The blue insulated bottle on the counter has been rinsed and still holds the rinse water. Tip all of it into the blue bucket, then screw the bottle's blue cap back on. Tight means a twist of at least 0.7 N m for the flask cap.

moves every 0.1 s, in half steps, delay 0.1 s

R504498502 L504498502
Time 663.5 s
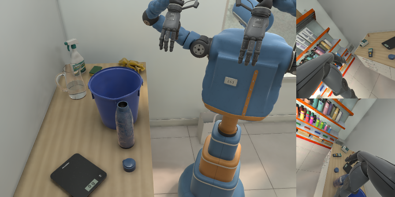C540 R530639514500600500462500408096t517487622i529606624m506607625r482607621e506638589 L595623460500600500538500592096t517513622i529394624m506393625r482393621e677603469

R504492502 L504494502e493504491
R504480501e507478509 L504480502e485504476
R506466501e512458516 L506466501e478496467
R506452503e514446516 L506454501e476488471
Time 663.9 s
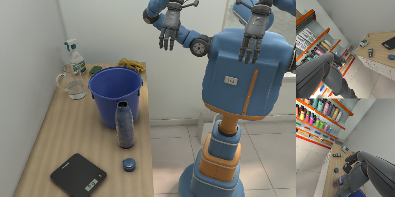C540 R530637514500600500462500408096t517487622i529606624m506607625r482607621e507636590 L595620460500600500538500592096t517513622i529394624m506393625r482393621e676603467

R506444503e514442514 L506444503e473484478
R504448502e511448509 L504450502e478480485
R504458502e505456507 L504460502e483478488
R504460501e505458507 L504460502e485476488
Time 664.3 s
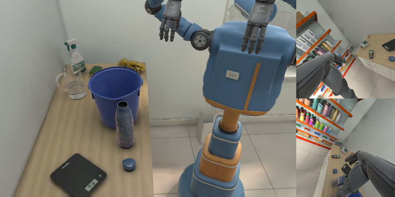C540 R531626514500600500462500408096t517487622i529606624m506607625r482607621e510624593 L595610460500600500538500593096t517513622i529394624m506393625r482393621e671599462

R504458501e505456507 L504460501e485476488
R504458502e503456504 L504460501e485476490
R506460503e503458506 L506460503e491470493
R506466503e501462506 L506466503e497466494
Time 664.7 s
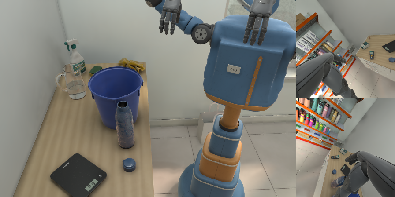C540 R530617514500600500462500408096t517487622i529606624m506607625r482607621e511614595 L595601460500600500538500592096t517513622i529394623m506393625r482393621e668594460

R504482502e501476506 L504482502e501478494
hold
R504498501
hold
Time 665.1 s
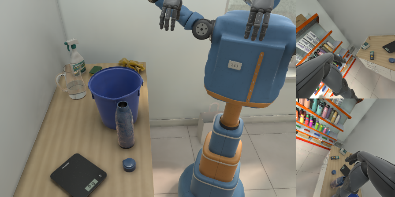C540 R530615514500600500462500408096t517487622i529606624m506607625r482607621e511609596 L595598460500600500538500592096t517513622i529394624m506393625r482393621e668589458

hold
R503498490496496498500
R501502476493492495500
R498508455489490493500
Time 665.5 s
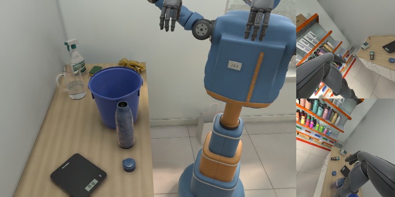C540 R530615512502600498464499407096t517487622i529606623m506607625r482607621e511609596 L595598460500600500538500592096t517513622i529394624m506393625r482393621e668589459

R496512439483486490500
R495518431478482485500
R493524427472482482500
R493528429470484484500
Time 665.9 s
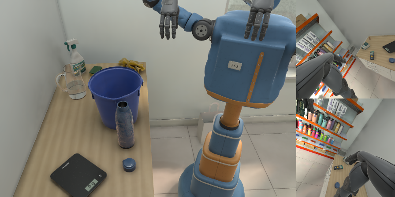C540 R529619498512598486474489404096t517487622i529606623m506607625r482607621e507613592 L595598459500600500538500592096t517513622i529394624m506393625r482393621e668589459

R496530435468486484500
R497534443468488484500
R499536447466490483500
R498538453466494483500
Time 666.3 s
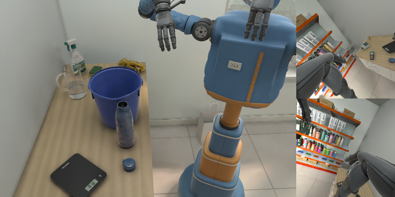C540 R527626483526590465481470407096t517487622i529606623m506607625r482607621e501627588 L595598460500600500538500592096t517513622i529394623m506393625r482393621e668589459

R497540459466496483500
R498544466466498483500
R500546470466500483500
R499548476466502485500e517620496
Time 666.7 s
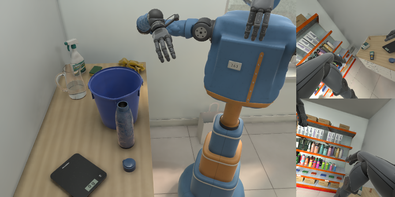C540 R526635473538574445479449417096t517487622i529606623m506607625r482607621e498649585 L595598460500600500538500592096t517513622i529394623m506393625r482393621e668589459

R500550482466504485500e530618500
R500550486466508483500
R499552490468510484500
R501554494468510484500 L506498501
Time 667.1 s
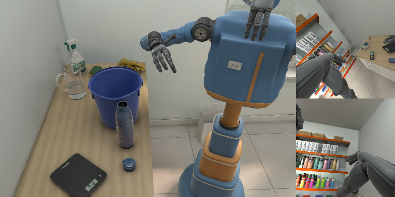C540 R525646468543552426468432434096t517487622i529606623m506607625r482607621e505676585 L595598460500600500538500592096t517513622i529394624m506393625r482393621e668589459

R501554496468512484500
R500556498470514484500
R500556502470514484500e557552524
R499556506472516484500e547532528
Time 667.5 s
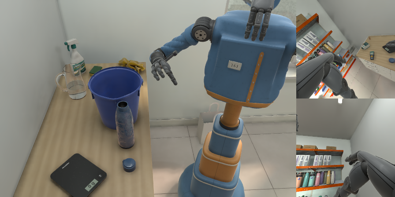C540 R525658467540527413454424455096t517487622i529606623m506607625r482607621e520698586 L595598459500600500538500592096t517513622i529394623m506393625r482393621e668589459

R499558508472518484500e550534519
R501556510472518482500e561542508
R500556512474518483500e564542502
R500556514474520483500e563540498
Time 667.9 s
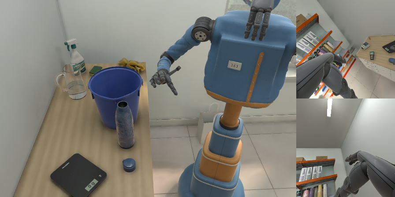C540 R523670468530503405439424479096t517487622i529606623m506607625r482607621e532706591 L595598460500600500538500592096t517513622i529394624m506393625r482393621e668589459

R500558514474522483500
R498558516476524483500
R495558520478524483500
R495558522478524481500
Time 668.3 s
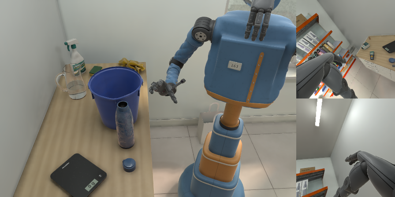C540 R522683471512482402428431504096t517487622i529606623m506607625r482607621e547714590 L595598459500600500538500592096t517513622i529394623m506393625r482393621e668589459

R497558520480524481500
R497556520482524482500
R495556522482526480500
R493558523482528480500e550516470
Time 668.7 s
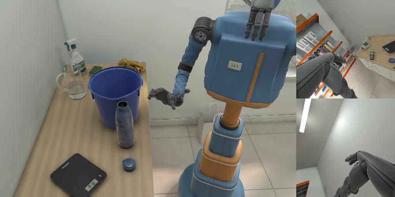C540 R519695476490467406422444528096t517487622i529606623m506607625r482607621e560720586 L595598460500600500538500592096t517513622i529394623m506393625r482393621e668589459

R493558523484528480500e544512469
R491556525487528478500
R489554525487528478500
R487556525489528478500
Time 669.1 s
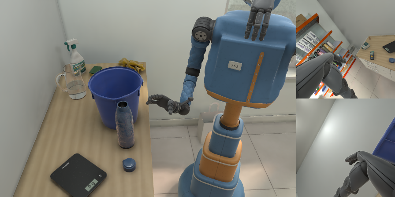C540 R516708481465461415423461550096t517487622i529606623m506607625r482607621e572723579 L595598459500600500538500592096t517513622i529394623m506393625r482393621e668589459

R487556525491528477500
R485554526493528477500e533504466
R483552526493528477500e512504471
R481552526495528475500e495504473
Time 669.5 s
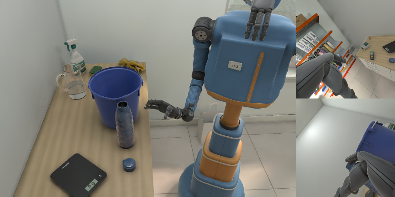C540 R512721487441463428430478568096t517487622i529606623m506607625r482607621e581724571 L595598459500600500538500592096t517513622i529394624m506393625r482393621e668589459

R477552523497528473500e489502474
R475552523499528474500e491502473
R475550523501528474500e487502472
R473550523501526474500e479502475
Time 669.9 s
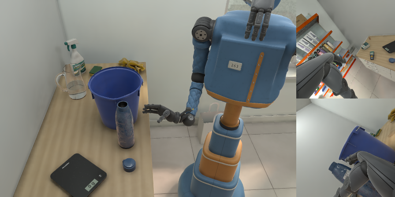C540 R505734493421476443443492582096t517487622i529606623m506607625r482607621e579725566 L595598459500600500538500592096t517513622i529394623m506393625r482393621e668589459

R471548520503524474500e473502476
R471542518505522474500e473500478
R474534515505520476500e474500481
R480524512504514484500e480500483
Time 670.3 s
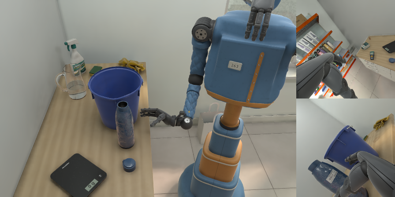C540 R498745497409493458458499591096t517487622i529606623m506607625r482607621e574725561 L595598459500600500538500592096t517513622i529394623m506393625r482393621e668589459

R487514506503508490500e485500488
R496506503501504494500e491498495
R500500502e496500498
R502496502500500500500
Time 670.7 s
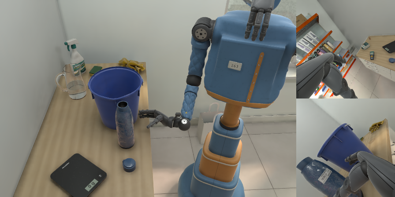C540 R496749498407500463463500593096t517487622i529606623m506607625r482607621e571725559 L595598459500600500538500592096t517513622i529394624m506393625r482393621e668589459

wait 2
Rt500497499i500504498m500502499
Rt500489495i501513493m500508495r500505498
Rt500481490i502518489m500513492r499509495
Rt500480486i502521484m500519486r498518488
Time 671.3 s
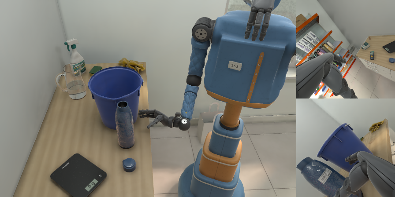C540 R496749498407500463463500593096t517484621i529608622m506610623r482608621e571725559 L595598459500600500538500592096t517513622i529394624m506393625r482393621e668589459

Rt500486489m500513490r498518486
Ri501508491m500511491
Rr499507494
hold
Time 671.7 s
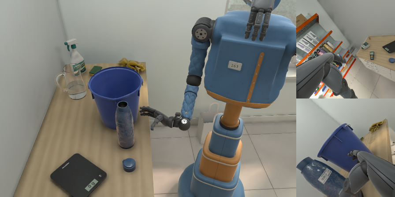C540 R496749498407500463463500593096t517464607i532629608m506628610r480628607e571725559 L595598459500600500538500592096t517513622i529394623m506393625r482393621e668589459

Rt500502501i500496503m500497503r500497503
R498500500t500504503i499494505m500495505r501495505
R490504497r501494505e481498491
R481510493t500504503i499495504m500495504r501495504e463496487
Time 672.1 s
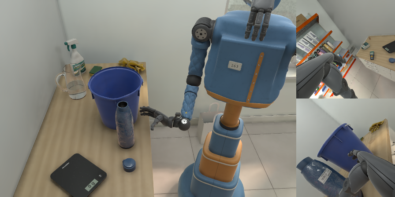C540 R495749498407500463463500593096t517465608i531627609m506628610r480627608e571725559 L595598459500600500538500592096t517513622i529394623m506393625r482393621e668589459

R471514490t500503503m500495503e454494480
R460516485t500503504i500499500m500499500e447490471
R450514481t500508504i500495502m500497501e440486464
R446512479t500499500i500499501m500499501e439482460
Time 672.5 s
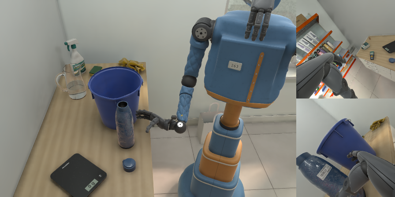C540 R489752495407500463463500593096t517469612i531622613m506623614r480622611e561724554 L595598459500600500538500592096t517513622i529394623m506393625r482393621e668589459

R444508479t500502501i500502499m500501500e451480455
R444506479t500507505i500498501m500498501e466480453
R448504479t499518509i500492504m500495502
R456502482t499517508i500491504m500494502
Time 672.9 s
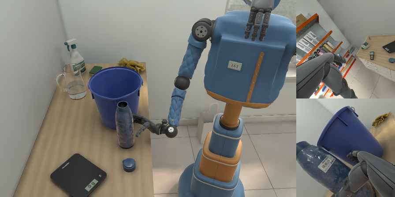C540 R476755490407500463463500593096t517474615i531621613m506623614r480622612e551720545 L595598459500600500538500592096t517513622i529394623m506393625r482393621e668589459

R464500485t500492496i500503499m500502500
R475500491m500504499
R487498494
hold
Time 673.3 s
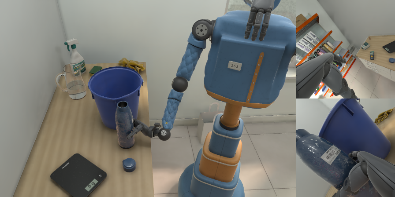C540 R467756487407500463463500593096t516477617i531619615m506621616r480622612e547716536 L595598459500600500538500592096t517513622i529394623m506393625r482393621e668589459

R502496500
hold
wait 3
R504494502
R506492503
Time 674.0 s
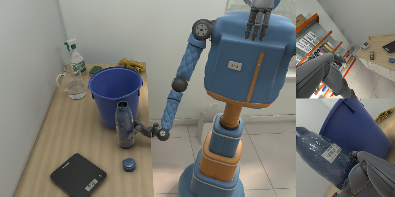C540 R466756486407500463463500593096t517472615i531621614m506622615r480622612e546715535 L595598459500600500538500592096t517513622i529394623m506393625r482393621e668589459

hold
hold
R504496502
hold
Rt500504502i500497503m500496503r500495503
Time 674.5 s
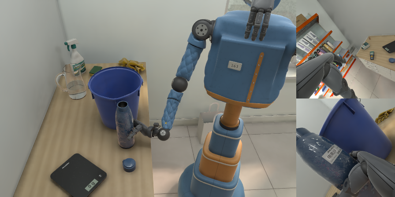C540 R467756487407500463463500593096t517472615i531621614m506622615r480622612e546716536 L595598460500600500538500592096t517513622i529394624m506393625r482393621e668589459

Rt500505502i500496503m500495504r501494504
Ri499495504m500495504
Ri499494504m500495504r500495503
Rt501500500i499494504m500494504r500495503
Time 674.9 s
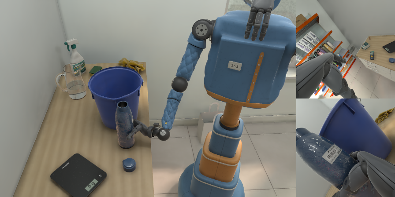C540 R467756487407500463463500593096t517476617i530616618m506617619r481617615e546716536 L595598459500600500538500592096t517513622i529394623m506393625r482393621e668589459

Rt500500499i499493504m500494503r500496503
Rt500502500i499493504m500493503r500496503
Rt500504501i500497501m500494502r500495503
Rt500505502m500495501r501494502
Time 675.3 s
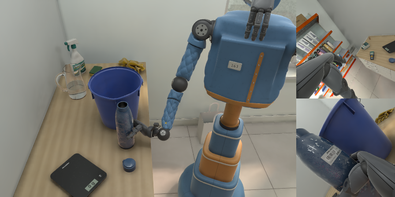C540 R467756487407500463463500593096t517478617i529609622m506609624r482611619e546716536 L595598460500600500538500592096t517513622i529394623m506393625r482393621e668589459

Rt500505503m500495501r501494501
Rm500495500r500495501
Rt500504502m500494500r501494500
Rt500505502m500495500r501494500
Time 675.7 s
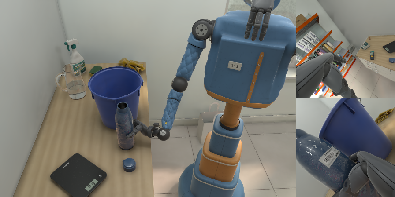C540 R467756487407500463463500593096t517483620i529605624m506603624r482604621e546716536 L595598459500600500538500592096t517513622i529394623m506393625r482393621e668589459

Rt500499499m500494500r500495500
Rt500498499m500494500r501494500
Rm500495500r501494500
Rm500494500r500495500
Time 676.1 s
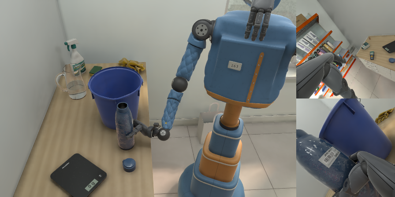C540 R467756487407500463463500593096t517483620i529605624m506595624r483596621e546716536 L595598459500600500538500592096t517513622i529394624m506393625r482393621e668589459

Rt500499500m500495500r501495500
Rm500495500r500495500
Rt500510503i500493502m500497500r500501500
Rt500529506i499484504m500493500
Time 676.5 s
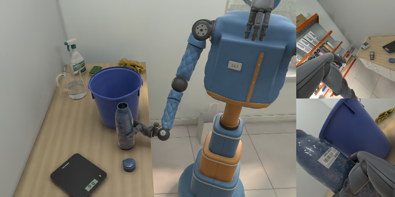C540 R467756487407500463463500593096t517482619i529604624m506591624r483591621e546716536 L595598459500600500538500592096t517513622i529394623m506393625r482393621e668589459

Rt501544504i498476504m500488499
Rt501542502i498476503m500485498r500493500
Ri498476503m500484498r501490500
Rt501538501i498476503r501492500
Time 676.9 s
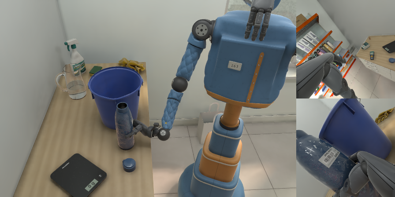C540 R467756487407500463463500593089t517491622i529601625m506592625r483592621e546716536 L595598460500600500538500592096t517513622i529394624m506393625r482393621e668589459

Ri498476503r500495501
hold
R502492500r500493500
R502484498t501537501r501491500
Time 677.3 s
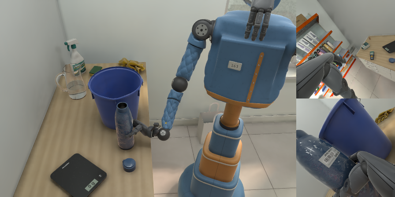C540 R467756487407500463463500593089t517491622i529602625m506592625r483593621e546716536 L595598460500600500538500592096t517513622i529394623m506393625r482393621e668589459

R500472498
R497456492
R492442487496500501500
R480430479486500502500
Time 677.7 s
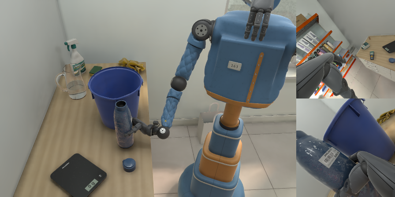C540 R466749485407500463463500593089t516491622i529601625m506592625r483593621e546717539 L595598460500600500538500592096t517513622i529394624m506393625r482393621e668589459

R469428474475500505500
R465434473469498508500
R466442480465498508500
R470448486463500505500
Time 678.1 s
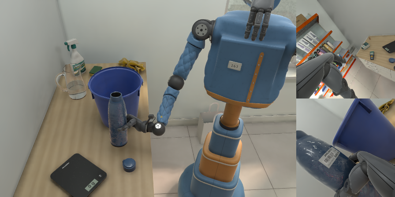C540 R458736480407490464462517591089t516491622i529601625m506592625r483593621e541714538 L595598459500600500538500592096t517513622i529394624m506393625r482393621e668589459

R471448490463500505500t503536501i498475503
R472450494465498508500
R474450499465498508500
R475448503463500505500
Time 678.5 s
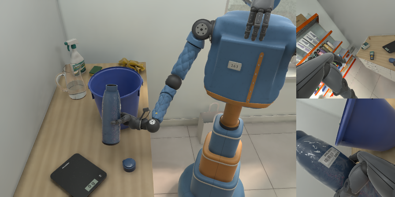C540 R451725477408476468460539583089t517491622i529601625m506592625r483592621e538711536 L595598459500600500538500592096t517513622i529394623m506393625r482393621e668589459

R479446507463500505500
R482444512467500506500
R484444516469500506500 L506498503
R490448519473500507500
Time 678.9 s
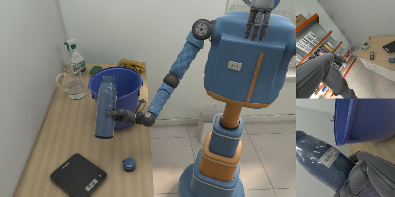C540 R446714479410465476459558570089t517491622i529602625m506592625r483592621e535710537 L595598459500600500538500592096t517513622i529394623m506393625r482393621e668589459

R493456519479500503500
R498466518488500502500
R500476512492500503500
R503486506
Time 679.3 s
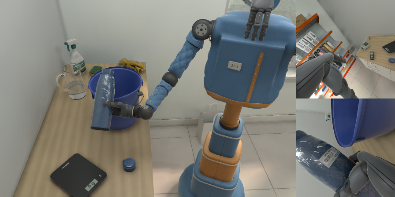C540 R444706483411460481457566562089t517491622i529602625m506592625r483592621e533710540 L595598460500600500538500592096t517513622i529394624m506393625r482393621e668589459

Rt502535501r500492501
hold
hold
R504494502494500501500
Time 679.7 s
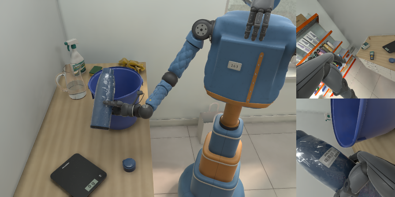C540 R444705483411459481457566561089t517491622i529602625m506592625r483592621e533710540 L595598459500600500538500592096t517513622i529394624m506393625r482393621e668589459

R503492504490500501500
R503488506482500502500
R505484509475500505500
R507480511469500506500
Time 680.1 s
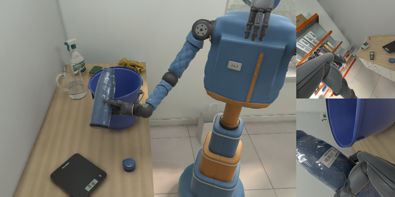C540 R444704484411456486456572554089t517491622i529602625m506592625r483592621e533710541 L595598460500600500538500592096t517513622i529394623m506393625r482393621e668589459

R507476511467500506500
R505476511469500506500
R505478511473500505500t502534502i498474504
R505480509475500505500
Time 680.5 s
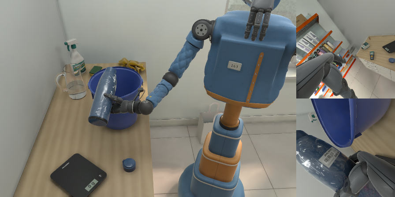C540 R444700487413450496453580536089t517491622i529602625m506592625r483592621e534711541 L595598460500600500538500592096t517513622i529394623m506393625r482393621e668589459

R505480509477500505500
R505480509477500503500
R505480509477500503500
R503478508479500503500
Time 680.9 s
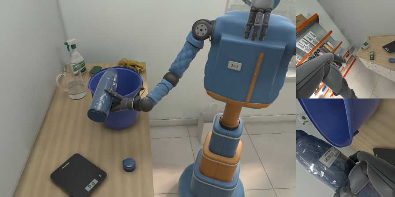C540 R445697488415448505450584522088t517491622i528600625m506592625r483592621e534712542 L595598460500600500538500592096t517513622i529394623m506393625r482393621e668589459

R505478509479500503500
R505478509477500503500
R505480509477500503500
R505480509479500505500
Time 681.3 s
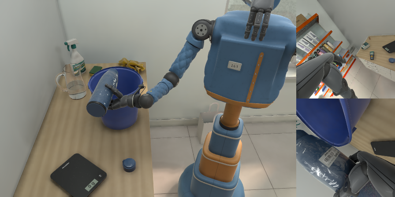C540 R445694490416448514448585508088t517491622i528600625m506592625r483592621e535712542 L595598460500600500538500592096t517513622i529394623m506393625r482393621e668589459

R505480511479500505500t501533502i499475503r500491500
R505478511479500503500
R505480511479500503500
R507480509479500503500
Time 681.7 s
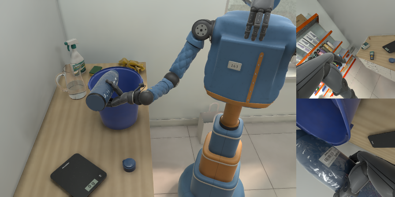C540 R445690492417448522446584494089t518491622i529602625m506592625r483592621e535712542 L595598460500600500538500592096t517513622i529394624m506393625r482393621e668589459

R507480511479500503500
R505480511479500503500t499533502i499474504
R505482511479500503500
R504480513479500503500
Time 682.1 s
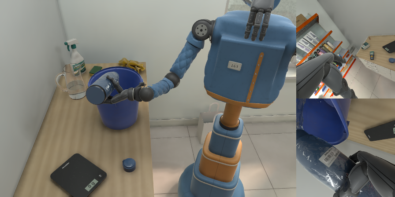C540 R446687495419450530444580481089t518491622i529601625m506592625r483592621e536713542 L595598460500600500538500592096t517513622i529394623m506393625r482393621e668589459

R504482515479500503500
R506482517477500505500
R508482519475500505500t499532502i499475504
R509480525471502504500t498532502i499475504m500483499
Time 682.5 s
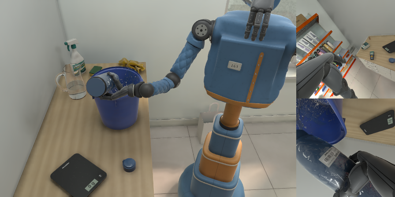C540 R446684498420454539441574467089t518491622i529601625m506592625r483592621e537713543 L595598460500600500538500592096t517513622i529394623m506393625r482393621e668589459

R510480534469502506500i499474503
R511480542467500506500i499475503
R510482546465500506500i499474503
R512484550463500507500t499532502i499474503m500484498
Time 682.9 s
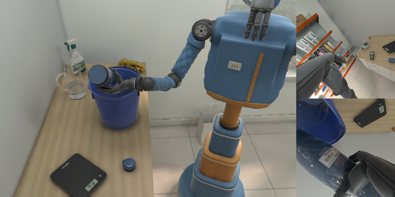C540 R448681506422462549439562451089t517491622i529601625m506592625r483592621e539715546 L595598459500600500538500592096t517513622i529394623m506393625r482393621e668589459

R513486552463500507500i499474503
R513490554463500505500i499474503
R511494554465500506500i499474503
R512496550469502506500i499474503
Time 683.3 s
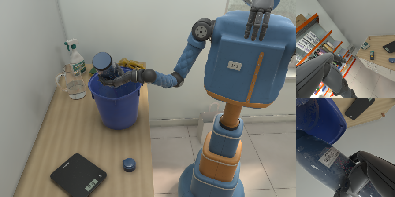C540 R449680517423474558437543436089t517491622i529601625m506592625r483592621e543718551 L595598460500600500538500592096t517513622i529394623m506393625r482393621e668589459

R511498542473502505500i499474503
R508498531481500504500i499474503
R507498521488500502500i499474503
Ri499474503
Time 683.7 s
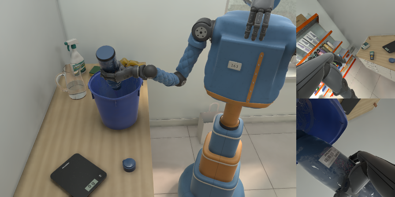C540 R451681525424482562435529429089t517491622i529601625m506592625r483592621e548720556 L595598460500600500538500592096t517513622i529394624m506393625r482393621e668589459

Ri499474503
Ri499474503
R504496502i499474503
R504496502i499474503
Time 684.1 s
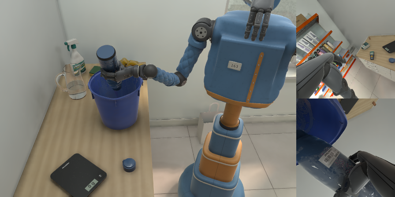C540 R451681526424483563435528429089t517491622i529601625m506592625r483592621e548721556 L595598459500600500538500592096t517513622i529394623m506393625r482393621e668589459

Rt500532502i499474503
Ri499474503
Ri499474503
Ri499474503
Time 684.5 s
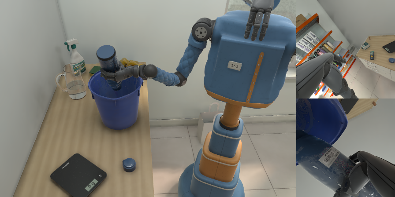C540 R451681526424483563435528429089t517491622i529601625m506592625r483592621e548721556 L595598460500600500538500592096t517513622i529394623m506393625r482393621e668589459

Ri499474503r500491500
Ri499474503r500491500
Ri499474503r500491500
Ri499474503r500491500
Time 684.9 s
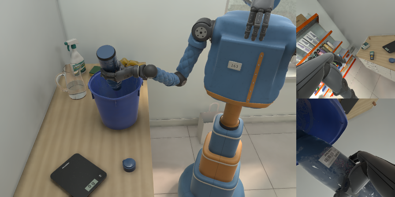C540 R451681526424483563435528429089t517491622i529601625m506592625r483592621e548721556 L595598460500600500538500592096t517513622i529394623m506393625r482393621e668589459

Ri499474503r500491500
Ri499474503r500491500
Ri499474503r500491500
Ri499474503r500491500
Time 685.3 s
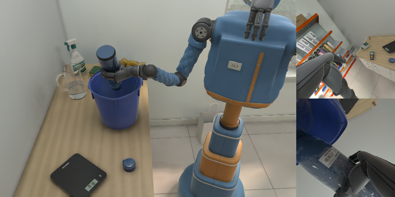C540 R451681526424483563435528429089t517491622i529601625m506592625r483592621e548721556 L595598460500600500538500592096t517513622i529394623m506393625r482393621e668589459

Ri499474503r500492501
Ri499474503r500492501
Ri499474503r500491500
Ri499474503r500492500
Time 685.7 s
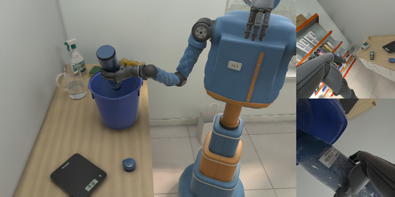C540 R451681526424483563435528429089t517491622i529601625m506592625r483592622e548721556 L595598460500600500538500592096t517513622i529394623m506393625r482393621e668589459

Ri499474503r500492500
Ri499474503r500492500
Ri499473503r500492500
Ri499473503r500492500
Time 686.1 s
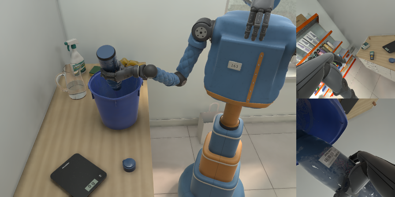C540 R451681526424483563435528429089t517491622i529601625m506592625r483592622e548721556 L595598460500600500538500592096t517513622i529394623m506393625r482393621e668589459

Ri499473503r500492500
Ri499473503r500492500
Ri499473503r500492500
Ri499473503r500492500
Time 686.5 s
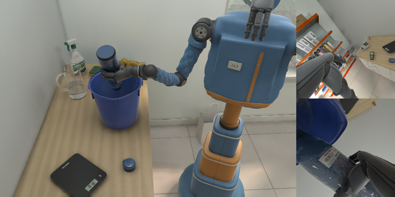C540 R451681526424483563435528429089t517491622i529601625m506592625r483592622e548721556 L595598460500600500538500592096t517513622i529394624m506393625r482393621e668589459

Ri499473503r500492500
Ri499473503r500492500
Ri499473503r500492500 Li500499500
Ri499473503r500492500 Lt500505498i501494497m500497498r500499500
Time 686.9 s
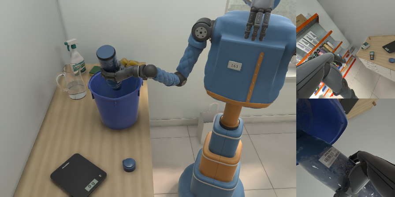C540 R451681526424483563435528429089t517491622i529601625m506592625r483592622e548721556 L595598460500600500538500592096t517513622i529394623m506393625r482393621e668589459

Ri499473503r500492500 Lt500513494i501487493m500490494r499494497
Ri499473503r500492500 Lt500519489i502481488m500486491r499490494
Ri499473503r500492500 Lt500518488i502480485m500480486r498481487
Ri499473504r500492500 Lt500512491m500486489r499486489
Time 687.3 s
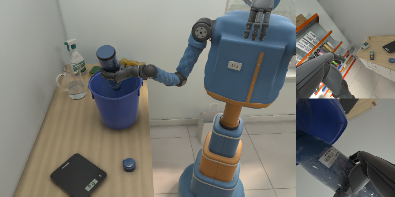C540 R451681526424483563435528429089t517491622i529601625m506592625r483592622e548721556 L595598460500600500538500592096t517524616i531380616m506382617r481385617e668589459

Rt500533502i499473504r500492500 Li501493493m500491493r499492493
Ri499474503r500492500 Lr499494494
Ri499475503r500492500 Lm500498499
Ri499474503r500492500 Lt500502497
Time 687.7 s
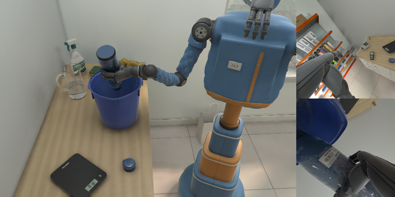C540 R451681526424483563435528429089t517491622i529601625m506592625r483592622e548721556 L595598460500600500538500592096t517536608i532370607m506369608r480372606e668589459

Ri499473504r500492500
Ri499473504r500492500
R502496498i499474503r500492500 Lt500496502i499505504m500505504r500503503
R502494488508500499500i499475503r500492500 Lt500495504i499506505m500506505r501505504
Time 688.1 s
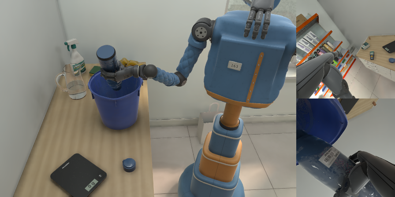C540 R451681526424483563435528429088t517491622i528600626m506592625r483592622e548721556 L595598460500600500538500592096t517537606i532370607m506369608r480370604e668589459

R501492478516500498500i499474503r500492500 Lt500495504i499506505m500506505r500504504
R498494469521500497500i499473504r500492501 Lt500496504i500501500m500501500r501505504
R496496465525500495500i499473504r500492501 Lt500491506i500505503m500503501
R497496459529500496500i499474503r500492500 Lt500499501i500502501m500502501
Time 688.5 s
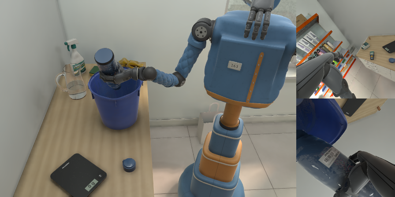C540 R450680520424477560436538433088t517491622i528600625m506592625r483592622e546720554 L595598460500600500538500592096t517531611i531376611m506375612r480376609e668589459

R498498455533498496500i499475503r500493500 Lt500497502m500501501r500501501
R496500455535500494500i499474503r500493500 Lt500504498i500498499m500499500r500499500
R496502455535500494500i499473504m499485499r500493500 Lt500499501i500500501m500501500r500500501
R496506455535500494500i499473504r500493500 Lt500491505i500505503m500503502
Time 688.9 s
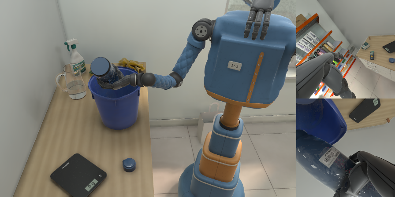C540 R448681510423465553437556446089t517491622i529601625m506592625r483592622e541717549 L595598460500600500538500592096t517529613i531378612m506376613r480376610e668589459

R497508457535498492500i499474503r500493500 Lt500502499i500500501m500500501r500501500
R499510464537498493500i500475503r500492500 Lt500504499m500500501
R498514467537500495500i499474503r500492500 Lm500499500
R498516471537500495500i499473503r500492500 Lt500502499i500500499
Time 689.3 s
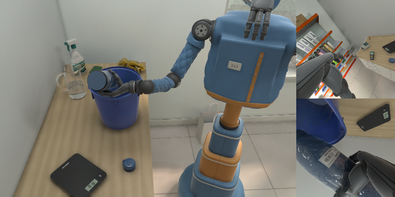C540 R447684500421456541441572463089t517491622i529601625m506592625r483592622e538714545 L595598459500600500538500592096t517529614i531378614m506377615r480377611e668589459

R501516476537498495500i499473503r500492500
R505518480535498494500i499473503r500492500
R506518483535498496500i499473503r500492500
R512518483534496500500i499473503r500492500
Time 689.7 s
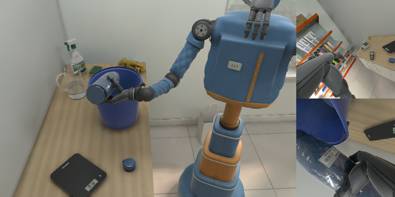C540 R446688494418449528444581484089t517491622i529601625m506592625r483592622e536713543 L595598460500600500538500592096t517530613i531378613m506377615r480377610e668589459

R520518484534494504500i499473503r500492501
R531518482533490508500i499473503r500492501
R537518483531488510500i499473503r500493500
R543518481528486514500i499473503r499493500
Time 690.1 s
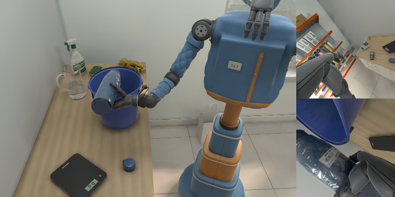C540 R451693489420441509441581502089t517491622i529601625m506592625r483592622e536714546 L595598460500600500538500592096t517530613i531378613m506377615r480377610e668589459

R549516480530484516500i499473503r499493500 L504502501500500502500
R553518481530484516500i499473503r499493500 L502512498501500506500e513502492
R557520481528484516500i499473503r499493500 L501526494505500511500e530502486
R561522480528482516500i499473503m499485498r499493500 L499546490508500517500e538518471
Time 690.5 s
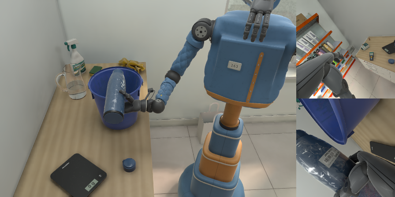C540 R461698484427433485431572512089t517491622i529601625m506592625r483592622e538716554 L594600459497600501538500592096t517530613i531378613m506377615r480377610e669589458

R563524478530482516500i499473503m499485498r499493500 L498566486511500524500e539542451
R563526478530482516500i499473503m499485498r499492501 L494584481512500530500e540564439
R563526478528482516500i499473504r499492501 L493594477514500534500
R567528478528482516500i499473504r499493500 L493602479514500534500
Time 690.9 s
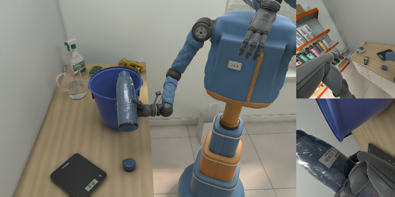C540 R475704478439431461422560517089t516491622i529601625m506592625r483592622e540717561 L592617455478597509538500592096t517530613i531378613m506377615r480377610e678597449

R571530479528482516500i500474503m499485498r499493500 L492602483514500534500
R573532479528482514500i500475503r499493500 L492602485514500534500
R573532479530482514500i500474503r499493500 L494602485514500534500
R573532479530482516500i499473504r499493500 L494604485514500532500e546602474
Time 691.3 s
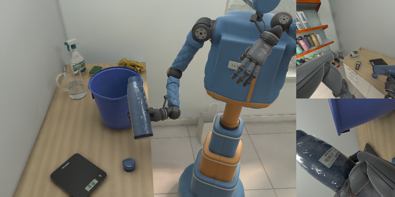C540 R491712472453436438413547517089t516491622i529601625m506592625r483592622e542718567 L588639451454587519538500592096t517530613i531378613m506377615r480377610e688618437

R573534479528482516500i499473504r499493500 L492604485514500532500e542602483
R575536479528482516500t501533502i500474503m499485499r499492501 L490604487514500534500
R575536479528480516500i500475503m499485499r499492501 L489604489514498534500
R575536481528480516500i500474503r499492501 L489606489514498534500
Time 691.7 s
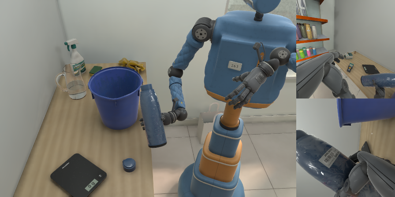C540 R507721466470448420406532514089t516491622i529601625m506592625r483592622e543718570 L585662448435570527538500592096t517530613i531378613m506377615r480377610e697641433

R573534483528482516500i500473503m499485498r499493500 L487604490514500534500
R571536483528482514500i499473503m499485498r499494500 L487604492514500534500e528622534
R571534483528480516500i499473503m499485498r499494500 L485602494514498534500e522620545
R569534483528480516500i499473504m499485499r499493500 L480600495514498534500e513622556
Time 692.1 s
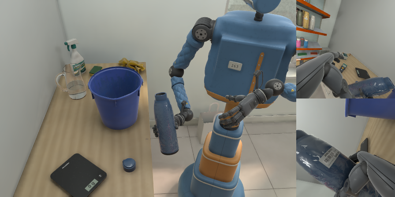C540 R523730461488464407402520505089t516491622i529601625m506592625r483592622e545719572 L581684446419548534538499592096t517530613i531378613m506377615r480377610e704669437

R565532484528480516500t502533502i499473504m499485499r499493500 L476598501513500536500e501626571
R560530486526482515500i500474503m499485498r499493500 L473596503513500536500e489626585
R556526487524484515500i500475503m499485498r499492501 L467592506514498534500
R550524488521484513500i500474503m499485498r499492501 L458588513512498534500
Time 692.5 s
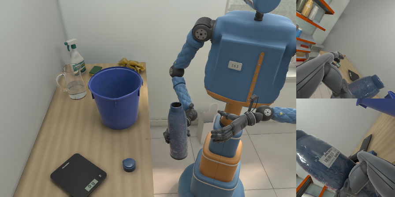C540 R538738457504484401400507494089t516491622i529601625m506592625r483592622e546719573 L575705446410522538539500592096t517530613i531378613m506377615r480377610e705695452

R543520491519486510500i500473504m499485499r499493501 L449580518512498530500
R533516492517488510500i500473504m499485499r499494500 L443564521509498521500
R527510495513490508500i500474503m499485498r499494500 L441546523504498513500
R514504498i500475503m499485498r499494500 L447528523
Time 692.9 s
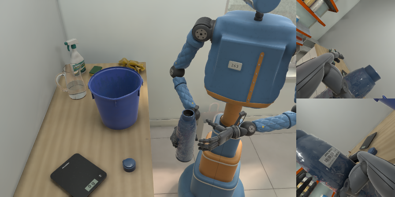C540 R547744455515498401401501485088t516491622i528600626m506592625r483592622e546719573 L563721449408501538538500592096t517530613i531378613m506377615r480377610e691716475

R506500501502498500500i500474503m499485498r499493500 L451514522
Ri500473504m499485499r499493500 L453506520500500500500
Ri500473504m499485499r499493500 L457502519
Ri500474503m499485498r499493500 L466498516
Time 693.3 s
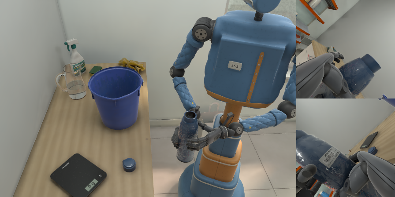C540 R548744455517500401401500483088t517491622i528600625m506592625r483592622e546719573 L552725454408500538538500592096t517530613i531378613m506377615r480377610e678718483

Ri500475503m499485498r499493500 L478498513
Ri500474503m499485498r499493501 L491498507
Ri500473504m499485499r499493501
Ri500473504m499485499r499493501
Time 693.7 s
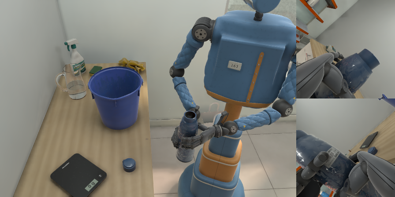C540 R548744455517500401401500483089t516491622i529601625m506592625r483592622e546719573 L547725456408500538538500592096t517530613i531378613m506377615r480377610e672718485

R504496501i500474503m499485498r499494500
Ri500475503m499485498r499494500
Ri500474503m499485498r499494500 L504496502
Ri500473504m499485499r499493500 L506494503
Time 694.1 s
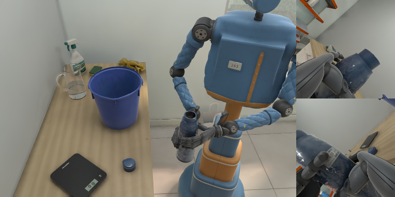C540 R548744455517500401401500483089t516491622i529601625m506592625r483592622e546719573 L547725456408500538538500592096t517530613i531378613m506377615r480377610e672718485

Ri500473504m499485499r499493500
Ri500474503m499485498r499493500 L506496503
Ri500475503m499485498r499493500 L504496502
Ri500474503m499485498r499493501
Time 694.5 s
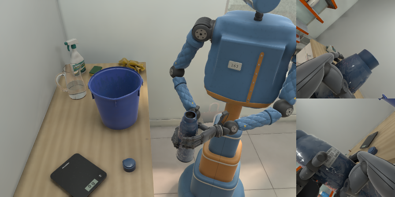C540 R548744455517500401401500483089t516491622i529601625m506592625r483592622e546719573 L547724456408500538538500592096t517530613i531378613m506377615r480377610e673718485

Ri500473504m499485499r499493501
Ri500473504m499485499r499493501 Lt500495503i500504503m500506504r500504503
Ri500474503m499485498r499494500
Rt502533502i500475503m499485498r499494500 Li500504503m500506504r500504503
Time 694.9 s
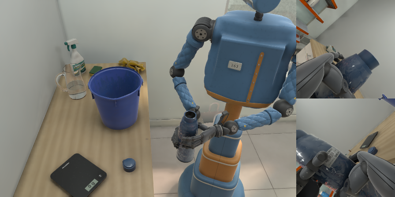C540 R548744455517500401401500483088t516491622i528600626m506592625r483592622e546719573 L547724456408500538538500592096t517528615i531380614m506380617r481379612e673718485

Ri500474503m499485498r499494500 Lt500498501i500504503m500505503r500504503
Ri500473504m499485499r499493500 Li500504503m500505503r500504503
Ri500473504m499485499r499493500 Lt500499500i500504503m500505503r500504503
Ri500474503m499485498r499493500 Lt500497501i499505503m500505503r500504503
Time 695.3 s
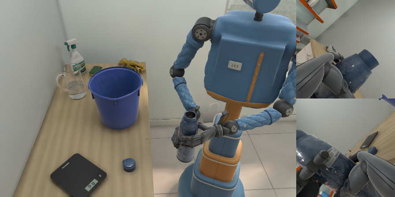C540 R548744455517500401401500483088t517491622i528600625m506592625r483592622e546719573 L547724456408500538538500592096t517524617i530385618m506386621r481384616e673718485

Ri500475503m499485498r499493500 Lt500496502i499505503m500505503r500505503
Ri500474503m499485498r499493500 Lt500496501i499505503m500505502r501505503
Ri500473504m499485499r499493501 Lt500497501i499505503m500505501r501505503
Ri500473504m499485499r499493501 Li499505503m500505501r501505502
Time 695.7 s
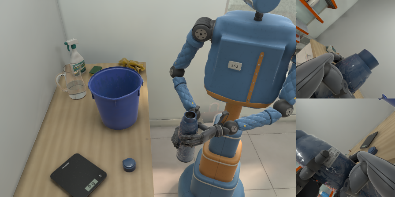C540 R548744455517500401401500483089t517491622i529601625m506592625r483592622e546719573 L547724456408500538538500592096t517520618i529391622m506393624r482390619e673718485

Ri500474503m499485499r499493501 Lt500496502i499505502m500505500r501506501
Ri500475503m499485498r499494500 Lt500496502i500504501m500506500r500505500
Ri500474503m499485498r499494500 Lt500496503i500503501m500505500r500505500
Ri500473503m499485498r499494500 Lt500496502i500504500m500506500r500505500
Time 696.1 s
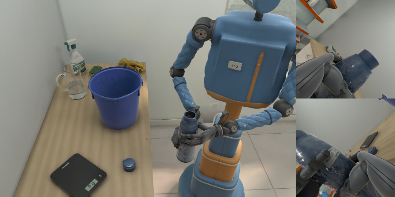C540 R548744455517500401401500483089t517491622i529601625m506592625r483592622e546719573 L547724456408500538538500592096t517516620i529397624m506400624r482397621e673718485

Ri500473504m499485499r499494500 Lt500496502i499507500m500505500r500505500
Ri500473504m499485499r499494500 Lt500495502m500505500r500505500
Ri500474503m499485498r499493500 Lt499493502i499506500m500505500r500505500
R504496502500500502500i500475503m499485498r499493500 Lt500501500i499506500m500501500r500505500
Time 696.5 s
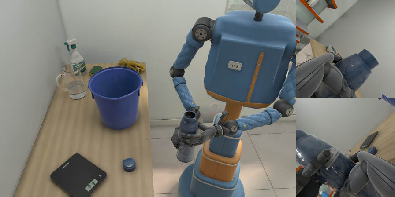C540 R548744455517500401401501483088t517491622i528600626m506592625r483592622e546719573 L547724456408500538538500592092t517513622i528404624m506405624r483403621e673718485

Ri500474503m499485498r499493500 Lt500494502i500505501m500502500r500502500
Ri500473504m499485499r499493501 Lt500475504i499513501m500507500r500504501
R502496500i500473504m499485499r499493501 Lt501456504i498521501m500512500r500506501
Ri500473503m499485499r499493500 Lt501452502i498525500m500514499r500507501
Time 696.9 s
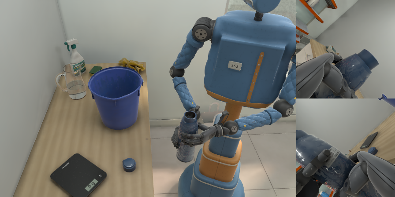C540 R548744455517500401401500483088t517491622i528600625m506592625r483592622e546719573 L547724456408500538538500592086t517509623i528407625m506406624r483405621e673718485

Ri500475503m499485498r499494500 Lt502452500i498530498m500519498r500508501
Ri500476503m499485499r499493500
Ri500478502m499484498r499492501
Ri500478502m499484498r499492501
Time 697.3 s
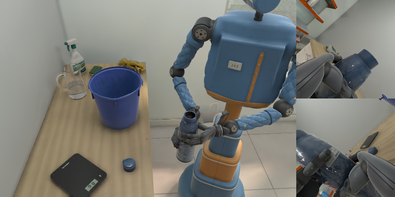C540 R548744455517500401401500483087t517492622i528598626m506592626r483592622e546719573 L547724456408500538538500592082t517506624i528408625m506407625r483405621e673718485

Rt501517502i501489502m499492499r499496500
Rt500499500i500502500m500499500r500500499
Ri500502500m500501500r500501500
Rt500498500i500499500r500501500
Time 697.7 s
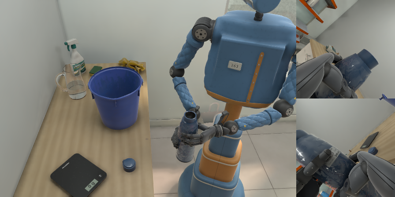C540 R548744455517500401401500483091t517490622i529602625m506594625r483594621e546719573 L547724456408500538538500592082t517506624i528408625m506407625r483405621e673718485

Rt500499500i500498500m500501500r500501501
Rt501499500i500499500m500502500r500502500
Rt501496499i501507496m500512500r499508500
Rt501492496i502515491m500517497r498516496
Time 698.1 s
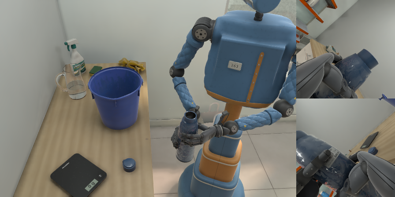C540 R548744455517500401401500483096t516486621i529603624m506596625r483596622e546719573 L547724456408500538538500592082t517506624i528408625m506407625r483405621e673718485

Rt501490495i502518489m500515496r498516496
Rt501495496m500509496r499510496
Rt500500499i500502499
Rt500502501i499495503m500501499
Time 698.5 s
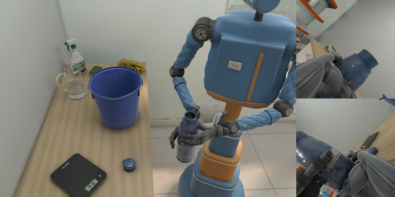C540 R548744455517500401401500483096t517478617i531621614m506614621r481613618e546719573 L547725456408500538538500592082t517506624i528408625m506407625r483405621e673718485

Rt500501501i499493505
hold
Ri500497502
Lt502455500r500507500
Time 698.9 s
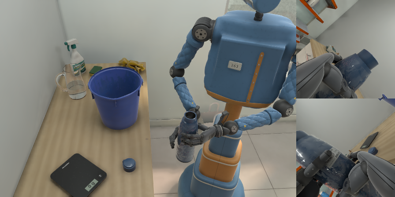C540 R548744455517500401401500483096t517479618i530614619m506614621r481614617e546719573 L547725456408500538538500592082t517506624i528408625m506407625r483405621e673718485

hold
hold
R500498512 Lt503455501i498528498r500508501
R498498528
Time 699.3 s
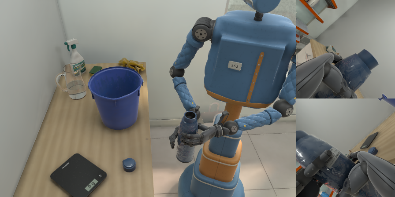C540 R548744455517500401401500483096t517480618i530613620m506614621r481614617e546719573 L547724456408500538538500592082t516506623i528408625m506407625r483405621e673718485

R492500543502500500500
R485502551504498502500
R477506550505496505500
R468512544507492509500
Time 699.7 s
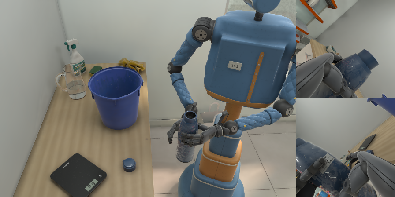C540 R545745464518503402402499482096t517480618i530613620m506614621r481614617e543716580 L547724456408500538538500592083t516507623i528409625m506407625r483405621e673718485

R459518535511490511500
R451522524514486514500
R444526509518484518500 Lt504454501i498528498r500507500
R440528492520484521500
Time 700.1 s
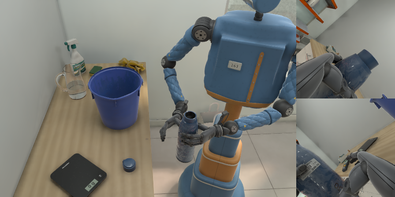C540 R535750471526514404404492473096t517480618i530613620m506614621r481614617e534709585 L547724456408500538538500592083t516507623i528409625m506407625r483405621e673718485

R440528478521482521500 Lt505454501i498528498r499507500
R440526468523480521500 Li498528498r500508501
R441522460523482523500 Li498528498r500508501
R444518452523482523500 Lt503454501i498528498r499508501
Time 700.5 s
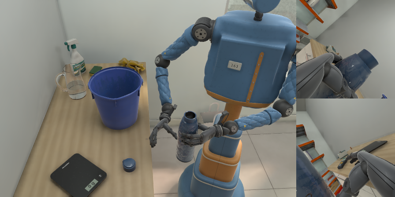C540 R521758465535534413411483458096t517480618i530613620m506614621r481614617e524704580 L547724456408500538538500592083t518507623i528409625m506407625r483406621e673718485

R446516447525484521500 Li498528498r499507500
R449510445525484521500 Li498528498r499507500
R453508443525484523500 Li498528498r499507500
R453504443527486524500 Li498528498r499508501
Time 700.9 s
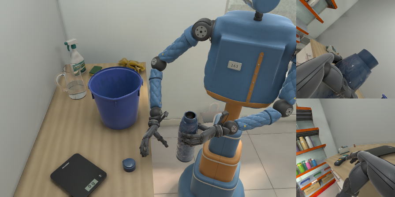C540 R509762454538555425421478443096t517480618i530613620m506614621r481614617e518701568 L547724456408500538538500592083t518507623i528409625m506407625r483406621e673718485

R458502448527488522500 Li498528498r499508501
R461500455527490522500 Li498528498r499508501
R460500463529490522500e509504447 Lt502455501i498528498r499507500
R461500471529492522500e501494446 Li498528498r499507500
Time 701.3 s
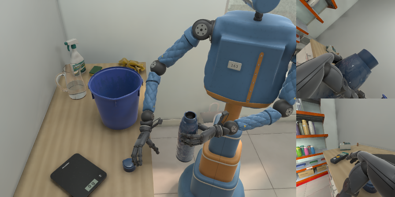C540 R500764443534574442431479431096t517480618i530613620m506614621r481614617e517700555 L547724456408500538538500592083t518507623i528409625m506407625r483406621e673718485

R460496479529494522500e498488449 Li498528498r499507500
R465498487530494520500e500488456 Li498527498r499507500
R466496496530494520500 Li498527498r499508501
R467498506529494522500 Li498527498r499508501
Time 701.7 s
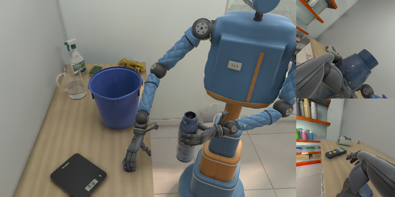C540 R490765439524590463437485423096t517480618i530613620m506614621r481614617e516698545 L547725456408500538538500592083t517507623i528409624m506407625r483406621e673718485

R468498514529496522500 Li498527498r499508501
R469500518528496520500 Li498527498r499507500
R473500523526496517500 Li498527498r499507500
R475498523524498517500 Li498527498r499507500
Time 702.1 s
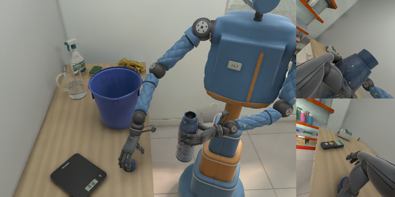C540 R482766443511598484442493419096t517480618i530613620m506614621r481614617e515694540 L547724456408500538538500592083t517507623i528409624m506407625r483406621e673718485

R479498523520498515500 Li498527498r499508501
R483500524517498512500 Li498527498r499508501
R488500519513498510500 Li499527498r499508501
Li499527498r499507500
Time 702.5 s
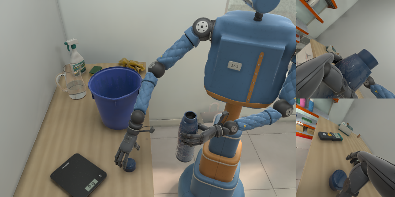C540 R476767448501600499444499417096t517480618i530613620m506614621r481614617e514692538 L547724456408500538538500592083t517507623i528409624m506407625r483406621e673718485

Li499527498r499507500
Li499527498r499507500
Li499527498r499508501
Li499527498r499508501
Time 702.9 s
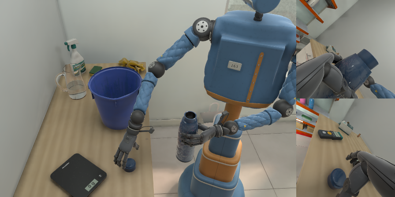C540 R476767448499600500444500417096t517480618i530613620m506614621r481614617e514691538 L547724456408500538538500592083t517507623i528409624m506407625r483406621e673718485

Lt502456501i499527498r499508501
R506496503 Li499527498r499507500
Li499527498r499507500
Li499527498r499507500
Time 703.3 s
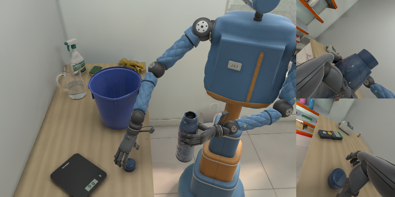C540 R476767448500600500444500417096t517480618i530613620m506614621r481614617e514691538 L547724456408500538538500592083t517507623i528409624m506407625r483406621e673718485

Li499527498r499508501
Li499527498r499508501
R504498502t500503502i500497502m500497502r500498501 Li499527498r499508501
R502510500t500505503i499495503m500495503r500496503 Li499527498r499507500
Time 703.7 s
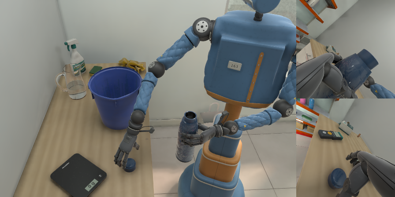C540 R476767448500600500444500417096t517480618i530613620m506614621r481614617e514691538 L547724456408500538538500592083t517507623i528409624m506407625r483406621e673718485

R500526500500502500500t500505503i499494503m500495503 Li499527498r499507500
R500536498t500506503i499494503m500494502r500495503 Li499527498r499507500
R502538498t500506502i499495502m500494501r501494502 Li499527498r499508501
R502534500t499506502r501494501 Li499527498r499508501
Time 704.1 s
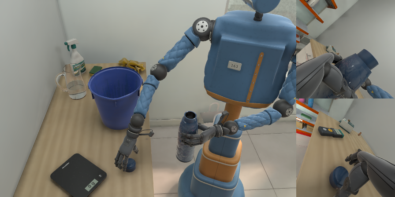C540 R475774448500600500443500418096t517486621i529606623m506607624r482608621e516693534 L547724456408500538538500592083t517507623i528409624m506407625r483406621e673718485

R502528500i500497501m500495500r500495500 Li499527498r499508501
R504520502i500496501m500495500r500496500 Li499527498r499507500
R504510502t500502500i499493500m500495500r500495500 Li499527498r499507500
R504502502t500506501m500495500r500495500 Li499527498r499507500
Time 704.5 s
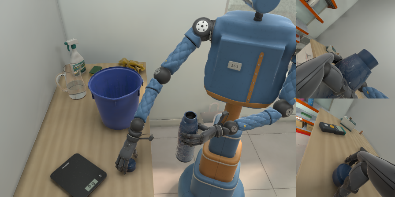C540 R475781448500600500443500418093t517491623i529601625m506600624r482602621e521694528 L547724456408500538538500592083t517507623i528409624m506407625r483406621e673718485

Rt500507500i500496499m500495500r500495500 Lt502457501i499527498r499508501
Rt500506500i500495500m500495500r500495500 Li499527498r499508501
Rt500505500i499494500m500495500r500495500 Li499527498r499508501
Rt500505500i499493500m500495500r500495500 Li499527498r498507500
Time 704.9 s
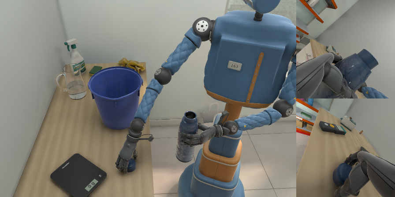C540 R475781448500600500443500418079t517499623i528593624m506594624r483595621e522694527 L547724456408500538538500592082t517507623i528409624m506407625r483406621e673718485

Rt500506500i499494500m500495500r500495500 Li499527498r498507500
Rt500505500i499494500m500495500r500495500 Li499527498r498507500
Rt500505500i499494500m500495500r500495500 Li499527498r498508501
Rt500505500i500499500m500495500r500495500 Li499527498r498508501
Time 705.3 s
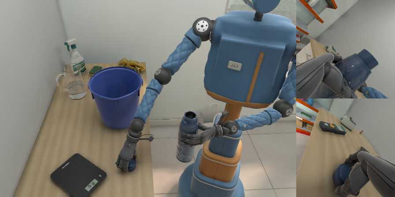C540 R475781448500600500443500418066t517504623i527586624m506588624r484589621e522694527 L547724456408500538538500592082t517507623i528409624m506407625r483406621e673718485

Rt500501500m500495500r500495500 Li499527498r498508501
Rt500507500i500495500m500498500r501493500 Li499527498r498507500
Rt501525498i499485499m500494499 Li499527498r498507500
Rt503542492i498477497m500489498r500497500 Li499527498r498507500
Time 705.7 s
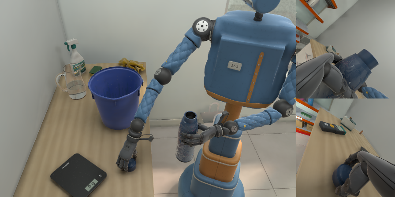C540 R475781448500600500443500418064t517505623i527585624m506586625r484581621e522694527 L547724456408500538538500592082t517507623i528409624m506407625r483406621e673718485

Rt504546490i498474496m500487498 Li499527498r498508501
Rt505546489i498472495m500484497r500499500 Li499527498r498508501
Ri498471495r500498500 Li499527498r498508501
Li499527498r498507500
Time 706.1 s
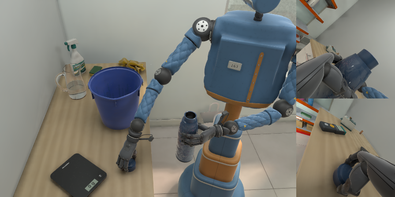C540 R475781448500600500443500418061t515508623i527585624m506586624r485579621e522694527 L547724456408500538538500592082t517507623i528409624m506407625r483406621e673718485

Rt507545489 Li499527498r498507500
Li499527498r498507500
Li499527498r498508501
R506492503 Li499527498r498508501
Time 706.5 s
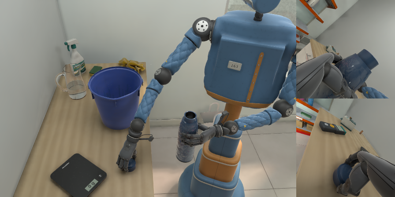C540 R475781448500600500443500418061t515508624i527585624m506586624r485578621e522694527 L547724456408500538538500592082t517507623i528409624m506407625r483406621e673718485

Lt503458501i499527498r498508501
Li499527498r498507500
R503496504 Li499527498r498507500
R504490502500500498500 Li499527499r498507500
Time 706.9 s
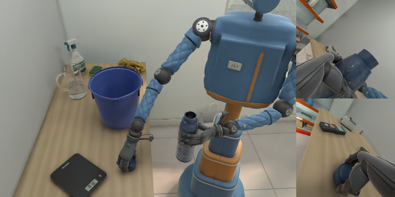C540 R475781448500600500443500418061t515508624i527585624m506586624r485578621e521694527 L547724456408500538538500592082t517507623i528409624m506407624r483406621e673718485

R506480501500498498500 Li499527499r498508501
R506464501500498498500 Li499527499m499517499r498508501
R510450503502496496500t508545488 Li499527498r498508501
R516430504504494497500 Li499527498r498507500
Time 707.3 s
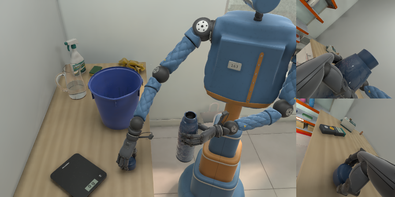C540 R476776447501600501444501417061t515508624i527585624m506586624r485578621e519693530 L547725456408500538538500592082t517507623i528409625m506408625r483406621e673718485

R522414503504492497500 Li499527498r498507500
R528404502502490496500 Li499527498r498507500
R534398500502490496500 Li499527498r498507501
R538396501502490498500 Li499527498m499517498r498507501
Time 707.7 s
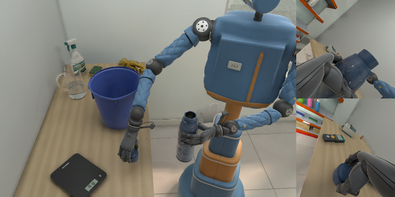C540 R480758448504600503450505414060t518509624i527585625m506586624r485578621e511688539 L547724456408500538538500592082t517507623i528409624m506408625r483406621e673718485

R542394501500488498500 Li499527498m499517498r498507501
R546396502500488498500 Li499527498m499517498r498506500
R548398502500488500500t504544488 Li499527498m499517498r498506500
R550400502500486500500 Li499527498r498506500
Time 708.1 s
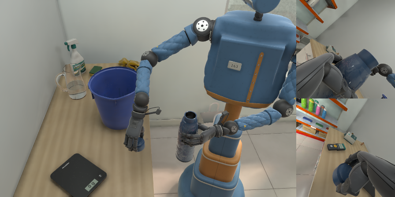C540 R489736448504600504457505410060t518509624i527585625m506586624r485578621e504679545 L547724456408500538538500592082t517507623i528409624m506408625r483406621e673718485

R554402503500486500500 Li499527498r498507500
R558402503500486502500 Li499527498r498507500
R562404504498486502500 Li499527498r498507501
R564408506498484502500 Lt502458502i499527499r498507501
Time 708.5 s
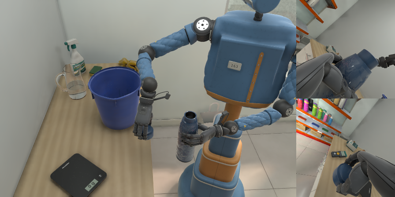C540 R500716449502600504467504406060t517509623i527585625m506586624r485578621e501672548 L547725456408500538538500592082t517507623i528410624m506408625r483406621e673718485

R567412509498482502500 Li499527499r498507501
R573416509498482502500 Li499527499r497507500
R579422510498482500500 Lt502458502i500527498r497506500
R585430511498480500500 Li500527498r497506500
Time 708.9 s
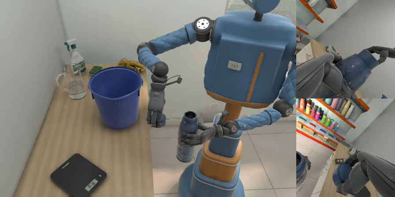C540 R515698450499600502479502402060t517509623i527585625m506586624r485578621e499667547 L547724456408500538538500592083t517508623i528409625m506408625r483406621e673718485

R593438512498478502500 Li500527498r497507500
R597456515498476502500 Li500526498r497507501
R596476519498476500500 Li500526498m499517499r497507501
R587496517500478498500 Li500526498m499517499r497507501
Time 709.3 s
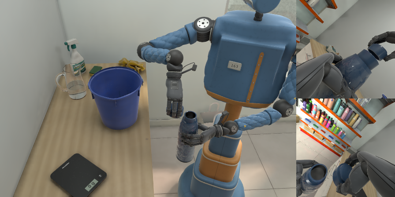C540 R534687453498600500496500400060t517509623i527585625m506586624r485578621e499664542 L547724456408500538538500592083t517508623i528410625m506408625r483406621e673718485

R571510515500482498500 Lt503458502i500526498r497506500
R553516513500488498500 Li500526498m499517498r497506500
R535514511500492498500 Li500526498m499517498r497506500
R519508507500494498500 Li500526498m499517498r497507500
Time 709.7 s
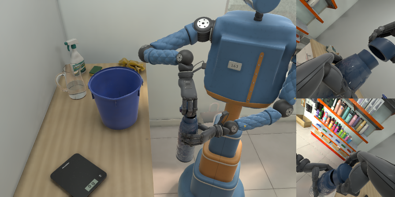C540 R548689456499600500508500400060t517509623i527585625m506586624r485578621e501667539 L547724456408500538538500592083t517508623i528410625m506408625r483406621e673718485

R510500503 Li500526498m499517498r497507500
Li500526498m499517498r497507501
R504496501 Li500526498m499517498r497507501
Li500526498m499517498r497507501
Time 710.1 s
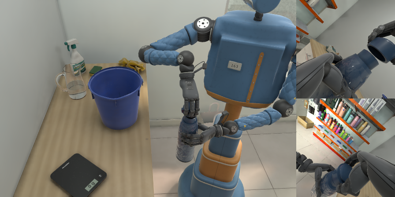C540 R549690456500600500510500400060t517509623i527585625m506586624r485578621e501667539 L547724456408500538538500592083t517508623i528410625m506408625r483406621e673718485

Li500526498m499517498r497506500
R504498502 Li500526498m499517498r497506500
R504500501 Li500526498m499517498r497506500
Li500526498m499517498r497507500
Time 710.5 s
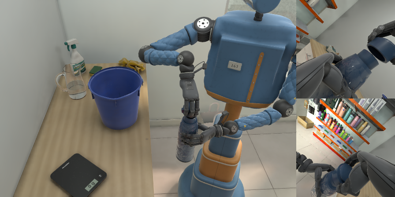C540 R549690456500600500510500400060t517509623i527585625m506586624r485578621e501667539 L547724456408500538538500592083t517508623i528410625m506408625r483406621e673718485

Li500526498m499517498r497507500
Li500526498m499517498r497507501
Li500526498m499516498r497507501
Li500526498m499516498r497507501
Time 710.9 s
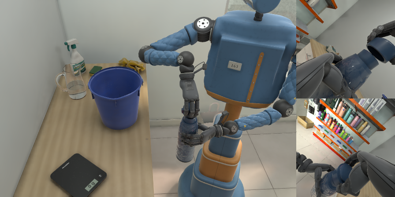C540 R549690456500600500510500400060t517509623i527585625m506586624r485578621e501668539 L547724456408500538538500592083t517508623i528410625m506408625r483406621e673718485

R506500503 Li500526498m499517498r497506500
R508504503 Li500526498m499517498r497506500
R508510503 Li500526498m499517498r497506500
R506512503 Li500526498m499517498r497507500
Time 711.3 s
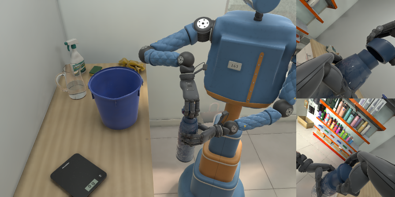C540 R549692456500600500510500400060t517509623i527585625m506586624r485578621e501668539 L547724456408500538538500592083t517508623i528410625m506408625r483406621e673718485

R504512502 Li500526498m499517498r497507500
R502508502 Li500526498m499516498r497507500
R504504502 Li500526498m499516498r497507501
R504504502 Li500526498m499516498r497507501
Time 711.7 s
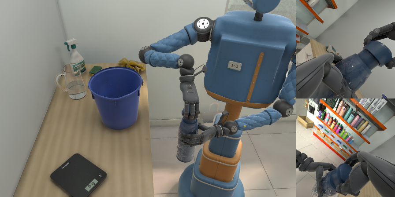C540 R549694456500600500510500400060t517509623i527585625m506586624r485578621e501669540 L547724456408500538538500592083t517508623i528410625m506408625r483406621e673718485

R504504501 Li500526498m499517498r497507501
R504502501 Li500526498m499517498r496506500
Li500526498m499516498r496506500
R504498502 Li500526498m499516498r496506500
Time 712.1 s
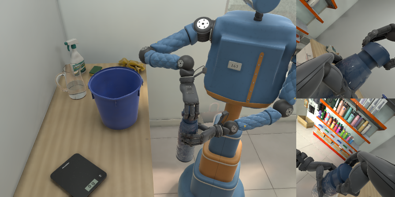C540 R549696456500600500510500400060t517509623i527585625m506586624r485578621e501670540 L547724456408500538538500592083t517508623i528410625m506408625r483406621e673718485

R504500502 Lt503458502i500526498m499517498r496507500
R504500502 Li500526498m499517498r496507501
R504500502 Li500526498m499516498r496507501
R504500502 Li500526498m499516498r496507501
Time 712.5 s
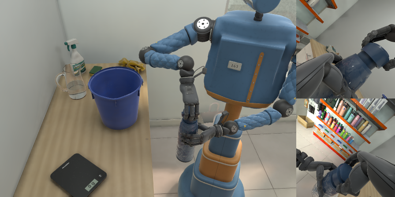C540 R549696456500600500510500400060t517509623i527585625m506586624r485578621e501670540 L547724456408500538538500592083t517508623i528410625m506408625r483406621e673718485

R504500501 Li500526499m499516499r496506500
R504500501 Li500526499m499517499r496506500
Li500526498m499517498r496506500
R504498502 Li500527498m499517498r496507500
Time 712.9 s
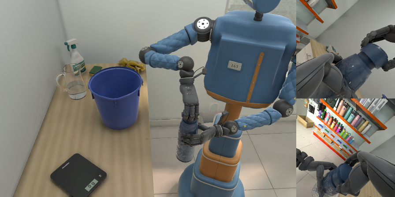C540 R549697456500600500510500400060t517509623i527585625m506586624r485578621e501670540 L547724456408500538538500592083t517508623i528410625m506408625r483406621e673718485

R504498502 Li500527498m499517498r496507500
Li500526498m499517498r496507501
Li500526498m499517498r496507501
Li500526498m499517498r496507501
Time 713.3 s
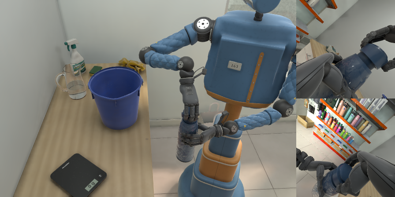C540 R549697456500600500510500400060t517509623i527585625m506586624r485578621e501670540 L547724456408500538538500592083t517508623i528410625m506408625r483406621e673718485

R504498502 Li500526498m499517498r496506500
R504504502 Li500526498m499517498r496506500
R504508501 Li500526498m499517498r496506500
R504506501 Li500526498m499517498r496506500
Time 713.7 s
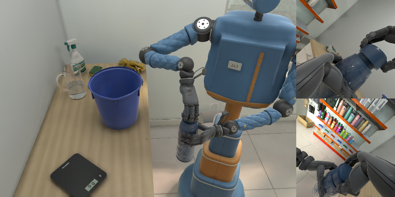C540 R550698456500600500510500400060t517509623i527585625m506586624r485578621e501671541 L547724456408500538538500592083t517508623i528410625m506408625r483406621e673718485

R504504502 Li500526498m499517498r496507500
R504502502 Li500526498m499516498r496507501
R504502502 Li500526498m499516498r496507501
Li500526499m499516499r496507501
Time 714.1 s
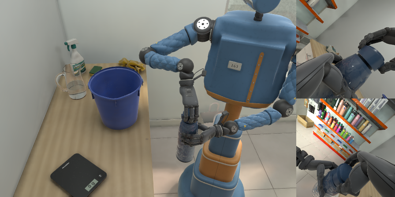C540 R549700456500600500510500400060t517509623i527585625m506586624r485578621e502671541 L547725456408500538538500592083t517508623i528410625m506408625r483406621e673718485

R504502502 Li500526498m499516498r496506500
Li500526498m499517498r496506500
R504502502500504500500 Li500527498m499517498r496506500
R504502502500522500500 Lt504458502i500526498m499517498r496507501
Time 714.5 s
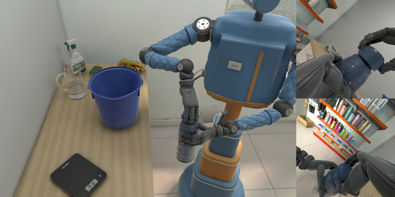C540 R549700456500600500509500400060t517509623i527585625m506586624r485578621e502671541 L547725456408500538538500592083t516508623i528410625m506408625r483406621e673718485

R504504502502544500500 Li500526498m499517498r496507501
R506504501502564500500 Li500526498m499517498r496507501
R506504501502578500500 Li500526498m499517498r495506500
R506504501502584500500 Li500526498m499517498r495506500
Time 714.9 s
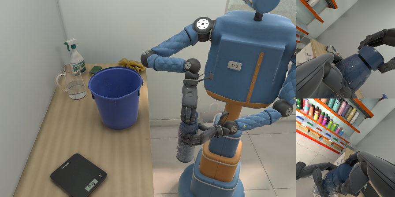C540 R549700456501600500473500404060t517509623i527585625m506586624r485578621e504674537 L547725456408500538538500592083t516508623i528410625m506408625r483406621e673718485

R504504502502586502500 Li500526498m499517498r495506500
R506504503502584500500 Li501526498m499517498r495507500
R508504503502584500500 Lt505458502i501526498m499517498r495507501
R506504503502584500500 Li501526498m499517498r495507501
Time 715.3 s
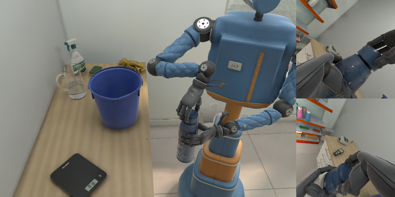C540 R550700456501600500422501438060t517509623i527585625m506586624r485578621e512677522 L547725456408500538538500592083t516508623i528410624m506408625r483406621e673718485

R499502506502592500500 Li501526499m499516499r495507501
R499502504502588500500 Li501526499m499516499r495506500
R501504504502584498500 Li501526498m499516498r495506500
R503504504502586498500 Li501527498m499517498r495506500
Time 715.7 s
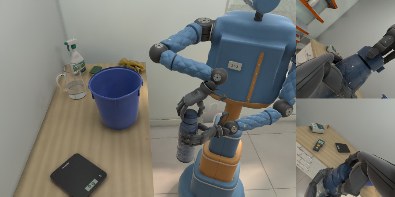C540 R549700455500600499400500497060t516509623i527585625m506586624r485578621e515648507 L547725456408500538538500592083t516508623i528410625m506408625r483406621e673718485

R503504504502586498500 Li501527498m499517498r495507501
R504502502502584500500 Li501526498m499517498r495507501
R504504502502584500500 Li501526498m499517498r495507501
R503504504500584498500 Lt506457502i501526498m499517498r495507500
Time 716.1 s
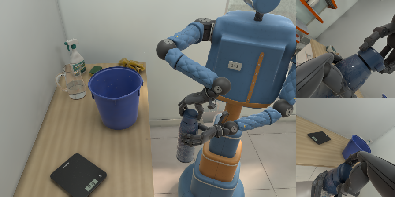C540 R549700456500600500418500557060t516509623i527585625m506586624r485578621e523639500 L547725456408500538538500592083t516508623i528410625m506408625r483406621e673718485

R503504504500584498500 Li501526498m499517498r495506500
R503504504500584498500 Li501526498m499517498r495506500
R503504504500584500500 Lt507457502i501526498m499517498r495507501
R503504504500584500500 Li501526498m499517498r495507501
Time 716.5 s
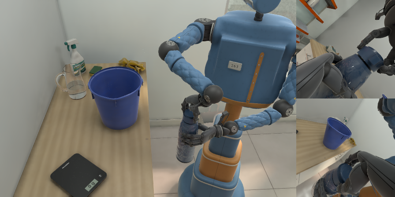C540 R549700456500600500467500594060t517509623i527585625m506586624r485578621e525640497 L547725456408500538538500592082t516508623i528410625m506408625r483406621e673718485

R503504504500584500500 Li501526498m499517498r495507501
R504504502500584498500 Li501526498m499516498r495506500
R503504504500584498500 Li501526498m499516498r494506500
R503504504500584500500 Li501526499m499516499r494506500
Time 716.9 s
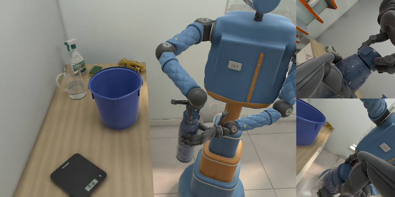C540 R549700456500600500529500596060t517509623i527585625m506586624r485578621e522643500 L547725456408500538538501592083t517508623i528410625m506408625r483406621e673718486

R503504504500584500500 Li501526499m499516499r495507500
R503506504500584498500 Li501526499m499516499r495507500
R503504504500578498500 Li501527498m499517498r495507501
R503504504500572500500 Li501527498m499517498r495507501
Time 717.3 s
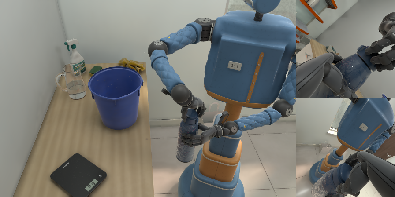C540 R549701456500600500579500561060t517509623i527585625m506586624r485578621e514645508 L547725456408500538538500592083t517508623i528410625m506408625r483406621e673718486

R506504503500564500500 Li501527498m499517498r495507501
R506504503500558498500 Li501526498m499516498r494506500
R504504502500554498500 Li501526498m499516498r494506500
R504504502500554500500 Li501526499m499516499r494506500
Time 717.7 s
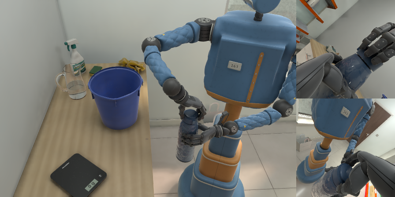C540 R549701456500600500598500519060t517509623i527585625m506586624r485578621e506646519 L547725456408500538538500592083t518508623i528410625m506408625r483407621e673718485

R505504505500554500500 Li501526499m499516499r494506500
R505504505500554500500 Li501526499m499516499r494507500
R504504502500554498500 Li501527498m499517498r494507501
R504504502500552498500 Li501527498m499517498r494507501
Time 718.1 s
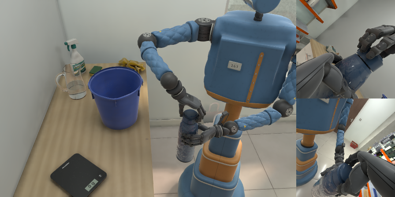C540 R549701456500600500598500479060t517509623i527585625m506586624r485578621e501645528 L547725456408500538538500592083t518508623i528410625m506408625r483406621e673718485

R506504503500552500500 Li501527498m499517498r494507501
R506504503500554500500 Lt504457502i501527498m499516498r494506500
R505504505500554500500 Li501526498m499516498r494506500
R503504504500550500500 Li501526499m499516499r494506500
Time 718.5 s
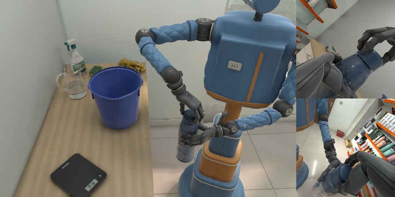C540 R549701456500600500582500442060t517509623i527585625m506586624r485578621e498643536 L547725456408500538538500592083t517508623i528410625m506408625r483406621e673718485

R504504502500532498500 Li501526499m499517499r494507501
R504504502500514500500 Li501526498m499517498r494507501
Li501527498m499517498r494507501
R504504502500500500500 Li501527498m499517498r494506500
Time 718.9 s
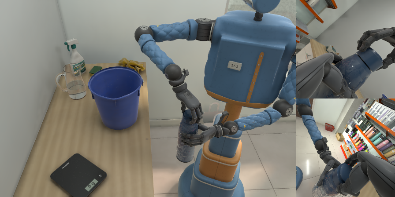C540 R549701456500600500569500427060t517509623i527585625m506586624r485578621e497641540 L547725456408500538538500592083t517508623i528410625m506408625r483406621e673718485

Li501526498m499517498r494506500
Li501526498m499517498r494506500
Rt504536493i498476496m500487498 Li501526498m499517498r494507501
R506502503t502514500i499491500m500495500 Li501526499m499517499r494507501
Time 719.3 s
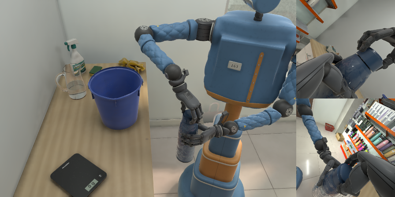C540 R549701456500600500569500427060t517509623i527585625m506586624r485578621e497641540 L547725456408500538538500592083t517508623i528410624m506408625r483406621e673718485

Rt500499500i500501500m500501500 Li501526499m499517499r494507501
R504500502t500499500r500502500 Li501526498m499517498r494506500
R504500502t500499500i500502500m500502500r500503500 Li501527498m499517498r494506500
R504498502t500499500i500502500m500502500r500503500 Li501527498m499517498r494506500
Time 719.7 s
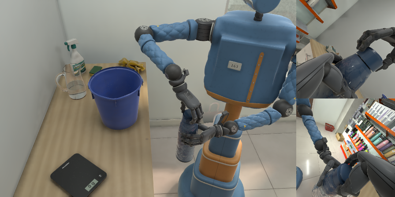C540 R549701456500600500569500427065t516506623i527587624m506588624r485579621e497641540 L547724456408500538538500592083t517508623i528410625m506408625r483406621e673718485

R504498502500498500500t500496499i500505500m500505500r499506500 Li501526498m499517498r494507500
R504498502500478500500t500491499i501510500m500510500r499513500 Li501526499m499517499r494507500
R504498502500452500500t500488500i501513500m500514500r498517500 Li501526499m499516499r494507501
R504498501500430500500i501510500m500512500r499515500e513532459 Li501526499m499516499r494507501
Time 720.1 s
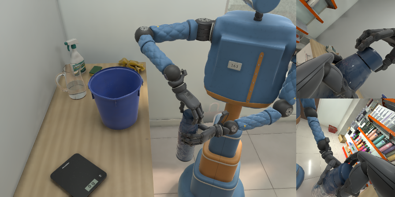C540 R549701457500600500577500436080t516499623i528595625m506596625r484590621e497641539 L547724456408500538538500592083t519508623i528410625m506408625r483407621e673718485

R504496499500414500500i500504500m500505500 Li501527498m499517498r494507501
R504498501500402500500i500499500m500499500 Lt503458502i501527498m499517498r494506500
R504496501498394500500i500498500m500497500 Li501527498m499517498r494506500
R504496501498392500500 Li501527498m499516498r494506500
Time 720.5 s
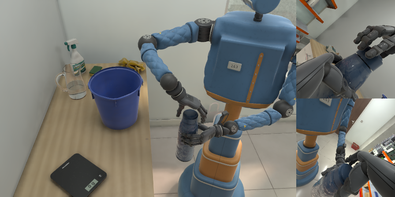C540 R549701456501600500600499497093t516492623i529601625m506603625r483601621e502647527 L547724456408500538538500592083t519508623i528410625m506408625r483407621e673719485

R504496501500392500500e560496407 Lt502458502i501527499m499516499r494506500
R504496501500390502500 Li501527499m499516499r494506500
R504498501500390502500e564482428 Li501527499m499516499r494506500
R504500502499392504500e563458436 Li501527498m499517498r494507501e498500498
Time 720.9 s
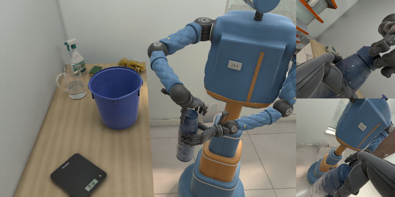C540 R549701456502600500570498572092t516492623i529601625m506601625r483601621e513647509 L547724456408500538538500592083t518508623i528409625m506408625r483407621e673718485

R504496501498392504500e561430445 Lt502458502i501527498m499517498r494507501
R502494500498392502500e560420457 Li501527498m499517498r494507501
R502496502500392502500e552430470 Lt501458502i501526498m499516498r494506500
R502496502500392502500 Li501526498m499516498r494506500
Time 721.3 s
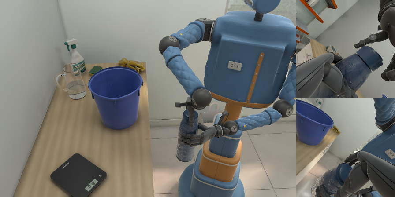C540 R550701456501600501495500600092t516492623i529601625m506601625r483601621e526635498 L547724456408500538538500592083t518508623i528410625m506408625r483407622e673718485

R502498502500392500500 Li501526499m499516499r494506500
R502498502500402500500 Li501526499m499517498r494506500
R502496502500416500500e499474508 Li501526499m499517498r494507500
R502496502500436500500 Li501527498m499517498r494507501
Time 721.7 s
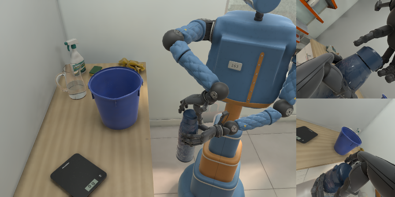C540 R550701456500600501427499568092t516492623i529601625m506601625r483601621e529627497 L547725456408500538538500592083t517508623i528409625m506408625r483406621e673718485

R504496502500454500500 Li501527498m499517498r494507501
R504498502500474500500 Li501527498m499517498r494507501
Li501526499m499517498r494506500
Li501526499m499517498r494506500
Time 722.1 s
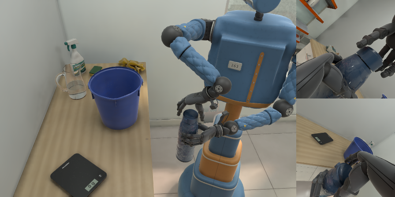C540 R550701456500600501410499543092t516492623i529601625m506601625r483601621e528623499 L547724456408500538538500592083t517508623i528410625m506408625r483406621e673718485

Li501526499m499517498r494506500
Rt500503500i500497500m500498500r500499500 Li501527498m499517498r494507501
Rt500507500i499494500m500495500r500496500 Li501527498m499517498r494507501
R504496502m500495500 Li501527498m499517498r494507501
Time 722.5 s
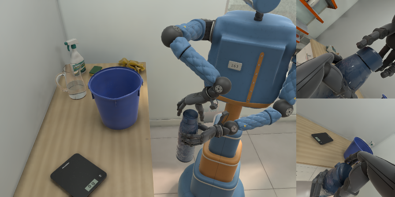C540 R550701456500600501410499544089t516494623i528599625m506600625r483601621e528623499 L547724456408500538538500592083t517508623i528410625m506408625r483406621e673718485

Rt500506500i499495500m500495500r500496500 Li501526499m499517498r493506500
Rt500507500i499495500m500495500r500496500 Li501526499m499517498r493506500
Rt500507500i499494500m500495500r500496500 Li501526499m499517498r493506500
Rt500507500i499495500m500495500r500496500 Li501527498m499517498r494507500
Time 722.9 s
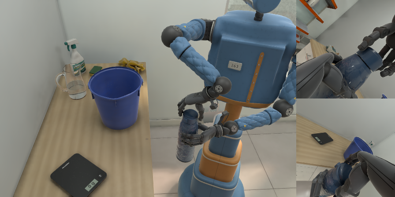C540 R550701456500600501410499544073t517503623i528592625m506593625r483595621e528623499 L547724456408500538538500592083t517508623i528409625m506408625r483406621e673718485

Rt500506500i499495500m500495500r500496500 Li501527498m499517498r494507501
Rt500506500i499495500m500495500r500496500 Li501527498m499517498r494507501
Rt500500501i500499500m500495500r500496500 Li501526499m499517498r494507501
Rt500504500i500497500m500499500r500495500 Li501526499m499517498r493506500
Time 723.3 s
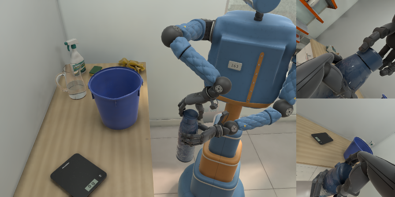C540 R550701456500600501410499544064t516507623i527588625m506588625r484590621e528623499 L547724456408500538538500592083t517508623i528410625m506408625r483406621e673718485

Rt501522498i499488500m500495499r501492500 Li501526498m499517498r493506500
Rt503539492i498479498m500491498 Li501527498m499517498r493506500
Rt504546488i498474497m500487498 Li501527498m499517498r494507501
Ri498473497m500486498r500499500 Li501526499m499517498r494507501
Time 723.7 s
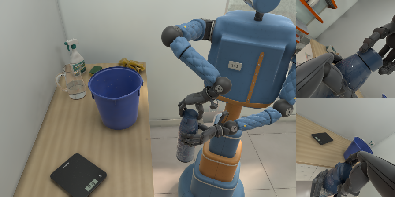C540 R550701456500600501410500544061t516510623i527587625m506588624r484582621e528623499 L547724456408500538538500592083t517508623i528410625m506408625r483406621e673718485

Rt506544488i498471496m500484498r500498500 Li501526499m499517498r494507501
Li501526498m499517498r493506500
Lt503458502i501527498m499517498r493506500
Li501527498m499517498r493506500
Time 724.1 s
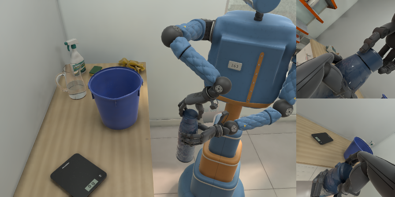C540 R550701456500600501410500544060t515511623i527587625m506588625r484580621e528623499 L547724456408500538538500592083t517508623i528410625m506408625r483406621e673718485

Li501526498m499517498r494507501
Li501526498m499517498r494507501
Lt504458502i501526499m499517498r494507501
Li501526499m499517498r493506500
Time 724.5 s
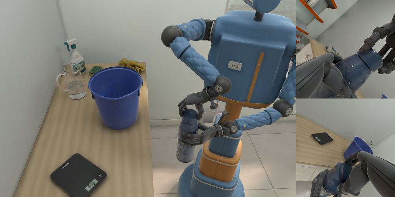C540 R550701456500600501410500544060t515511623i527587625m506588625r484580621e528623499 L547724456408500538538500592083t517508623i528410625m506408625r483406621e673718485

Li501526498m499517498r493506500
Li501527498m499517498r493506500
Li501527498m499517498r494507501
Li501526498m499517498r494507501
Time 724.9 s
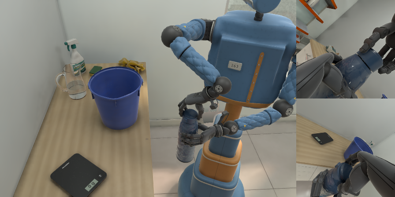C540 R550701456500600501410500544060t515511623i527587625m506588625r484580621e528623499 L547724456408500538538500592083t517508623i528410625m506408625r483406621e673718485

R501498504500510502500t508544488 Li501526498m499517498r494507501
R501500504500524502500 Li501526498m499517498r493506500
R502500502500534500500 Li501526499m499517498r493506500
R502498502500540500500 Li501526499m499517498r493506500
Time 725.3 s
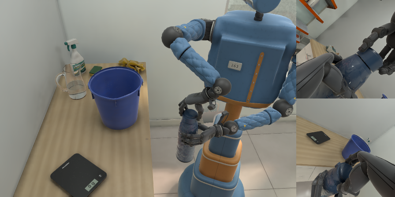C540 R550701456500600500416500554060t517510624i527587625m506588625r484580621e529624498 L547725456408500538538500592083t517508623i528410625m506408625r483406621e673718485

R502498502500544502500 Li501526498m499517498r494507501
R502498502502544502500 Li501527498m499517498r494507501
R504500502502544502500 Li501527498m499517498r494507501
R503500504500544502500 Li501526498m499517498r493506500
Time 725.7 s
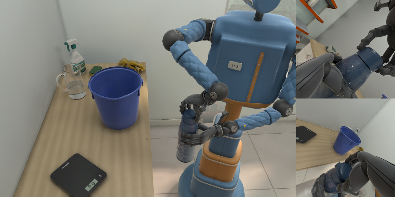C540 R550701455500600501438499578060t517510624i527587625m506588625r484580621e530627497 L547725456408500538538500592083t517508623i528410625m506408625r483406621e673718485

R501498504500544502500 Li501526498m499517498r493506500
R501498504500544500500 Li501526498m499517498r493506500
R501498504500542500500 Li501526499m499516498r494507501
R501500504502542500500 Li501526499m499516498r494507501
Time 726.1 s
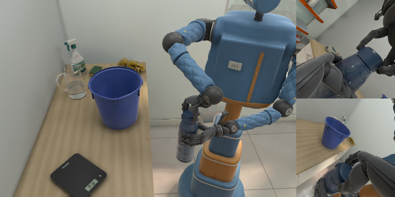C540 R549701456500600500467500594060t517510624i527587625m506588625r484580621e529629496 L547725456408500538538500592083t517508623i528410625m506408625r483406621e673718486

R501500504502544500500e500508498 Li501526498m499516498r494507501
R503498504502544502500 Li501526498m499517498r493506500
R503498504502544502500 Li501526498m498517498r493506500
R501500504500544500500 Li501526498m498516498r493506500
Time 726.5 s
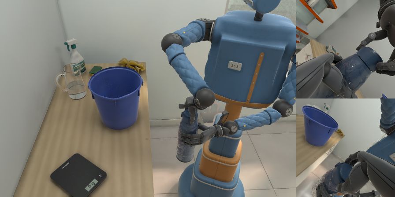C540 R549701455499600501499499600060t517510624i527587625m506587625r484580621e528631497 L547725456408500538538500592083t517508623i528410625m506408625r483406621e673718486

R501500504500544500500 Li501526498m498516498r494507500
R501498504502544500500t505544488 Li501526498m498516498r494507501
R503498504502542500500 Li501526498m498516498r494507501
R503498504502542500500 Li501526498m498516498r494507501
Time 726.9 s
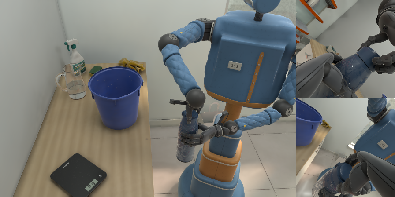C540 R549701455499600501531500595060t517510624i527587625m506588625r484580621e525632499 L547725456408500538538500592083t517508623i528410625m506408625r483406621e673718486

R505498505502544500500 Li501526498m498516498r493506500
R505498505500544500500 Li501526498m498516498r493506500
R505500507500544500500 Lt504457502i501526498m498516498r493506500
R503498506502544500500 Li501526498m498516498r494507500
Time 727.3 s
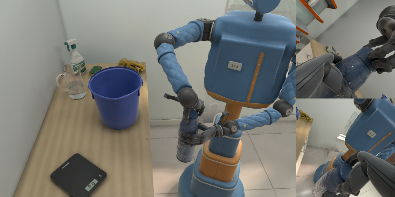C540 R549701456499600500560500580060t516510624i527587625m506588625r484580621e521633502 L547725456408500538538500592083t517508623i528410625m506408625r483406621e673718486

R503498504502544498500 Li501526498m498516498r494507501
R505498505500544498500e479498521 Li501526498m498516498r494507501
R505498505500544500500 Li501526498m498516498r494507501
R505498505500542500500 Li501526498m498516498r493506500
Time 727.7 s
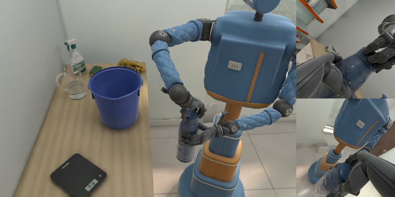C540 R549701456499600501583500556060t516510624i527587625m506588625r484580621e515632508 L547725456408500538538500592083t517508623i528410625m506408625r483406621e673718486

R505498505500542498500 Li501526498m498516498r493506500
R506498503502544498500 Li501526498m498516498r493506500
R506498503502544500500 Li501526498m498516498r494507500
R506498503500544500500t512544488m500483497 Li501526498m498516498r494507500
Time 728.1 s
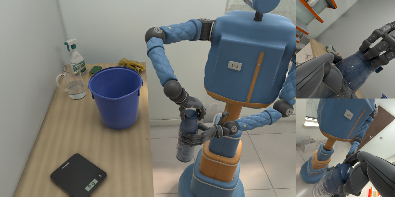C540 R549701456499600502596500527060t509511623i527586625m506589625r484580621e510631514 L548725456408500539539500592083t517508623i528410625m506408625r483406621e673718485

R506498501498538500500t517544488m500482497 Li501526498m498516498r494506500
R504498501500488500500t521544488i498474496r500493499 L504498502500498500500i501526499m498516498r494506500
Rt525544488m499481497 Li501526499m498516498r494506500
Rm499482497r500496499 Li501526498m498516498r494507501
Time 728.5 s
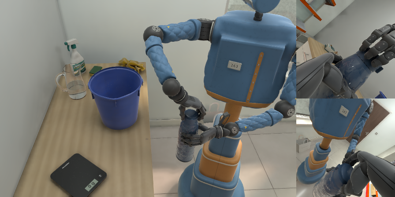C540 R549701457499600502597500524060t509510623i527585625m506588625r485578621e509631517 L548725456409499542542500591083t517508623i528410625m506408625r483406621e674717482

Rt518546487r499505500 Li501526498m498516498r494507501
Li501526498m498516498r494507500
R501496504500510500500m499484498r500501500 Li501526498m498516498r493506500
R504496502500514500500t518546487m499484498r500494500 Li501526498m498516498r493506500
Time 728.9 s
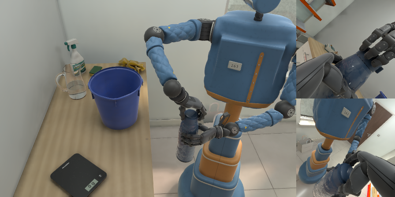C540 R549701456499600502597500525060t511510623i527586625m506588625r484581621e510631516 L548725456409500542542500591083t517508623i528410625m506408625r483407621e674717482

R504496501500518500500 Li501526498m498516498r494506500
R504498501500500500500t519546486m499484497r500498500 L504498501500500500500i501526498m498516498r494506500
Rm499483497r500504500 Li501526498m498516498r494506500
Rt518546486m499484497 Li501526498m498516498r494507501
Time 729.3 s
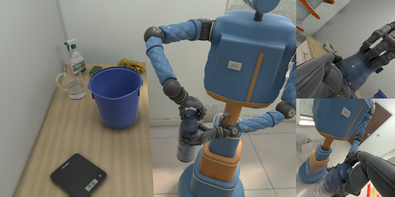C540 R549702456499600502597500526060t515510623i527586625m506588624r485577621e509632516 L548725456411500546546501589083t517508623i528410625m506408625r483406621e674716480

Ri497472496m499484498r500503500 Li501526498m498516498r494507501
Rm499484498r500495500 Li501526498m498516498r494507501
R503494504500506500500m499484497 Li501526498m498516498r493506500
R504492502500502500500m499484497r500497500 Li501526498m498516498r493506500
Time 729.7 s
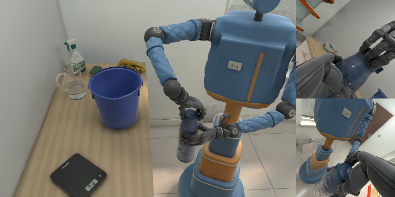C540 R549702457499600502596500526060t515510623i527586625m506588625r485578621e510632515 L548725457411500545545500589083t517508623i528410625m506408625r483406622e674716480

R504490501500500500500m499484497r500504500 Li501526498m498516498r493506500
R504490501500500500500m499484497 Li501526498m498516498r494506500
R504488502500500500500m499484497 Li501526498m498516498r494506500
Rm499485498r500498500 Li501526498m498516498r494506500
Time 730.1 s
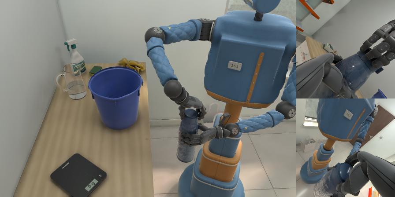C540 R549701456499600502595500531060t518510624i527587625m506587624r484580621e510632515 L548724456411500545545501589083t517508623i528410625m506408625r483406621e674716480

Rm499485498r500494499 Li501526498m498516498r494507501
Rm499485498r500496500 Li501526498m498516498r494507501
Rm499485497r500503500 Li501526498m498516498r494507501
Rt512545486m499485497 L504496501500500500500i501526498m498516498r494506500
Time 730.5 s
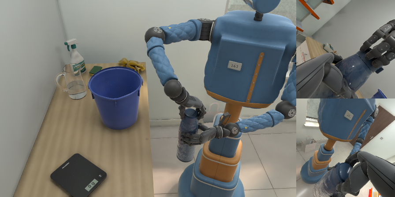C540 R549701456499600502595500532060t518510624i527587625m506587625r485576621e510631514 L548724457411500545545501589083t518508623i528410625m506408625r483407621e674716480

Rm499485497 Li501526498m498516498r493506500
Rm499485498r500498500 L504498501i501526498m498516498r493506500
Rm499485498r500495500 Li501526498m498516498r494506500
Li501526498m498516498r494506500
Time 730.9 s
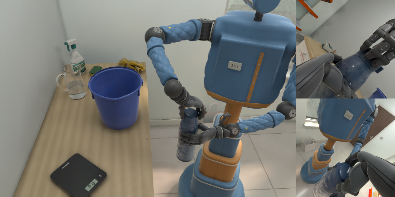C540 R549700456499600502595500531060t519510624i527587625m506587624r485579621e510631515 L548724457412500547547501588083t518508623i528410625m506408625r483407621e674715478

Rt510545487m499485498r500503500 Li501526498m498516498r494506500
L504496502500500500500i501526498m498516498r494507501
Li501526498m498516498r494507501
Rm499485498r500498500 Lt502458502i501526499m498516499r494507501
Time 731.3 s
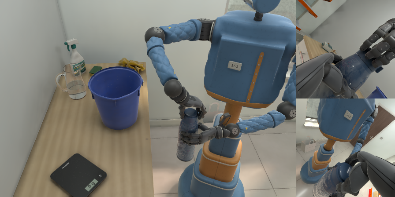C540 R549700457499600502595500531060t519510624i527587625m506587625r484580621e510631515 L548724457413500549549502587083t518508623i528410625m506408625r483407621e674715477

Rt509545487m499485498r500494500 L504498501i501526498m498516498r494506500
R504494502m499485498r500496500 Lt501462503i500524499m499515499r496505500
Rm499485498r500503500 Lt500483503i501511500m499507499r498502500
Lt500500499i500500501m500499500r500500501
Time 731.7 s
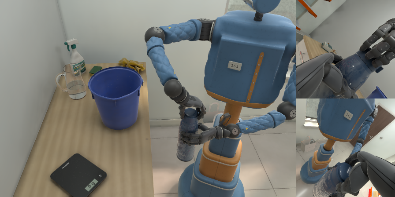C540 R549700457499600502595500531060t519510624i527587625m506587625r485576621e510631515 L548724457413500549549501587083t518509623i528410625m506408625r483407621e674715477

Lt500500499i500499500r500499500
Rt508545487m499485497r500498500 Lt500501499i500499500m500498500r500498500
Rt505545487m499485497r500495500 Lt500501500i500499500m500498500r500497500
Rm499486498r500497500 Lt500504498i500497500m500496500r500496500
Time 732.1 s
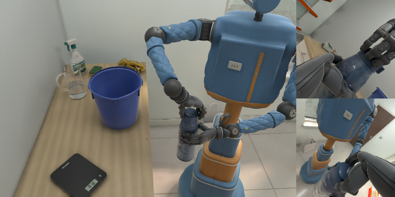C540 R549700456499600502595500530060t523510624i527587625m506586625r485578621e510631515 L548724457412500548548501588087t518511622i528407625m506406625r483405622e674715477

Rt502545487r500503500 Lt499514494i501485498m500483498r499486498
Lt499519489i502476492m500478494r498480494
Lt499515490i502481492m500482493r498483493
Rt503545487r500498500 Lt500505497i501490494
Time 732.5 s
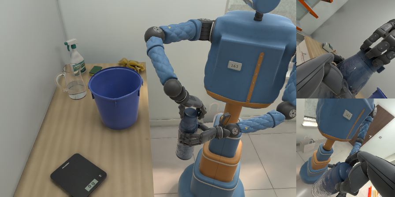C540 R549700456499600502596500529060t521510624i527587625m506587625r484580621e510631515 L548724457412500547547501588096t518524617i530388621m506387622r481388618e674715478

Rt502545487r500495500 Lt499504498i501494496
Lt499500501i501495496
Rr500503500 Lt499499501
Lt500498501i500496497
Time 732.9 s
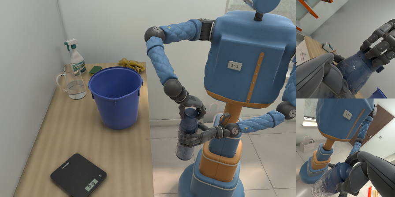C540 R549700456499600502596500529060t519510624i527587625m506587625r485576621e510631515 L548724457412500547547501588096t517527615i530385619m506382618r481382615e674715478

Lt500497501i500496497
Rr500498500 Li500496497
Rt504545487m500485497r500494499 Li500496497
Rr500496500 Li500496497
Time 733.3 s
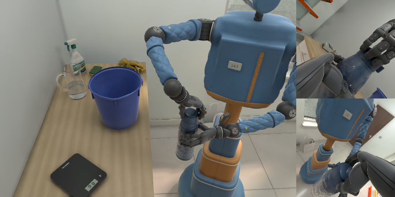C540 R549700456499600502596500529060t519510624i527587625m506587625r485579621e510631515 L548724457412500547547501588096t517524616i530384619m506382618r481382615e674715478

R499494504r500503500 L506498499i500496497
R491494509 L511502493
R478494515 L518502488
R465492520t504544487r500498500 L524500487
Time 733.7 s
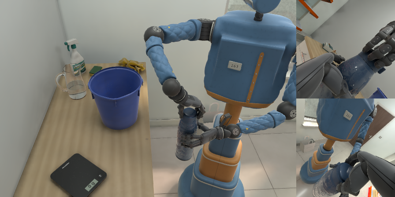C540 R547700457499600502596500529060t518510624i527587625m506587625r484580621e509631516 L549725456412500547547501588096t517524616i530384619m506382618r481382615e674715478

R451492524r500495500 L530496488
R436492528 L536496485
R423492530500506500500r500503500 L541498483
R415492533500516500500 L541498481
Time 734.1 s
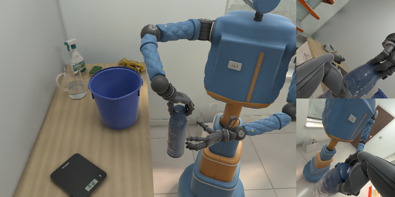C540 R534699463499600502596500529060t516510623i527587625m506588625r485576621e505632522 L555725452412500547547501588096t517524616i530384619m506382618r481382615e680715475

R411494533500524502500 L536496485
R411496531500530502500r500498500 L530496488
R420496528500536502500i498472495r500494500 L523496493
R428496525500538502500r500496500e486502543 L517498494
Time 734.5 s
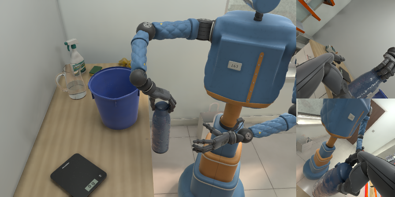C540 R514699469500600501600500509060t516511623i527587625m506588625r485579621e500634534 L562725449412500547547501588096t517524616i530384619m506382618r481382615e686714473

R435496522500538500500r500503500e489502535 L510498497
R441498519500536500500e492506531
R447500517498536502500e492504531
R451500518498538502500i498472496r500498500
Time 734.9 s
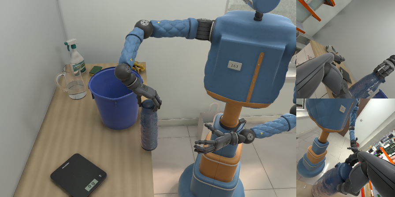C540 R499700473500600501598500481060t516511623i527587625m506588625r484580621e497635543 L563725448412500547547501588096t517524616i530384619m506382618r481382615e688714472

R454500516498538502500i498472496r500495500
R454502516500536502500
R456504516500536500500i498472496r500503500
R456506514498538500500
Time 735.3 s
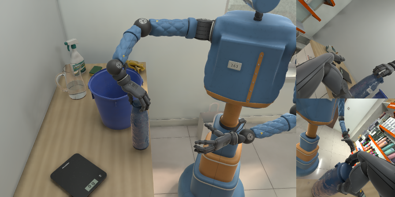C540 R488701477499600501589501454060t516511623i527587625m506588625r485576621e495636551 L563725448412500547547501588096t517524616i530384619m506382618r481382615e688714472

R456508514498536502500
R456512516498534502500r500498500
R459522517500524502500r500494500
R466530514500512502500r500496500
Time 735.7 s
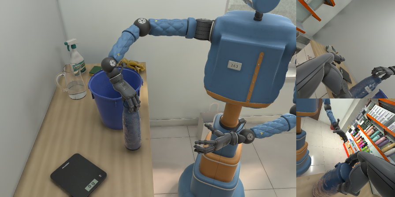C540 R477705480499600499573500432060t516511623i527587625m506588625r485579621e495638557 L563725448412500547547501588096t517524616i530384619m506382618r481382615e688714472

R477526509500506500500r500503500
R491518505500502500500
R502512502
R504508502r500498500
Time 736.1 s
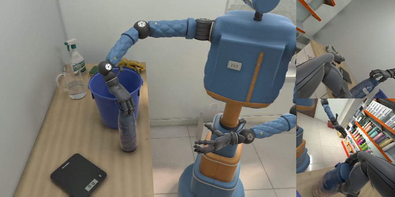C540 R472711481499600500571500429060t516511623i527587625m506588625r484580621e495641556 L563725448412500547547501588096t517524616i530384619m506382618r481382615e688714472

R504504502r500495500
hold
Rr500503500
hold
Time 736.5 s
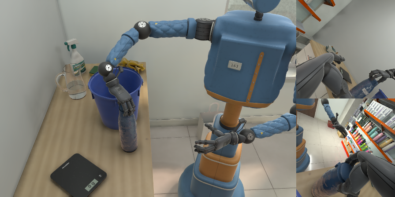C540 R472712481499600499571500429060t516511623i527587625m506588625r485576621e495641555 L563725448412500547547501588096t517524616i530384619m506382618r481382615e688714472

R504502502t505540491i498474497m500485498r500503500
Rt502519498i499488500m500493500r500499500
R503500504t500499500i500501500m500501500r500497500
Rr500498500
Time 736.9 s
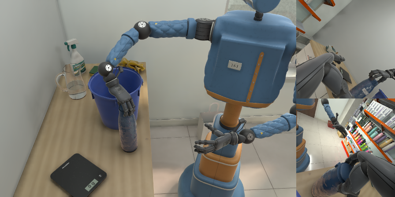C540 R472712481499600500571500429062t516509624i527588625m506588625r485579621e495641555 L563725448412500547547501588096t517524616i530384619m506382618r481382615e688714472

Rt500499500i500502500m500502500r500501500
R504498502t500499500i500502500m500502500r500503500
Rt500497500i500504500m500504500r500504500
R504492502t501489499i501509500m500509500r499513500
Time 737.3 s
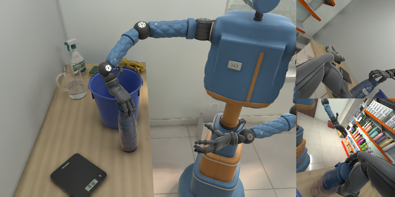C540 R472712481499600500571501429067t516507623i528590625m506590625r484580621e495642555 L563725448412500547547501588096t517524616i530384619m506382618r481382615e688714472

R506484503t501486499i501511500m500513500r499516500
R506470503t501485499i501515497m500516498r498519500
R508456503t500490499m500512498r499511500
R511440506i501505499m500505499r499508500
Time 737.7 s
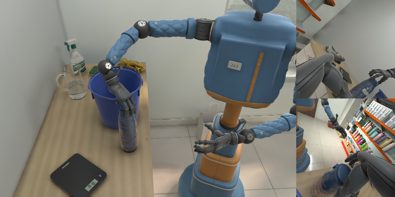C540 R472708481499600500571501429096t517491623i529605623m506606624r483599621e495641556 L563725448412500547547501588096t517524616i530384619m506382618r481382615e688714472

R517430510t500499500i500500501m500500501r500504500
R524426515i500497501m500497501
R534430519i500496502m500496501
R538442521t500501500
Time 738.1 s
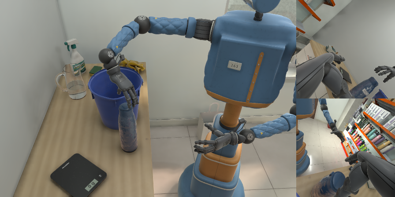C540 R476694484499600500571501429096t517488622i529604624m506608624r482604621e495637562 L563725448412500547547501588096t517524616i530384619m506382618r481382615e688714472

R536454521
R528470518
R521480511
R513488506
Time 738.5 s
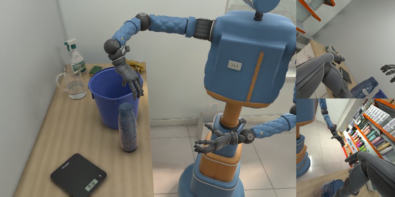C540 R482686487499600500571501429096t517489622i529604624m506605625r482604621e495636570 L563725448412500547547501588096t517524616i530384619m506382618r481382615e688714472

hold
hold
hold
hold
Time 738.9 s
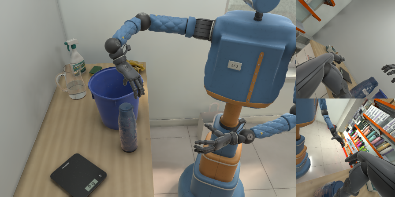C540 R483685488499600500571501429096t517489622i529604624m506605625r482604621e495637571 L563725448412500547547501588096t517524616i530384619m506382618r481382615e688714472

hold
hold
hold
hold
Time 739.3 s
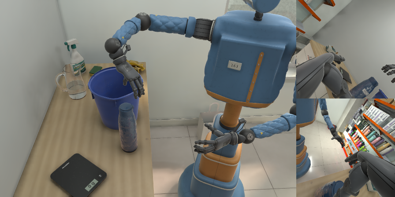C540 R483685488499600500571501429096t517489622i529604624m506605625r482604621e495637571 L563725448412500547547501588096t517524616i530384619m506382618r481382615e688714472

hold
hold
hold
hold
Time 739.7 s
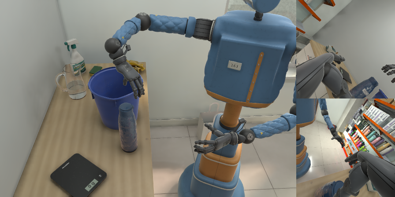C540 R483685488499600500571501429096t517489622i529604624m506605625r482604621e495637571 L563725448412500547547501588096t517524616i530384619m506382618r481382615e688714472

hold
hold
hold
hold
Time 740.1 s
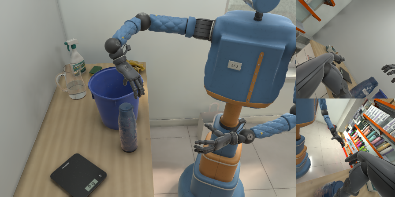C540 R483685488499600500571501429096t517489622i529604624m506605625r482604621e495637571 L563725448412500547547501588096t517524616i530384619m506382618r481382615e688714472

hold
hold
hold
hold
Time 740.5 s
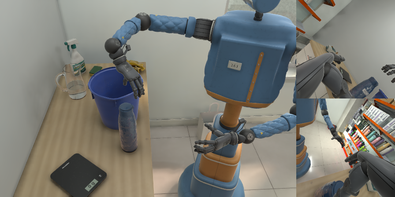C540 R483685488499600500571501429096t517489622i529604624m506605625r482604621e495637571 L563725448412500547547501588096t517524616i530384619m506382618r481382615e688714472

hold
hold
hold
hold
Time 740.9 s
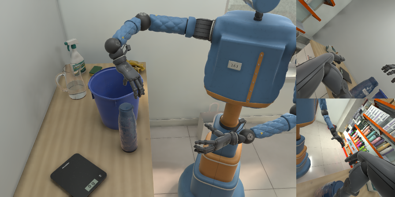C540 R483685488499600500571501429096t517489622i529604624m506605625r482604621e495637571 L563725448412500547547501588096t517524616i530384619m506382618r481382615e688714472

hold
hold
hold
hold
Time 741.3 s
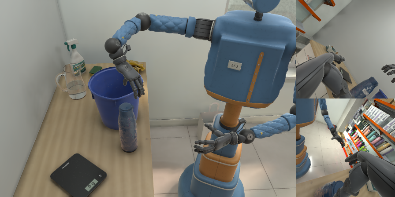C540 R483685488499600500571501429096t517489622i529604624m506605625r482604621e495637571 L563725448412500547547501588096t517524616i530384619m506382618r481382615e688714472

hold
hold
hold
hold
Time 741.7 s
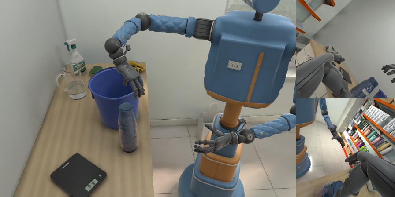C540 R483685488499600500571501429096t517489622i529604624m506605625r482604621e495637571 L563725448412500547547501588096t517524616i530384619m506382618r481382615e688714472

hold
hold
hold
hold
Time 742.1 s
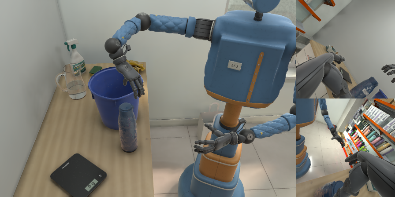C540 R483685488499600500571501429096t517489622i529604624m506605625r482604621e495637571 L563725448412500547547501588096t517524616i530384619m506382618r481382615e688714472

hold
hold
hold
hold
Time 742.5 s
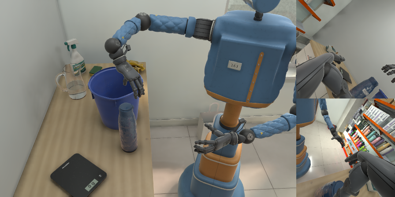C540 R483685488499600500571501429096t517489622i529604624m506605625r482604621e495637571 L563725448412500547547501588096t517524616i530384619m506382618r481382615e688714472

hold
hold
hold
hold
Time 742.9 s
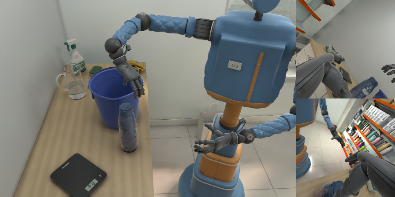C540 R483685488499600500571501429096t517489622i529604624m506605625r482604621e495637571 L563725448412500547547501588096t517524616i530384619m506382618r481382615e688714472

hold
hold
hold
hold
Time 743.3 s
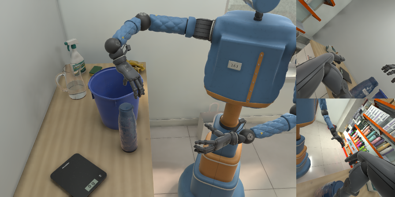C540 R483685488499600500571501429096t517489622i529604624m506605625r482604621e495637571 L563725448412500547547501588096t517524616i530384619m506382618r481382615e688714472

hold
hold
hold
hold
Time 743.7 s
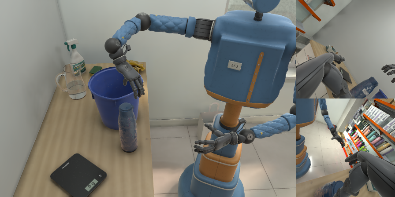C540 R483685488499600500571501429096t517489622i529604624m506605625r482604621e495637571 L563725448412500547547501588096t517524616i530384619m506382618r481382615e688714472

hold
hold
hold
hold
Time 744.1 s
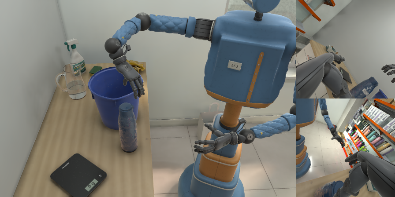C540 R483685488499600500571501429096t517489622i529604624m506605625r482604621e495637571 L563725448412500547547501588096t517524616i530384619m506382618r481382615e688714472

hold
hold
hold
hold
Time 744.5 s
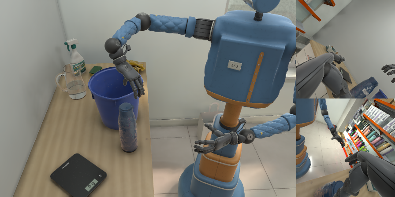C540 R483685488499600500571501429096t517489622i529604624m506605625r482604621e495637571 L563725448412500547547501588096t517524616i530384619m506382618r481382615e688714472

hold
hold
hold
hold
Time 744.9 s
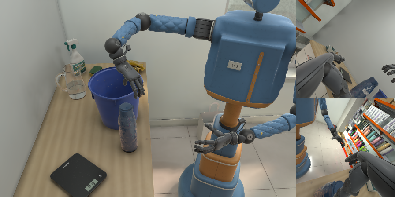C540 R483685488499600500571501429096t517489622i529604624m506605625r482604621e495637571 L563725448412500547547501588096t517524616i530384619m506382618r481382615e688714472

done
